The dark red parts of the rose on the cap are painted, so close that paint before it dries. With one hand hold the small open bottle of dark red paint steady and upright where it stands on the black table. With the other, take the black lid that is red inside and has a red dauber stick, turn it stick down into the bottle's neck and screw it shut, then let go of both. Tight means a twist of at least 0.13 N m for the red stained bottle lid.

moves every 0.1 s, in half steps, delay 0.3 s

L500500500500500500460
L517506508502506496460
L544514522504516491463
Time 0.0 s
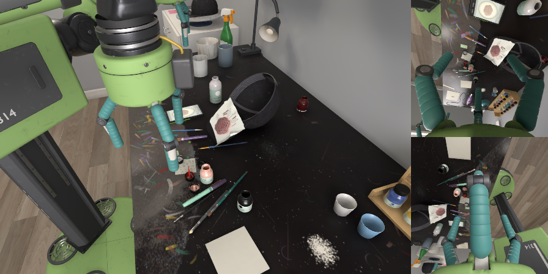C541 R480558315500600500451500413102e422512279 L478551408500600500548500588102e445509468

L575524539506528482500
L598532550508536479500
L609534556510540475500
L609534556509540473500
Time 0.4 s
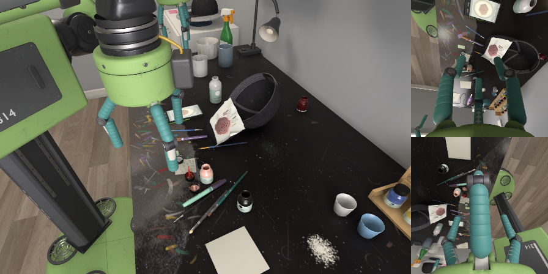C541 R480558315500600500451500413102e421512279 L484553411505600501555496584060e447512469

L608534554509540473500
L605532553509540473500e516568514
L607534552511540472500e505546511
L607532552511538472500e498528508
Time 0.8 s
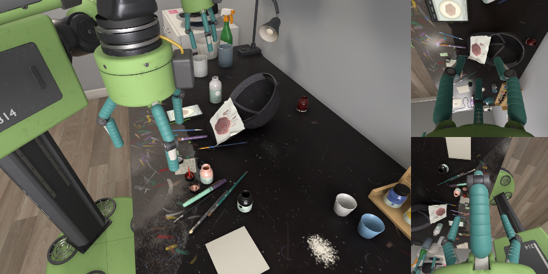C541 R480558315500600500451500413102e421512279 L502558420519598503571484568060e451523472

L607532552511538472500e494520509
L607530552509538473500e496514505
L607532552509540473500
L607532552509540473500
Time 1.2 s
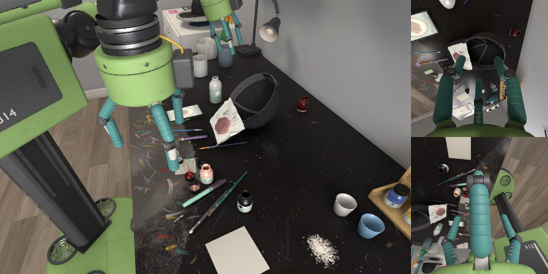C541 R480558315500600500451500413102e421512278 L520564429534594503581469549060e451530473

L607530552509540473500
L607530552509540473500
L607530552511538472500
L607532552511538472500
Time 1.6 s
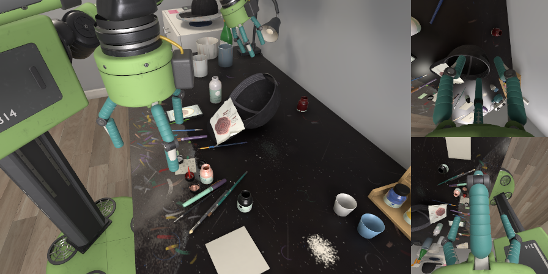C541 R480558315500600500451500413102e421513279 L536569437546589498585457531060e451532474

L604532547509538473500
L598538541508536474500
L586550522507532477500
L570568500506526480500
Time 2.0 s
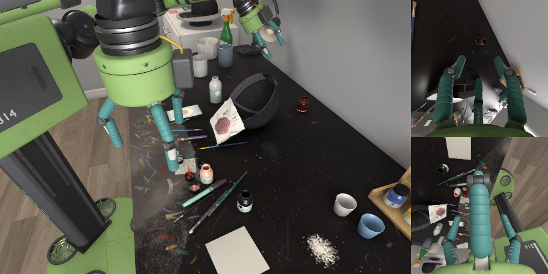C541 R480558315500600500451500413102e421512279 L554575446557582491582443508060e455538473

L557582479506522482500
L548592468505520485500
L544596464506518487500
L544596464506518487500
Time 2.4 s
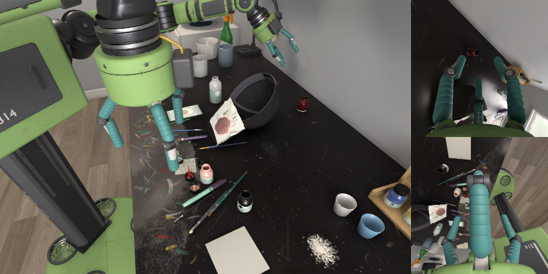C541 R480558315500600500451500413102e421512279 L569586448565574482574433490060e463553467

L537582468504516488500
L529564475503512489500
L518540484501508495500
hold
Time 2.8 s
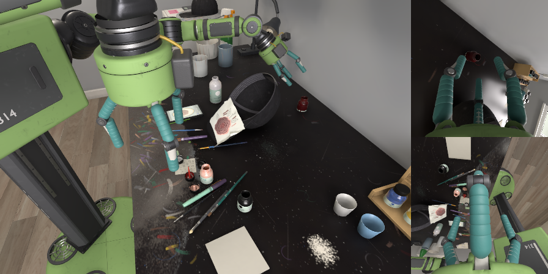C541 R480558315500600500451500413102e421512279 L576602442568570477567429480060e468564460

L502506496
hold
hold
L500502500500500500497
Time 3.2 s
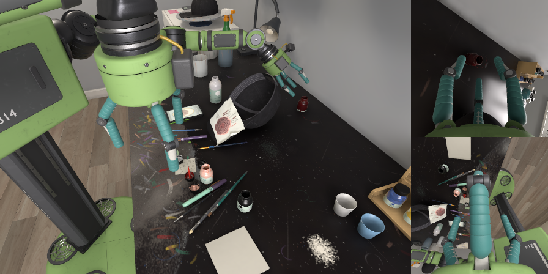C541 R480558315500600500451500413102e421512279 L578607440568568475564427477060e469567456

L504512495
L508524490499500498500
L517536485
L523544484
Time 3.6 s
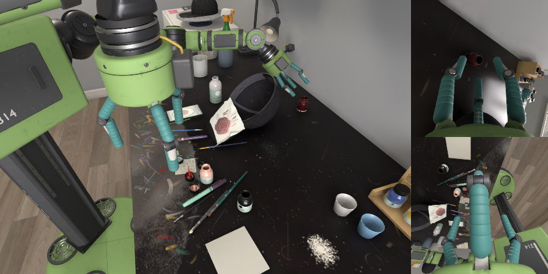C541 R480558315500600500451500413102e421512279 L578608440568568475564427477057e469567456

L530544484
L535540484502498499500
L532532487
L526526489
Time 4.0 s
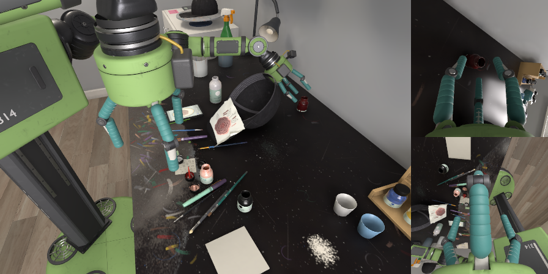C541 R480558315500600500451500413102e421512279 L582614438569568474564427477057e473571450

L519518493
L511512495500500500500
L505506497
L502502499
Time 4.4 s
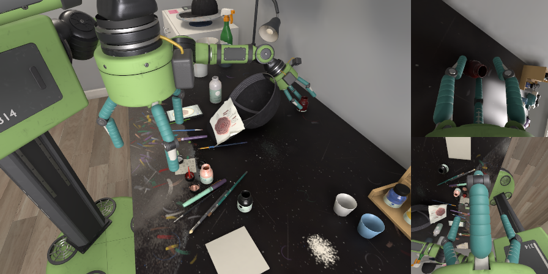C541 R480558315500600500451500413102e421512279 L587619436569568475564427477057e478572441

hold
hold
L500500500500500500480
hold
hold
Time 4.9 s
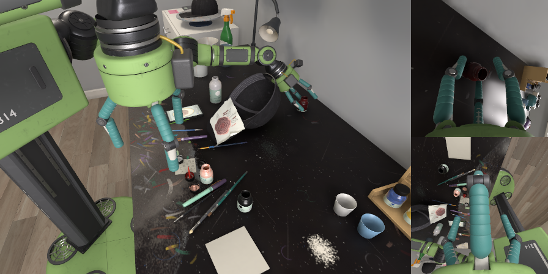C541 R480558315500600500451500413102e421512279 L587620435569568475564427477058e479571439

hold
hold
hold
hold
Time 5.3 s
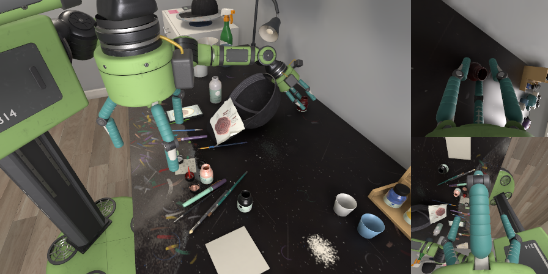C541 R480558315500600500451500413102e421512279 L587620435569568475564427477041e479571439

L500500500500500500506
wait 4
L500486500
L500468500
L501436502
L500412500
L500394500
L496390498
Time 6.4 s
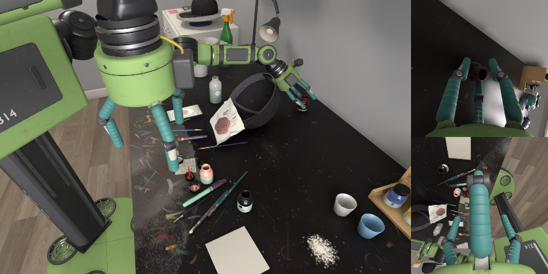C541 R480558315500600500451500413102e421512279 L587617435569568475564426477041e479570441

L493392492
L489396481e495462526
L478404464
L465414446
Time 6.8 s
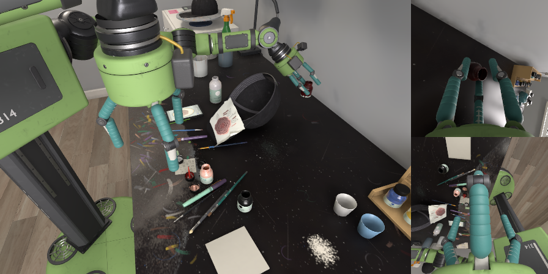C541 R480558315500600500451500413102e421512279 L587600435569568475564427477041e478564446

L450434422500504500500
L440456405500508500500
L431478394500520500500
L428492389500530500500
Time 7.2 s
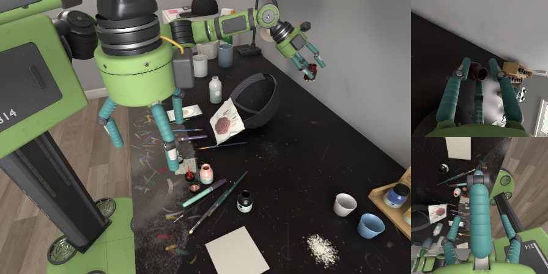C541 R480558315500600500451500413102e422512279 L584585430569568476564427477041e476560450

L420502392499538503500
L415508395499542503500
L409510401498544501500
L404510404498544501500
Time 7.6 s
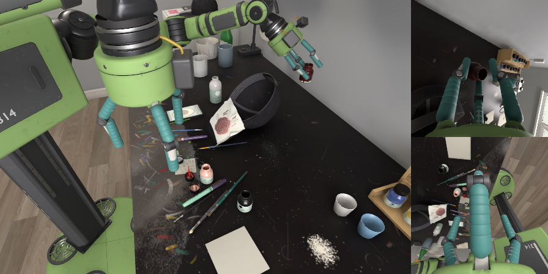C541 R480558315500600500451500413102e422512279 L572579411567568468560426470041e472560456

L400510409500544500500
L397512411500544500500
L394512415500546500500
L392512418498546501500
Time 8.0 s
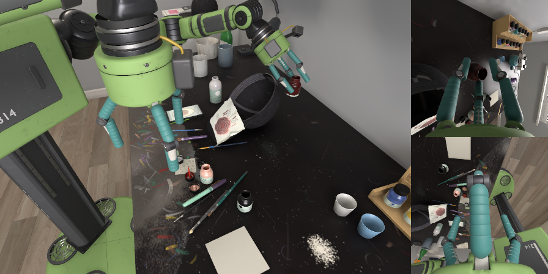C541 R480558315500600500451500413102e422512279 L556581394556568453552427456041e468559460

L391512421499546503500
L388514423499544503500e496494505
L388514423498544501500
L385514427498544501500
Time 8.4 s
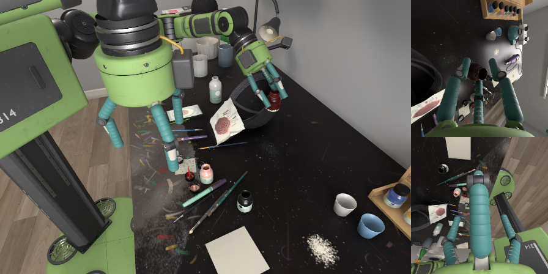C541 R480558315500600500451500413102e422512279 L538583380543568441539427444041e466558463

L386514431500544500500
L384514432500544500500
L384514432500544500500
L384516432498544501500
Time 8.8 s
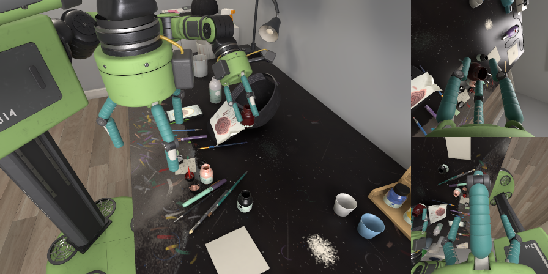C541 R480558315500600500451500413102e422512279 L519585367526568432524427436041e466559463

L384518432500544500500
L385520434500544500500
L385524434500542500500
L386528436501542502500
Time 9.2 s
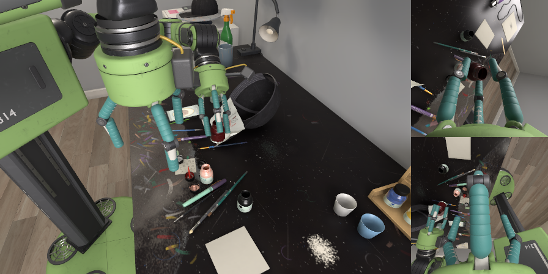C541 R480558315500600500451500413102e422512279 L499588355508568427506427432041e468564459

L390536438501540502500
L396546441500536500500
L410564449500528500500
L429576461498520501500
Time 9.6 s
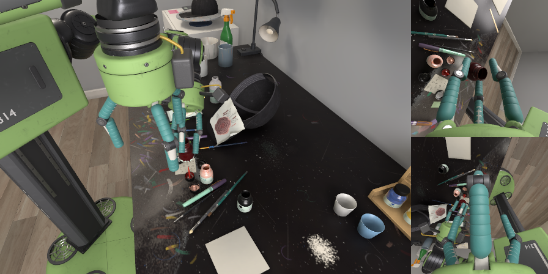C541 R480558315500600500451500413102e422512279 L479592344489569428489427432041e472573450

L455588476
L479588489
L493576497500502500500
L500556500
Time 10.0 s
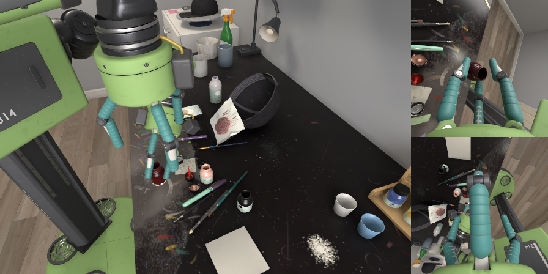C541 R480558315500600500451500413102e422512279 L465603336477568431478427435041e471582443

L500532500
L500514500
hold
hold
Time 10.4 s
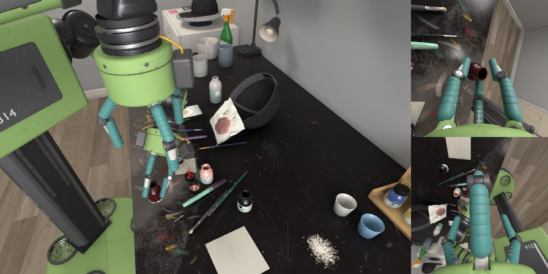C541 R480558315500600500451500413102e421512279 L463615335476568431478427436041e468586443

L500506500
L500510500
L500516500
L500516500500498500500
L500514500
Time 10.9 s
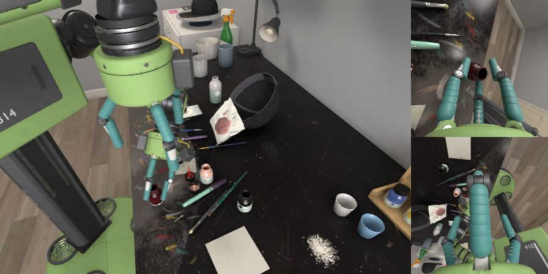C541 R480558315500600500451500413102e422512279 L463617335476568431478427435041e468586443

L500512500
L500508500
hold
L500502500
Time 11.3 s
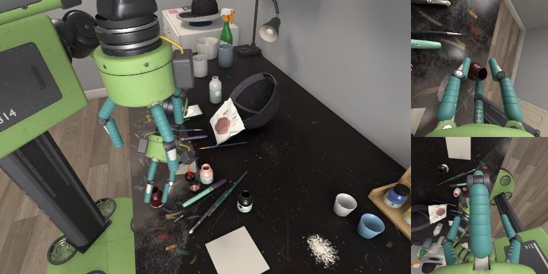C541 R480558315500600500451500413102e422512279 L463619335477568431478427435041e467587443

L500502500500500500516
hold
hold
hold
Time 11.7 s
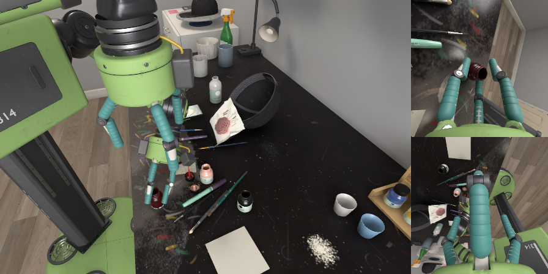C541 R480558315500600500451500413102e422512279 L463620335477568431478427435041e467587444

L500498500
L502492508
L505482516
L509468527
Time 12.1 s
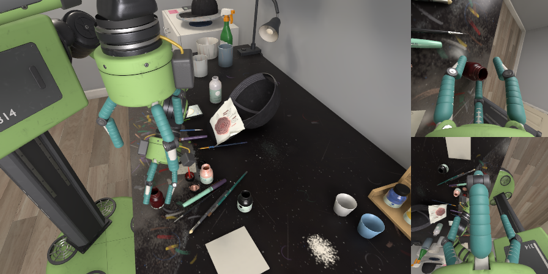C541 R480558315500600500451500413102e422512279 L463621335477568431478427435057e467587444

L513452532
L513436537
L513426537
L510434531
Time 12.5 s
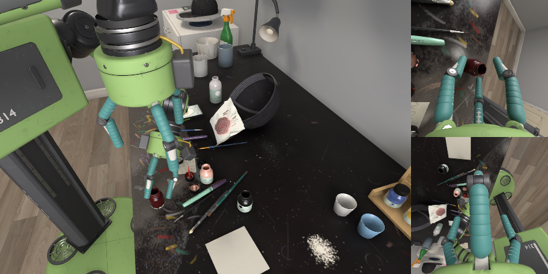C541 R480558315500600500451500413102e422512279 L464616339477568431478427435057e468584447

L507450524
L503472512
hold
hold
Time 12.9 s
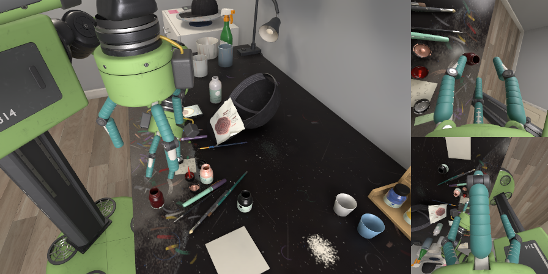C541 R480558315500600500451500413102e421512279 L466605344477568431478427435057e469576452

hold
R494502501512506500460 L509504506512498497479
R489506502523512503460 L517506513523496495500
R483510503534520503460 L528508518535492493500
R482512501542522503460 L533508520541490491500
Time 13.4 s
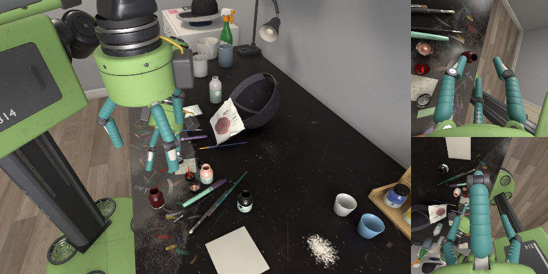C541 R480558315500600500451500413102e421513278 L466603345477568431478427435057e469575452

R480512505543524502477 L534508521545490489500
R482512504544524503500 L533508524545490489500
R482510504544524503500 L531508523545490489500
R482510504544524503500 L533508524545488489500
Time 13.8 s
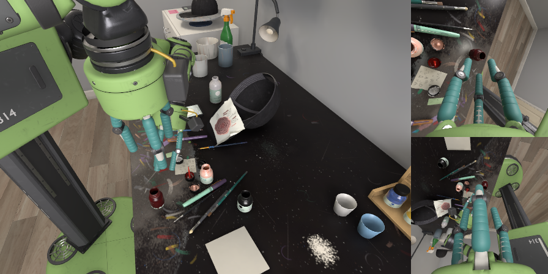C541 R477560316500598520442516420037e417518269 L471604348482582445479442421036e474574446

R482510504544524503500 L532506522543490490500
R480510503544524503500 L532506522543490490500
R482508504544524503500 L531506523543490490500
R483508503543522502500 L528506523543490490500e527478444
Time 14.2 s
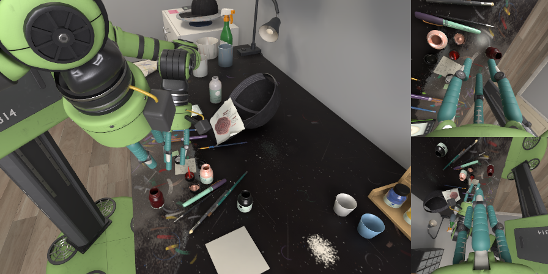C541 R475561316502591541432532434036e413524261 L476606351490593464481463409036e479573439

R485506502536518501500 L526504519534492491500e522474456
R490506499526514501500e466526474 L518502515526494493500e518472472
R494502501514508501500 L511500510
hold
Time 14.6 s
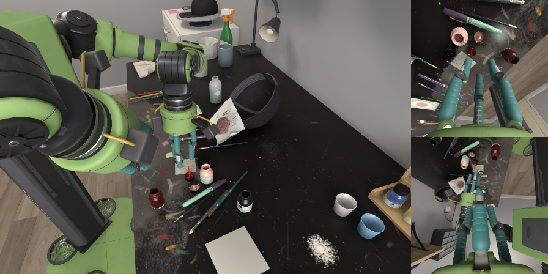C541 R471563317509576565423547457036e403535251 L482607356497600492486491401036e485569427

L501500502502500499500
hold
hold
L501518497e499498503
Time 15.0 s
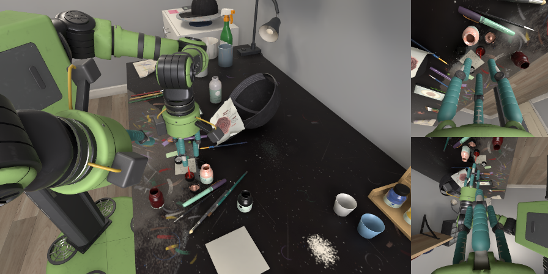C541 R470563317513570571421550465036e400536249 L483607357500600500488500401036e486567425

R500500500 L500538496e500498507
L501560497e496506509
L500568496
L499566498
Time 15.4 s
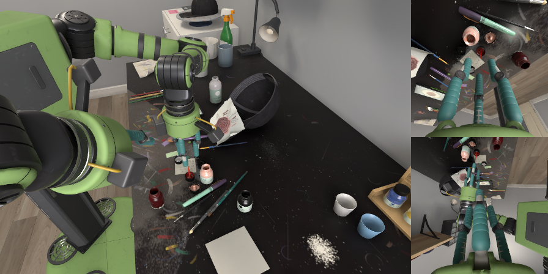C541 R470563317512570571421550465036e400536249 L483608357500600500487500401036e486567425

L499558498
L498546501
L500534500
L500524500
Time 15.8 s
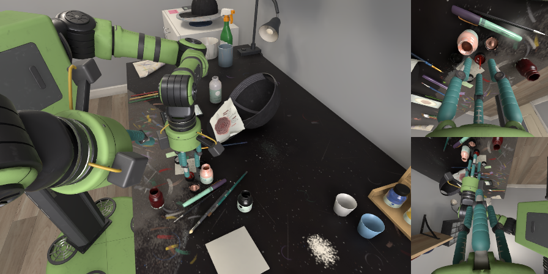C541 R470564317512570571421550465036e400536249 L483619357500600501487501401036e485570426

L500514500
L500508500
L500504500
hold
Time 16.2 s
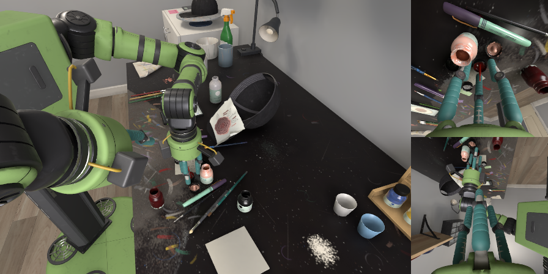C541 R470564317512570571421550465036e400536249 L483625357500600500487500401036e484572426

hold
L500500500500498500487
hold
hold
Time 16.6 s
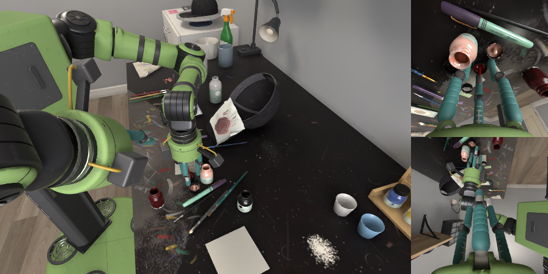C541 R470564317512570571421550465036e400536249 L483626357500600500487500401036e484572426

hold
hold
hold
hold
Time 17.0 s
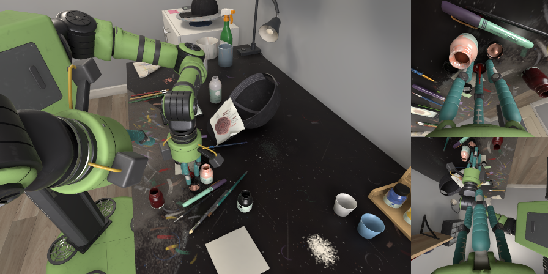C541 R470564317512570571421550465036e400536249 L483626357500600500488500401027e484572426

hold
R496502500512506500500 L500476500
R491504501523512503500 L500452500
R485508502534518503500 L499424498498502501500
R482506501542522503500 L497414495497502502500
R482508501543524502500 L491418485490504511500
R482508501544524503500 L484428474483506518500
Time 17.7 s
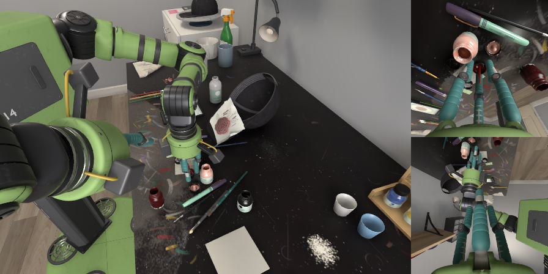C541 R469564318516562577419552474036e396540247 L483619357500600500488500401027e485570426

R484508500544524503500 L479438466478508525500
R484508500544524503500 L476444461473508528500
R483506499543524502500 L477446458471508529500
R483506499543524502500 L474446457469510530500
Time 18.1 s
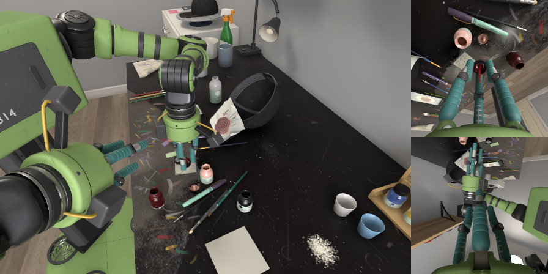C541 R466566318527541587416554500036e386549243 L481606353492599492485491402027e486566426

R483508499543522502500 L475444459469510530500
R485508498543522502500 L475444459471510529500
R485508498542522503500 L475444459471510529500
R485508498542524503500 L474446457471510529500
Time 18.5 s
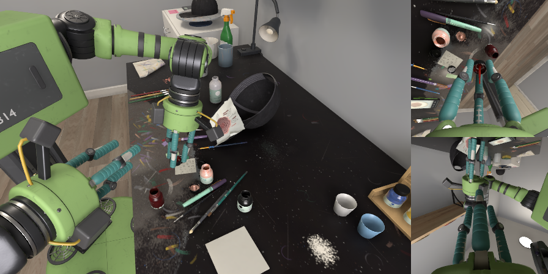C541 R463567318539519590417550526036e375559241 L477597346474593476483471406027e486566426

R483508499542524503500 L474444457469510530500
R483508499543524502500 L475444459469510530500
R482508497543522502500 L475444459469510530500
R484508496543522502500e449566531 L475444459471510529500
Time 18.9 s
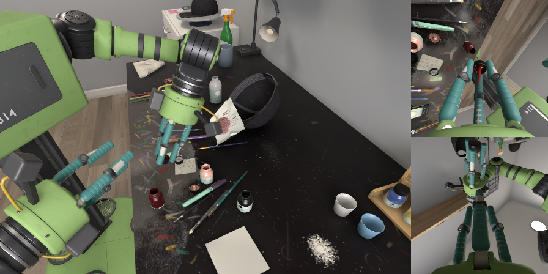C541 R460568317551498586422539548036e366568243 L473587339457582463485453413027e486567423

R484508496543522502500 L477442458471508529500
R485508498544524503500 L475442459472508531500
R484508496543524502500 L476442461472510531500
R484508496542522503500 L477444462471510529500e496520470
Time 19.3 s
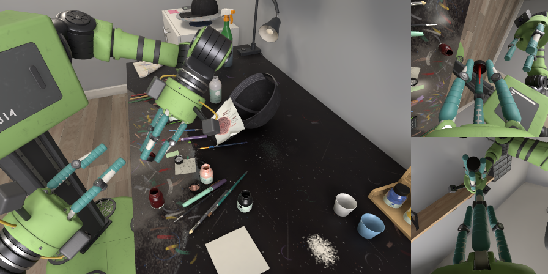C541 R457569317562478575429524566036e357579248 L468577332441566453490436424027e486570419

R485508495534518503500 L481454469477508523500e497514476
R489506497526514501500 L485466476483504518500
R495504499514508501500 L492482486490502511500
hold
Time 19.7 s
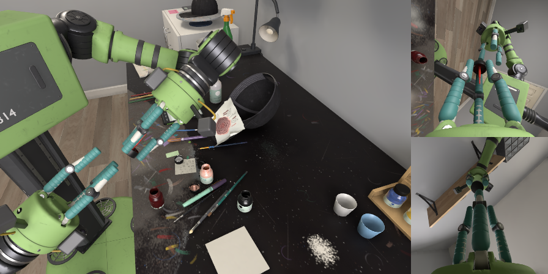C541 R454571316572463559438505578036e348592258 L464568325428546447498423436027e485573414

hold
hold
hold
R510494508
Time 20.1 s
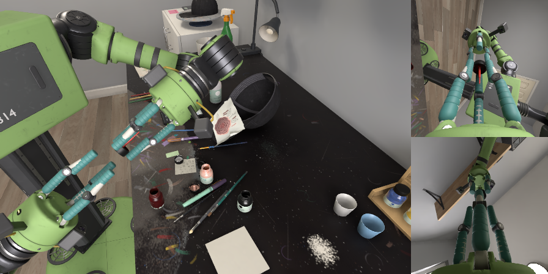C541 R454571316574459554441500581036e346596262 L463566323426540446501421439027e485575413

R519488516500502500500
R527482521
R527484521
R521486515
R513492511
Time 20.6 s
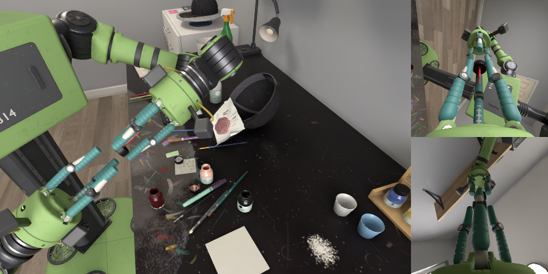C541 R456570318574459554441500581036e349598263 L463566323426540446501421439027e485575413

R508496505
hold
hold
hold
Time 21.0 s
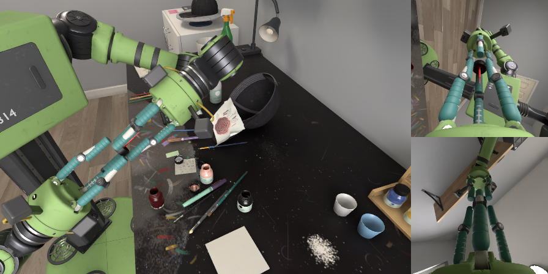C541 R459568320574459553441500581036e353599263 L463566323426540446501421439027e485575413

R500500500500500500486
hold
hold
hold
hold
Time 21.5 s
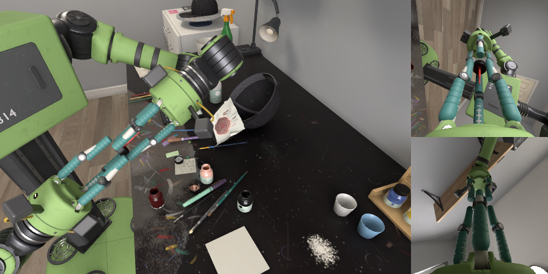C541 R459568320574459553441500581036e353599263 L463566323426540446501421439027e485575413

hold
R500500500500500500505
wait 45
L500500500500500500513
hold
hold
hold
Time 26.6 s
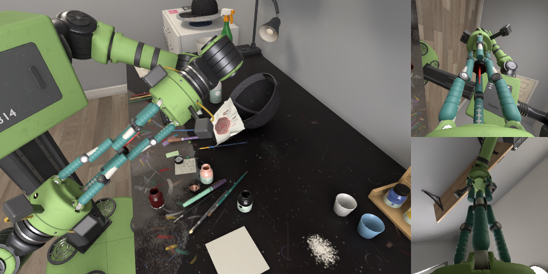C541 R459568320574460554441500581027e353599263 L463566323426540446501421439028e485575413

R491504494 L508496505
R475514482 L518488515
R462524472498500504500 L533480524
R458532469495500508500 L543474532
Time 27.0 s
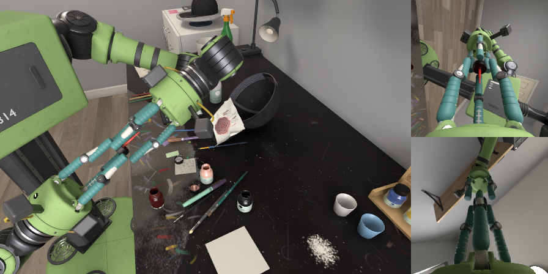C541 R459568320574460554441500581027e353599263 L463566323426540446501421439040e485575413

R475532478489500516500 L544480534498502497483
R499532491482500525500 L539490533498500492500
R523530503476500533500 L525508529493498485500
R535530507472500538500 L508526525488498477500
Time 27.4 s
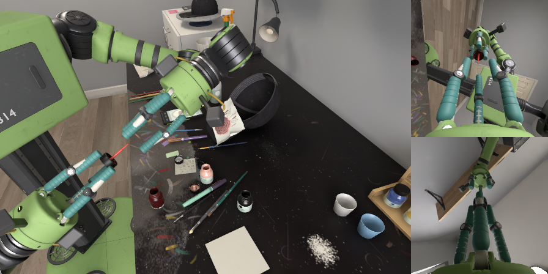C541 R453572316576464554442500581027e344594261 L470562328426540446501420439040e486572415

R536530509472500538500 L495538522485498472500
R535530507472500538500 L491544520484496470500
R532528506473500537500 L491544520486496469500e482512555
R527526507472500538500e570406453 L493544519486496469500
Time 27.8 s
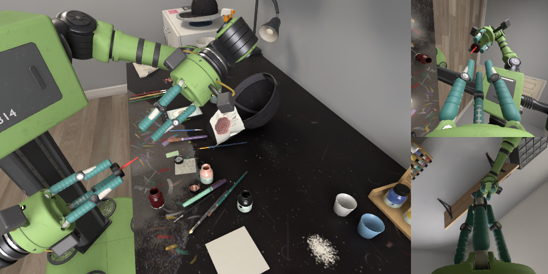C541 R458578317581488558441500581027e350583251 L473565333432545443492418444023e485573420

R522526510472500538500e570410465 L491544520486496469500
R517526513470498539500 L491546520483496468500
R515526517470498539500 L489546521483496468500
R513524518470500539500 L491548520483496468500
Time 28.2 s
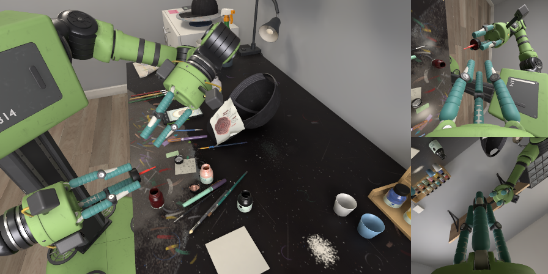C541 R463582318580515558442499581027e361569243 L471573336442552437478416451023e481575430

R511524519470500539500 L491548520485496467500
R508522521470500539500 L491548520485496467500
R505520520470500539500e584448512 L492546521485496467500
R502518522470500539500e587456520 L492546521483496468500
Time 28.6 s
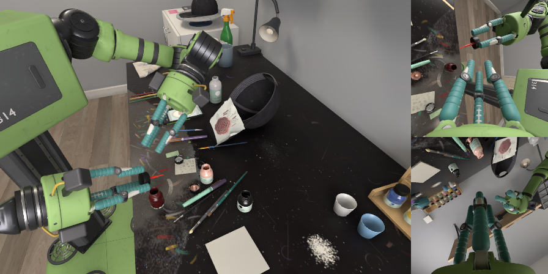C541 R465587321573543553442500581027e374556241 L469581339454555430463417459023e476578440

R498516524471500541500 L492544521483496468500
R495516526471500541500 L491546520483496468500
R493516527471500541500 L491544520485496467500
R491516527472500538500 L489546521485496467500
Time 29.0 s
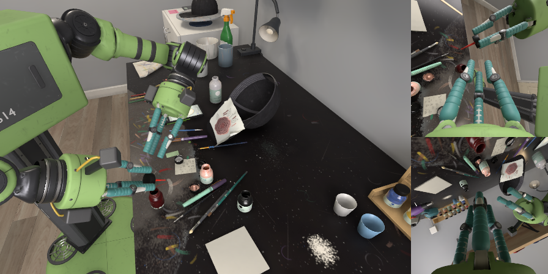C541 R466590324560567543441500581027e389547244 L468589343467556424448422465023e469578451

R491514527472500538500 L489544521485496467500
R491514527472500538500 L489546521485496467500
R491514527470500539500 L491544520483496468500
R492514526470500539500 L492546521483496468500
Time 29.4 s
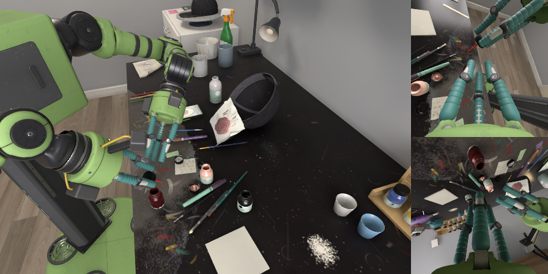C541 R464593329542585531441500581027e404539251 L466597346480553418434431471023e461575460

R494514525470500539500 L492544521482496467500
R497514523472500538500 L491544520485496467500e478468532
R499514522473500537500 L490540518486496469500e485472521
R502512515478500530500 L493534516489496474500e490480515
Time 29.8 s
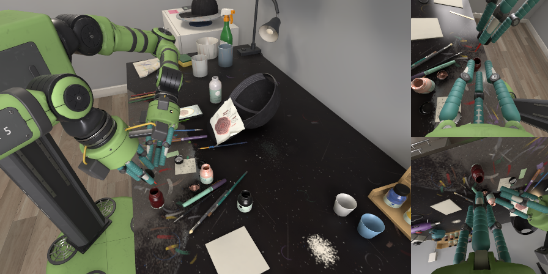C541 R463595333521597515441500581027e418533264 L465604350492548412422442476023e455570468

R502508511485500521500 L494524513491498482500
hold
R501502502
hold
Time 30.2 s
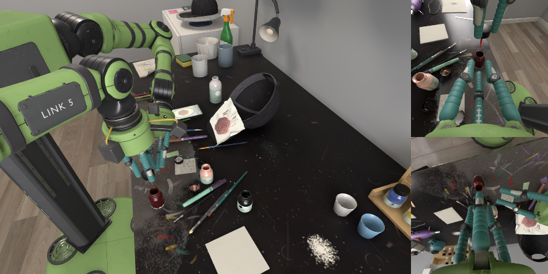C541 R463597336501600501441500581027e427532276 L463610353501541409414454478023e452567471

hold
hold
L500512488
L499522475e494552483
L499536461e494574471
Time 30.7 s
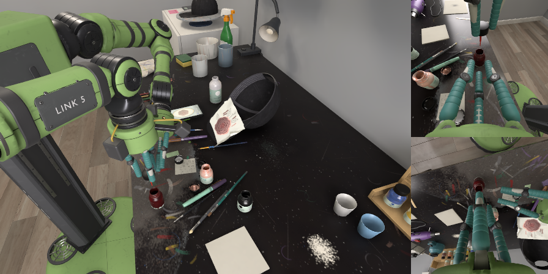C541 R463598336500600500441500581027e428532277 L463611353501541409414455478023e452566471

L501538455e497574464
L501538460e498564466
L499528468e501546471
L498520478e505526481
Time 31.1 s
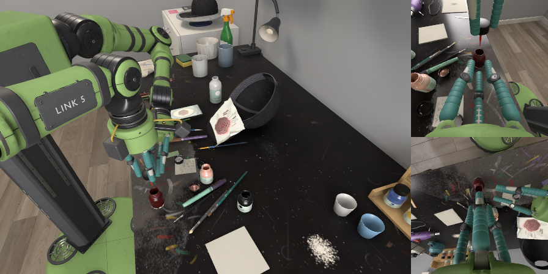C541 R463598336500600500441500581027e428532277 L463615349501541409414454478023e451577467

L499514487e504514488
L500510493e506504494
L502506499e505498497
Le504496500
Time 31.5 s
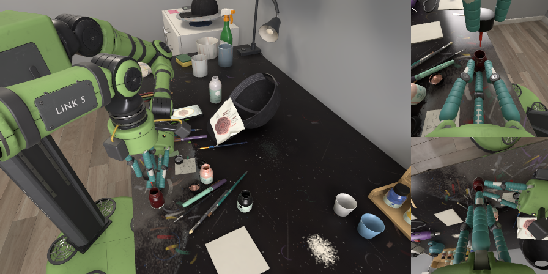C541 R463598336500600500441500581027e428532277 L463620343501541409414454478023e452583463

hold
L500500500
hold
hold
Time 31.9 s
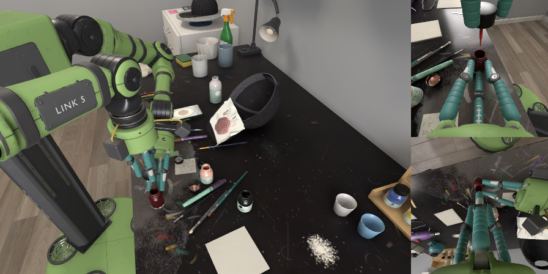C541 R463598336500600500441500581027e428532277 L463621343501541409414454478023e452583463

R499514498
R499530498
R499548498
R502554499e505526501
R500554500e505520504
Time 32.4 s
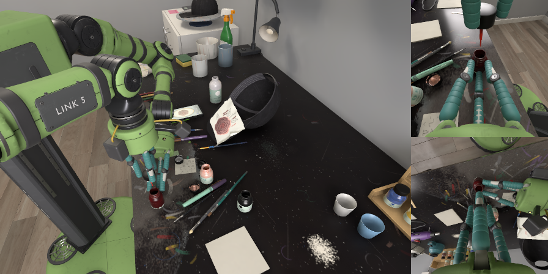C541 R463600336500600500441500581027e428533277 L463621343501541409414455478023e452583462

R500546500e505518504
R500534500
R500522500
R499516498
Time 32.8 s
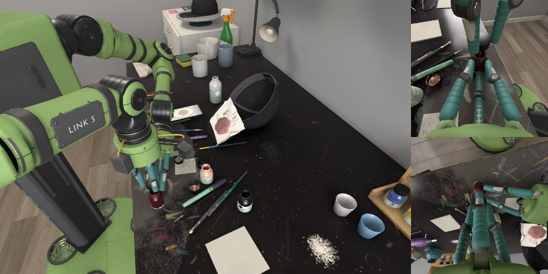C541 R463609336500600500441500581027e429537277 L463621343501541409414454478023e452583462

R499510498
R500506500 L500502500
Le506498499
L499504498
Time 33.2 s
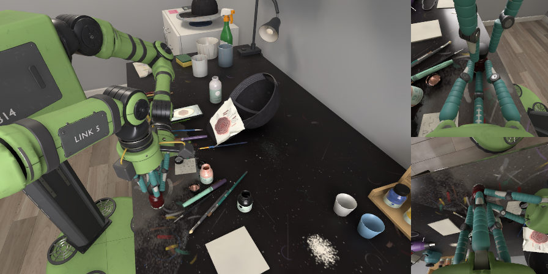C541 R463612336500600500441500581027e429539277 L463621343501541409414454478023e452582462

hold
L500502500
hold
hold
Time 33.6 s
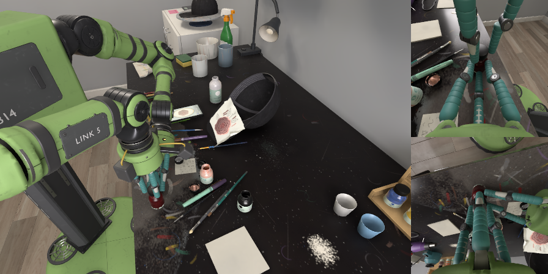C541 R463612336500600500441500581027e429539277 L463621343501541409414454479023e453582462

hold
L500504500
L500506500
L500508500
L500510500
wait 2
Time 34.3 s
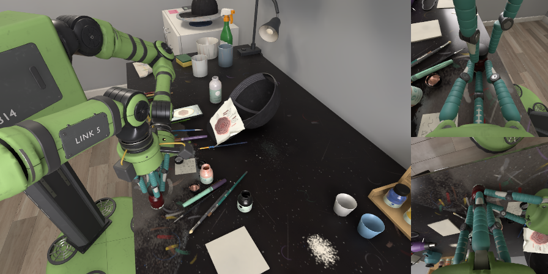C541 R463612336500600500441500581027e429539277 L463621343501540408414454479024e453582462

hold
R500502500500520500500
R500506500500556500500
R500512500501590502500
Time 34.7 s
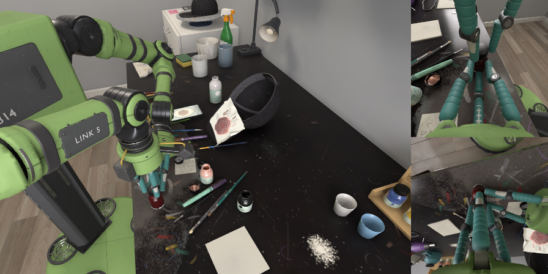C541 R463612336500600500441500581027e429539277 L463621343501540408414454479024e453582462

R500514500501610502500
R501516502503616501500
R501516502500618500500
R501514502501618502500
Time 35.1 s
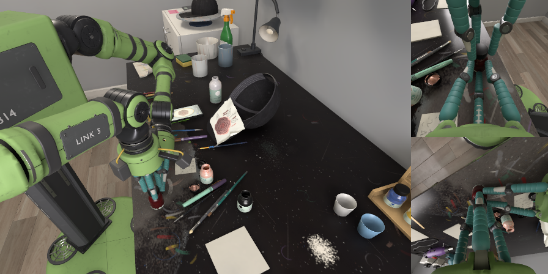C541 R463613336500600500480500598027e429540277 L463622343502540408414454479024e453582462

R501512502501618502500 L501506497
R500510500501618502500
R500510500501618502500
R500510500501618502500
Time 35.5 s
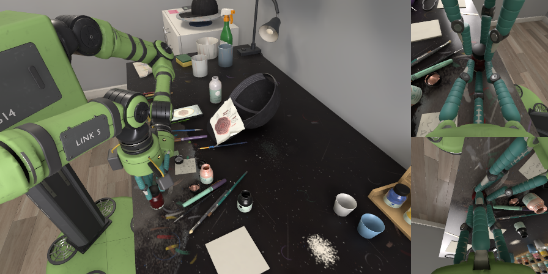C541 R463613336500600499547500588027e429541277 L463622343502540408414455479024e453582462

R501512502501618502500
R501512502501618502500
R501510502501618502500
R501510502503618501500
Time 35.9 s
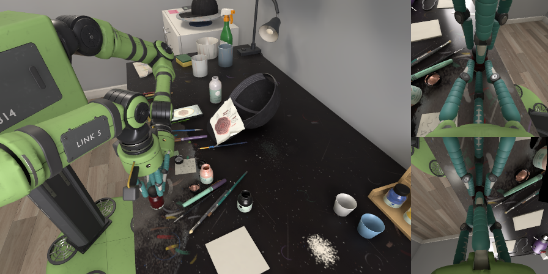C541 R463613336500600499592500538027e429541277 L463622343502540408414454479024e453582462

R501512502503618501500
R501512502503618501500
R501512502503618501500
R501510502503618501500
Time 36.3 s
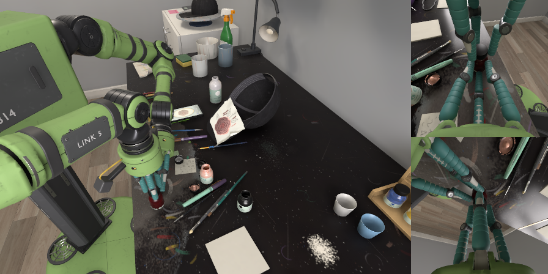C541 R463613336500600499595500470027e429542277 L463622343502540408414455479024e453582462

R501512502503608501500
R501512502503584501500
R501512502503562501500
R501510502503546501500
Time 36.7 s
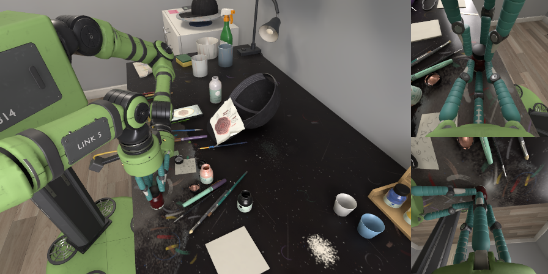C541 R463613336500600499555499417027e429543277 L463622343502540408414455479024e453582462

R501512502503540501500
R501512502503540501500
R501512502503540501500
R501510502503544501500
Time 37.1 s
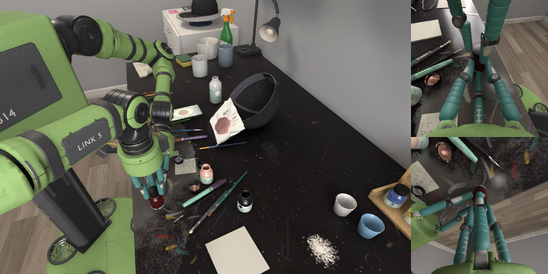C541 R463614336500600499525499403027e429544277 L463622343502540408413455479024e453582462

R501512502503558501500
R501512502503564501500
R501512502503548501500
hold
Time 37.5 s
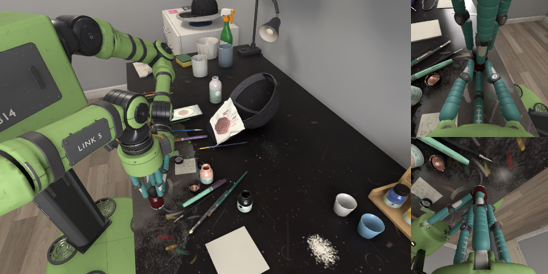C541 R463614336500600499499499400027e429545277 L463622343502540408413455479024e453582462

R501512502503508501500
hold
hold
hold
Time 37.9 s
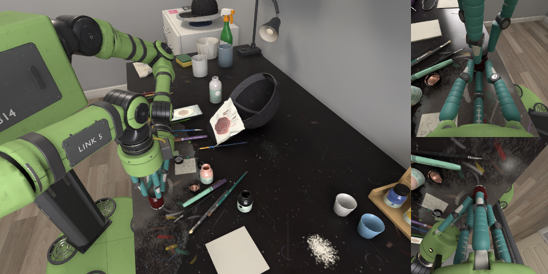C541 R463614336500600499478499402027e429545276 L463622343502540408413455479024e453582462

hold
R501506502 L502504499
R501502502501498502510 L501502502
R501500502501498502509
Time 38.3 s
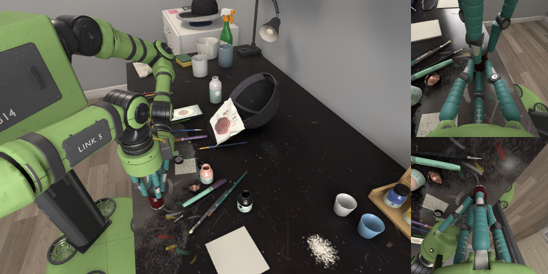C541 R463614336500600499477499403027e429545276 L463622343502540408413455479024e453582462

hold
R500498500502500499500
R500498500502498499500
R501488502500484500500
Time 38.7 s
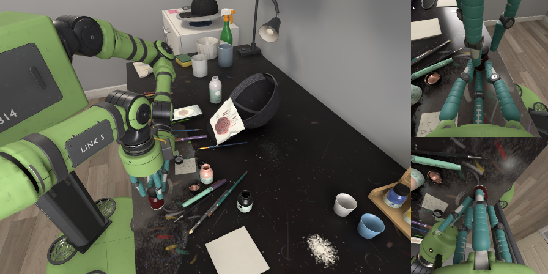C541 R463614336499600500478499402036e429545277 L463622343501541409414454478023e453582463

R501478502500464500500
R501478502500430500500e500484500
R500488500500402500500e500490500
R500498500500382500500e500496500 L500500500
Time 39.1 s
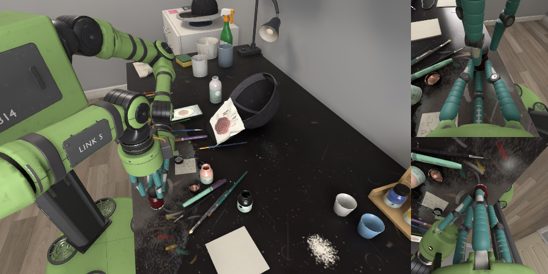C541 R463612336499600500486500401036e429544277 L463622343501541409414454478023e453582463

R500502500500374500500
R500502500500372500500
R500500500500372500500
R500500500500372500500e500498500
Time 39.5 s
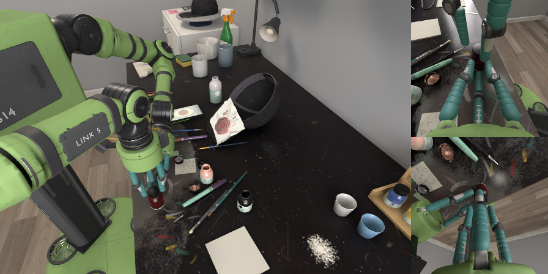C541 R463611336500600500547500411036e429543276 L463622343501541409414454478023e453581462

R500500500500372500500
R500500500500372500500
R500500500500372500500
R500500500500372500500
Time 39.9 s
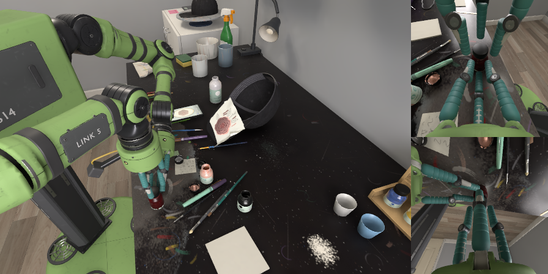C541 R463610336500600500595500468036e429543276 L463622343501541409414454478023e453581462

R500500500500372500500e500496500 Le500502500
R500500500500372500500
R500502500500378500500
R500510500500398500500
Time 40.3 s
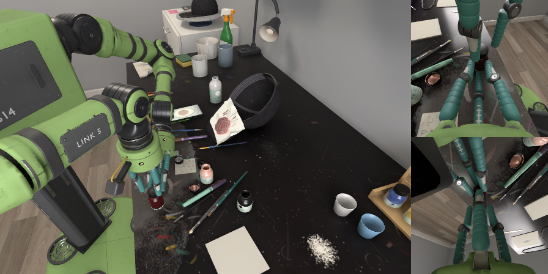C541 R463610336499600500591501541036e429544276 L463622343501541409414454478023e453581462

R500516500500426500500
R500516500500458500500
hold
hold
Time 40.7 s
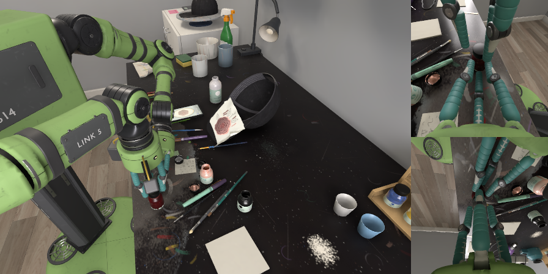C541 R463612336499600500549500587036e429544277 L463622343501541409414454478023e453581462

hold
R500500500500500500464
hold
hold
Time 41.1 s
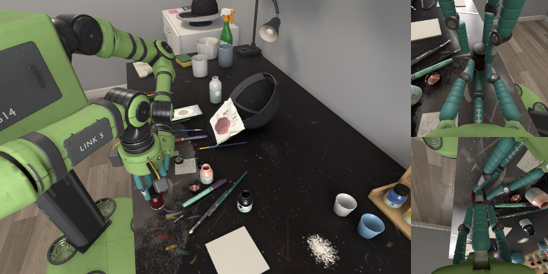C541 R463613336499600500542500591036e429545277 L463622343501541409414454478023e453581462

hold
hold
L501502497e503502498
L500502496e505502497
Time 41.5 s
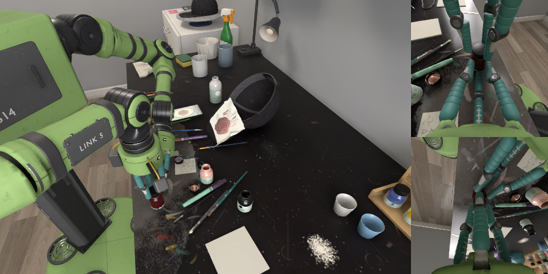C541 R463613336499600500542501591027e429545277 L463622343501541409414455478023e453581463

Le505502497
R499500503502500499500
hold
hold
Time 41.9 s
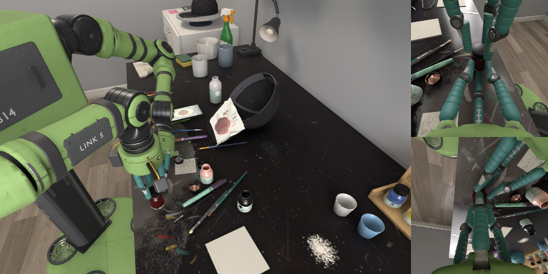C541 R463613336499600499542501591027e429545277 L463622343502541409414455478023e454581462

hold
hold
hold
L500504496
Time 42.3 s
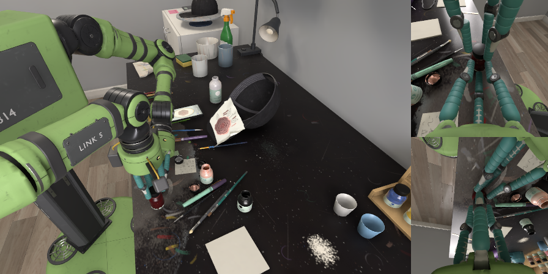C541 R463613336500600499542501591027e429545277 L463622343501541409414455478023e454581462

hold
hold
R501502502502506499500
R501506502502538499500
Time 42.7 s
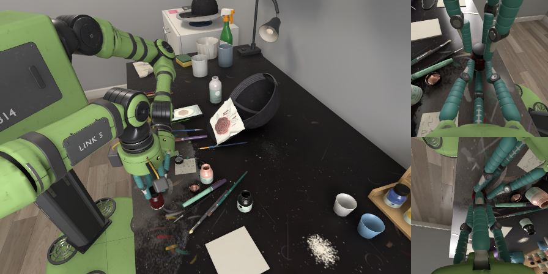C541 R463613336500600499542501591027e429545277 L463622343501541409414455478023e454581462

R502512503502576499500
R500518504503604501500
R500524504503616501500
R499528503503618501500
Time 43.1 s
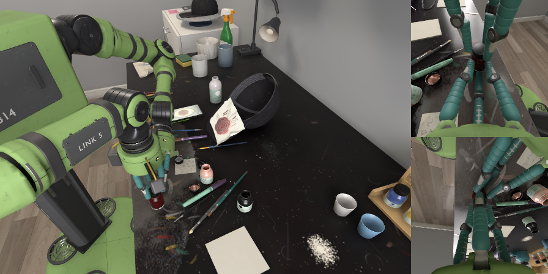C541 R463613336500600499557501582027e429545276 L463622343502541409414455478023e454581462

R499532503503618501500
R500532504503618501500
R500534504504618502500 L500504496
R500534504504620502500
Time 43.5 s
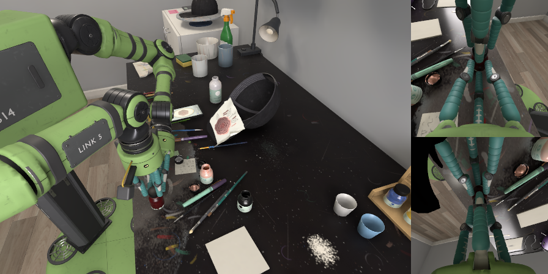C541 R463613336501600499596499528027e429547276 L463622343502541409413455478024e454581462

R500534504504610502500
R500534504504594502500
R500536504504574502500
R500536504503556501500
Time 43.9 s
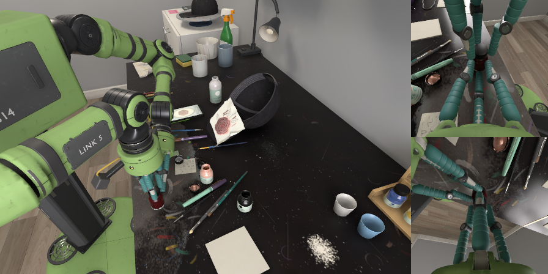C541 R463613336501600499592499461027e429549276 L463622343502541409413455478024e454581462

R500534504503544501500
R500534504503538501500 L501506495499500503500
R500536504504536502500
R500536504505536501500 L501504495
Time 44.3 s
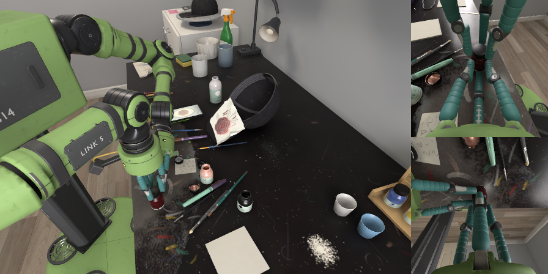C541 R463613336501600498571498430027e429550277 L463622343502541409413455478024e454582462

R500534504505536501500
R500536504504536500500
R500536504503536501500
R500536504503536501500
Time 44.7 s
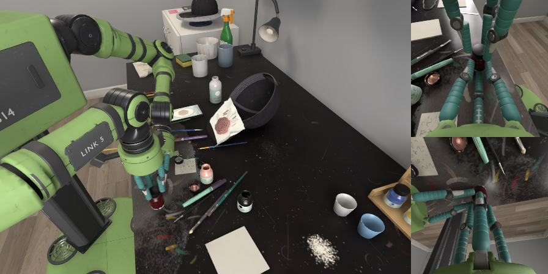C541 R463613336500600499555499416027e428551276 L463622343502540408414455478024e454582462

R500536504504534502500
R500536504504526502500
R500536504503520501500
R500536504503514501500
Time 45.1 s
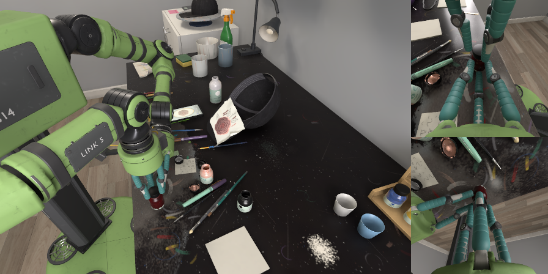C541 R463613336500600498537498407027e428552277 L463622343502540408414455478024e454582462

R500536504503514501500
R500536504503514501500
R500536504503514501500
R500536504503514501500
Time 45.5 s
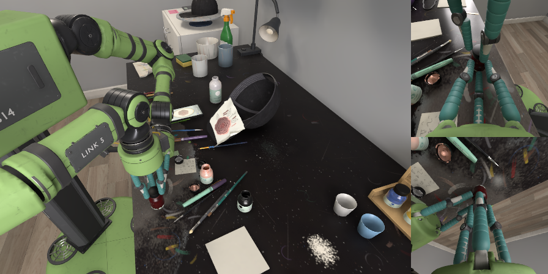C541 R463613336500600498528498404027e428552277 L463622343502540408414455478024e454582462

R500536504503514501500
R500536504504514500500
R500536504504514500500
R500536504504514502500
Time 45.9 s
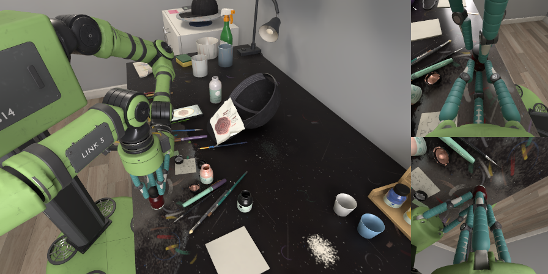C541 R463613336500600498522498403027e428553277 L463622343502540409414455478024e454582462

R500536504504514502500
R506502499500496500500
hold
hold
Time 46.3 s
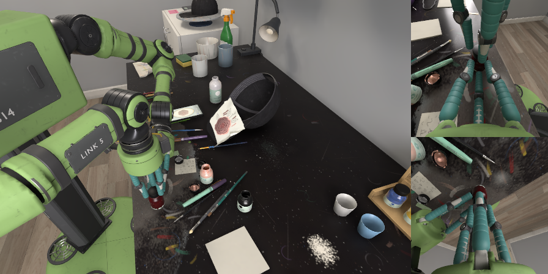C541 R463613336500600498515499401027e428553277 L463622343502540409414455478024e454581462

R503504501
hold
L497504499
R501502502 L498500504
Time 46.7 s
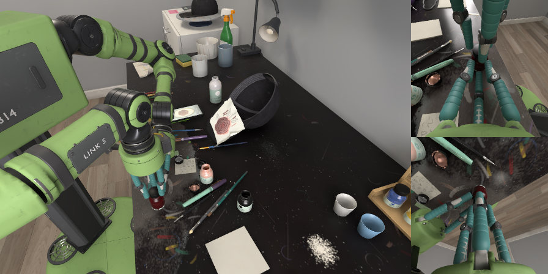C541 R463613335500600498518498402027e428553276 L464622343502540408414454478023e454582462

R501502502502500499513 L499498505
L499498505
hold
hold
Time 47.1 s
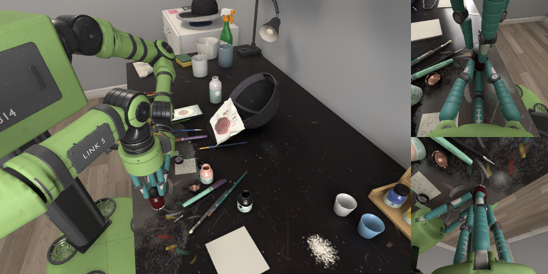C541 R464613336500600498518498402032e428553276 L463622343502540408414454478023e454581463

R502496499 L499498505
R500486500 L499496514e508476509
R500466500 L501486532e512448520
R499442498 L501476551e515416533
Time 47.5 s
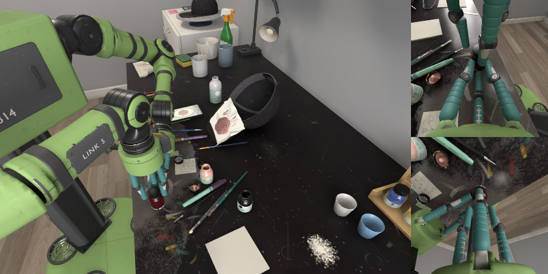C541 R464613336501600499518499402040e428553276 L463621344502540409414454478023e454580463

R499420498 L500466558504500502537e514402534
R499404498 L500466549508500509500e514406527
R491404489 L502472527511498519500e520430509
R478416471 L507480503517496527500e524464493
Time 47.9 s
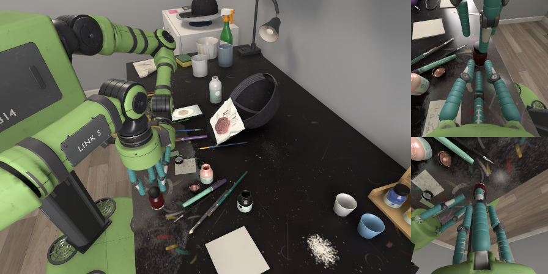C541 R464605336501600499518499402040e428548276 L464618351502541409414454478027e456569468

R462436446 L508486486521496534500e526492482
R445454421 L505490478525496537500
R433464405 L504490476525496537500
R426470398 L504490476525496537500
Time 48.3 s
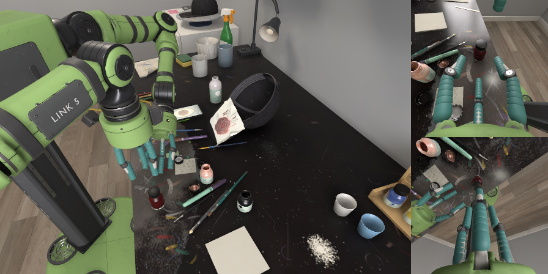C541 R462591333501600499518499402040e427542274 L464614354498547412420446473060e458560469

R426472398 L507488477525496537500
R427474399 L507488477526496538500
R435476408 L507486477525496537500
R448482426 L505486478525496537500
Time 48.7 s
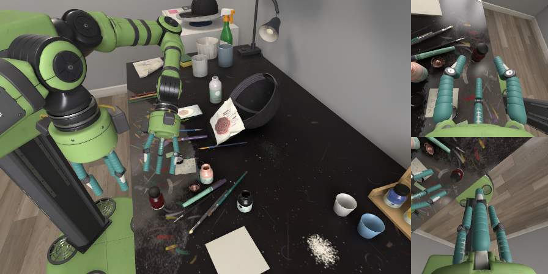C541 R449584315501600499518499402040e412539257 L465612349487559420436434461060e464564463

R466488453 L505486478525496537500
R484494477 L508488479525494537500
L506488480523496533500
L505492485517496525500
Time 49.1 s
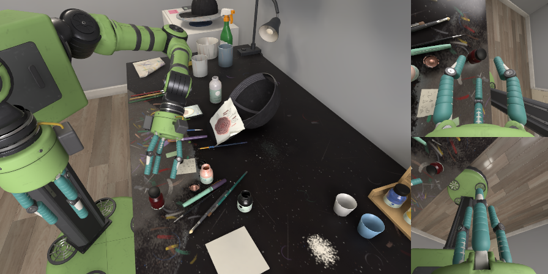C541 R439580302501600499518499402040e398538248 L466609346475566429452428449060e470568455

R500502500 L501494490510498517500
hold
L499498498
hold
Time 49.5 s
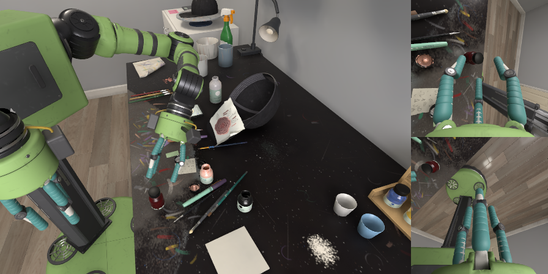C541 R439580301501600499518499402040e397538247 L467608343465569436466427440060e474571448

R500500500
hold
L500510496500500500497
L497524490
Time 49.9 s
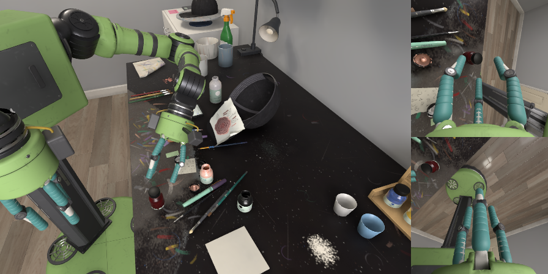C541 R438580301501600499518499402040e397538247 L467607343464569437467427440060e475571447

L490540480499500498500
L484548470
L480548463
L481542465
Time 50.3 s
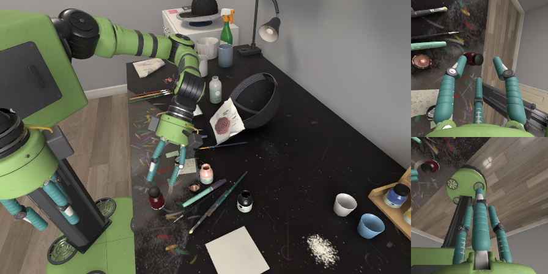C541 R438580301501600499518499402040e397538247 L467611341464569437467427440057e475573446

L485532472
L489522481
L494512490
hold
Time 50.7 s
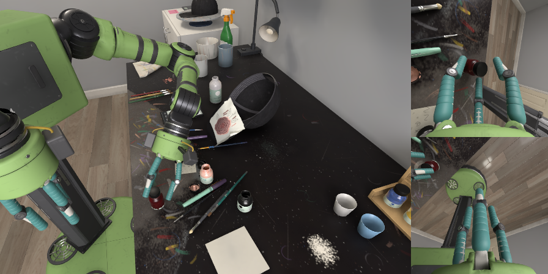C541 R438580301501600499518499402040e397538247 L463618335465569436466427440057e475578441

hold
hold
L500500500500500500480
hold
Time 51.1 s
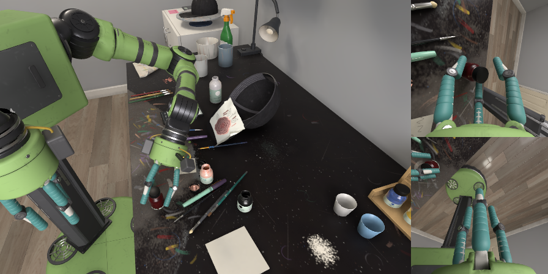C541 R438580301501600499518499402040e397538247 L463620334465569436467427440057e475579440

hold
hold
hold
hold
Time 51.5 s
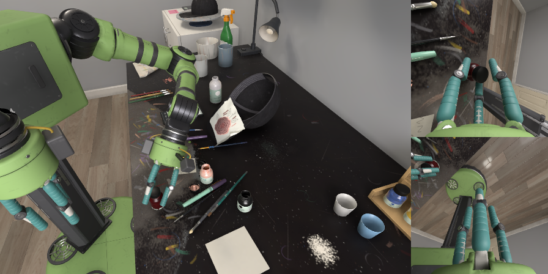C541 R438580301501600499518499402040e397538247 L463620334465569436467427440040e475579440

L500486500
L500468500
L501436502e515470502
L504412502e520460502
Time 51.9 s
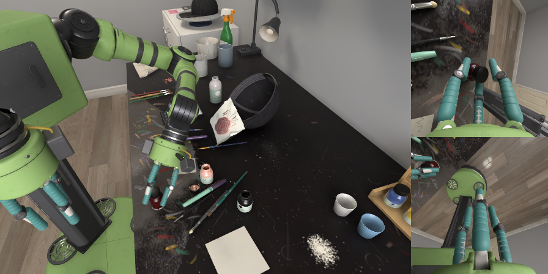C541 R438580301501600499518499402040e397538247 L463619334465569436467427440040e475579440

L514400508500496500500
L525404515500494500500
L548418529500486500500
L570430542498478501500
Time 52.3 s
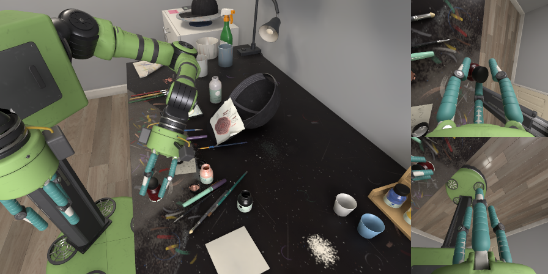C541 R438580301501600499518499402040e397538247 L463606334465569436467427440040e477574440

L592444554498468501500
L605454560499460503500
L611464563501456502500
L614472564500454500500
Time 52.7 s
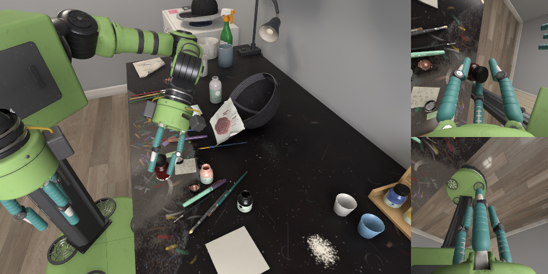C541 R438580301501600499518499402040e397538247 L474594341473568432474427437040e477566447

L615478566500452500500
L615480566500452500500
L616482568500452500500
L616486568500452500500
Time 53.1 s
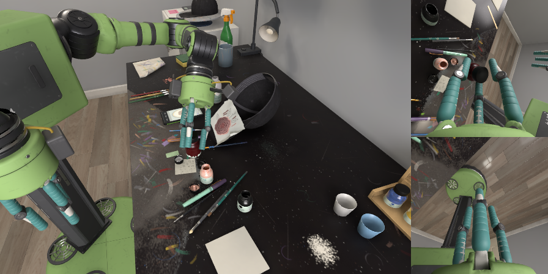C541 R438580301501600499518499402040e397538247 L493588352492568427492427432040e471559457

L617488569500452500500
L617488569500452500500
L615488573502452499500
L613486574502452499500
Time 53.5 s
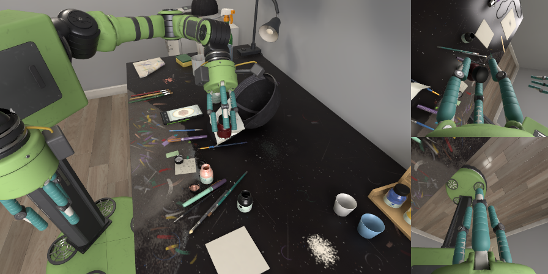C541 R438580301501600499518499402040e397538247 L513585363512568428512427433040e468554462

L612486577502452499500
L612486577499452498500
L610488581499452498500
L608488582499452498500e509498492
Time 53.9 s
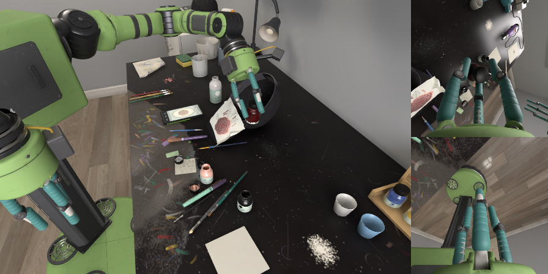C541 R438580301501600499518499402040e397538247 L533583376531569434530427438040e467553463

L606490585500452500500e513498487
L603490589502452499500e515496486
L598490592502450499500e517502482
L594492597502450499500e517502482
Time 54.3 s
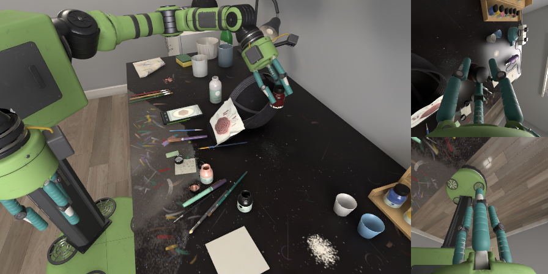C541 R438580301501600499518499402040e397538247 L551581390549568445546427450040e468553462

L588494603500452500500
L583496606500454500500
L577502610500462500500
L571512609502470499500
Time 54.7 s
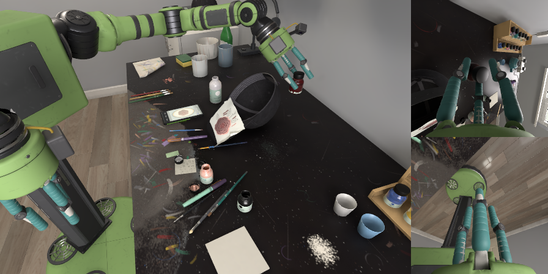C541 R438580301501600499518499402040e397538247 L568580406562568461559427465040e471553459

L565530603502482499500
L558554591
L546578572
L534596552
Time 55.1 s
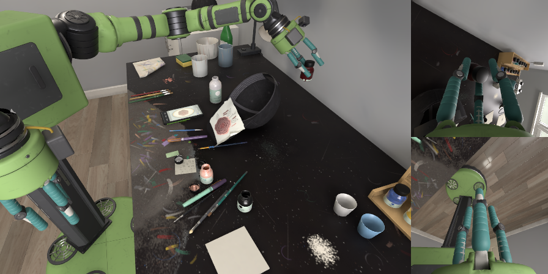C541 R438580301501600499518499402040e397538247 L579580423568568473564427476040e473553456

L519606528
L508606514
L502602503
L500596500
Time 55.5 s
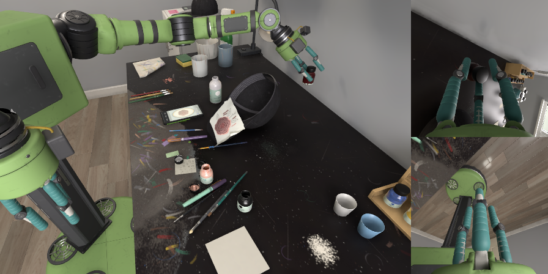C541 R438580301501600499518499402040e397538247 L587596435568569475565427477040e478559448

L499578498
L499558498
L500532500
L500514500
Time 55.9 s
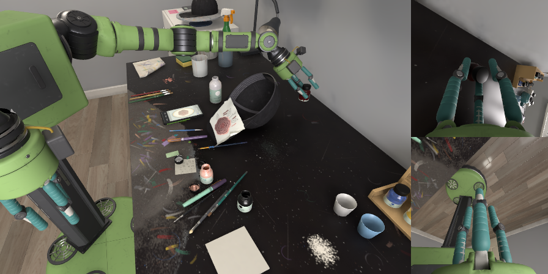C541 R438580301501600499518499402040e397538247 L587612436568568475564427477040e479565444

hold
hold
hold
L500506500
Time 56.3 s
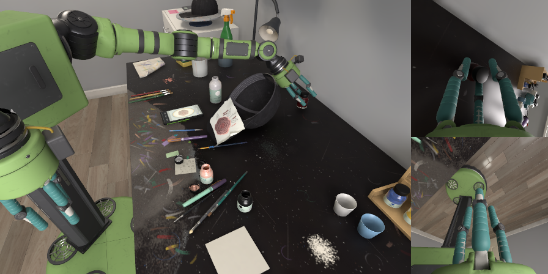C541 R438580301501600499518499402040e397538247 L587616436569568475564427477040e479567442

L500512500
L500518500
L502518499
L502514499
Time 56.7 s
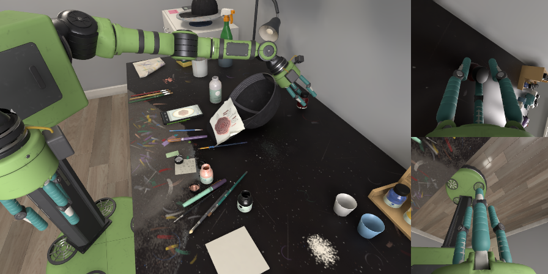C541 R438580301501600499518499402040e397538247 L587617436569568475564427477040e480567442

hold
L500502500
L500502500500500500516
hold
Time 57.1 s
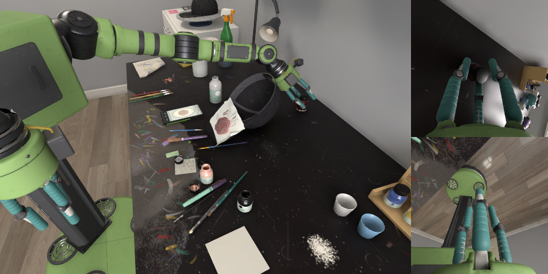C541 R438580301501600499518499402040e397538247 L588620436569568475564427477040e480568440

hold
hold
L498498501
L493490504
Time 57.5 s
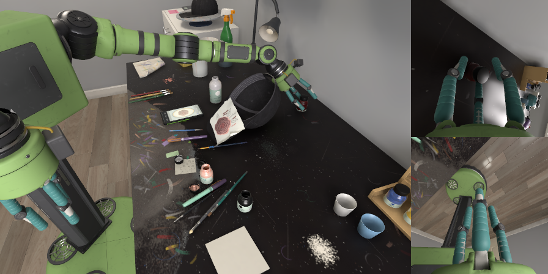C541 R438580301501600499518499402040e397538247 L588620436569568475564427477056e480568439

L484482508
L476466510
L470452509
L469434510e463462570
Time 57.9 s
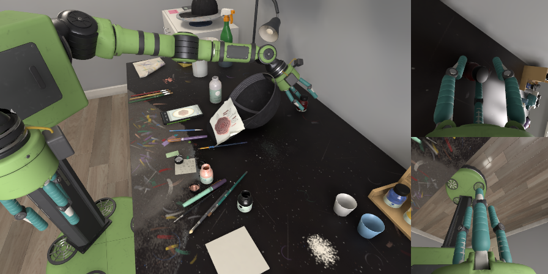C541 R439580301500600499518499402040e397538247 L587619436569568475564427477056e479568442

L470420509
L473412509
L475410508
L479426508
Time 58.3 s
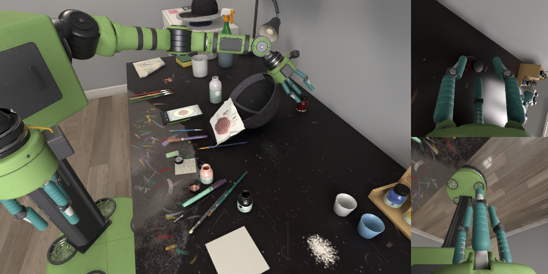C541 R438580301500600499518499402040e397538247 L582609438569568476564427477056e473563454

L484444505
L492470502
hold
L500498500
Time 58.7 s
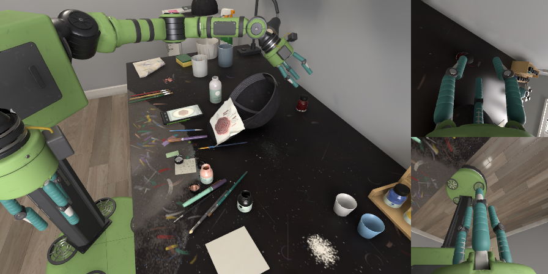C541 R438580301501600499518499402040e397538247 L578595439569568475564427477056e469556460

hold
hold
hold
L500500500
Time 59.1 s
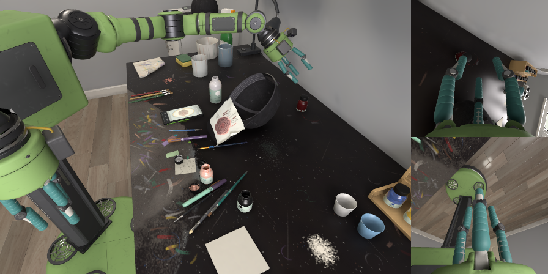C541 R438580301501600499518499402040e397538247 L577594439569568475564427477056e469556461

hold
hold
hold
hold
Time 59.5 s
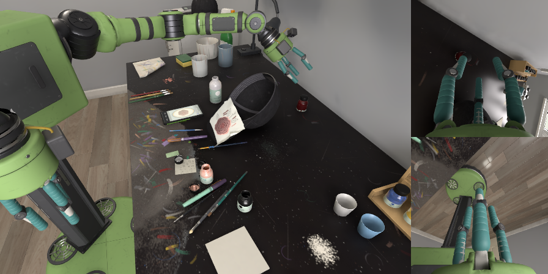C541 R438580301501600499518499402040e397538247 L577594439569568475564427477056e469556461

hold
hold
hold
hold
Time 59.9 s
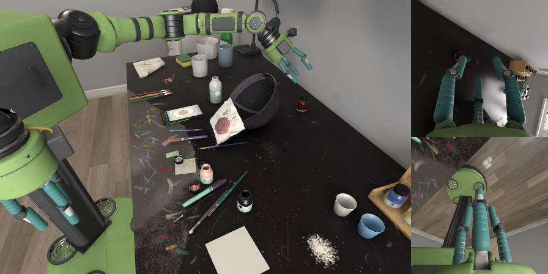C541 R438580301501600499518499402040e397538247 L577594439569568475564427477056e469556461

hold
hold
hold
hold
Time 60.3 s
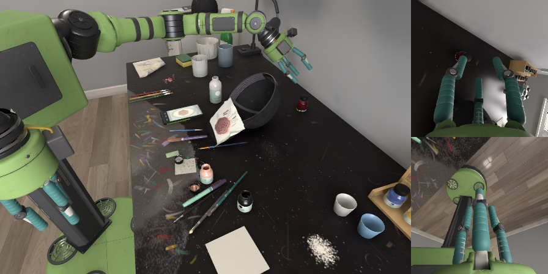C541 R438580301501600499518499402040e397538247 L577594439569568475564427477056e469556461

done
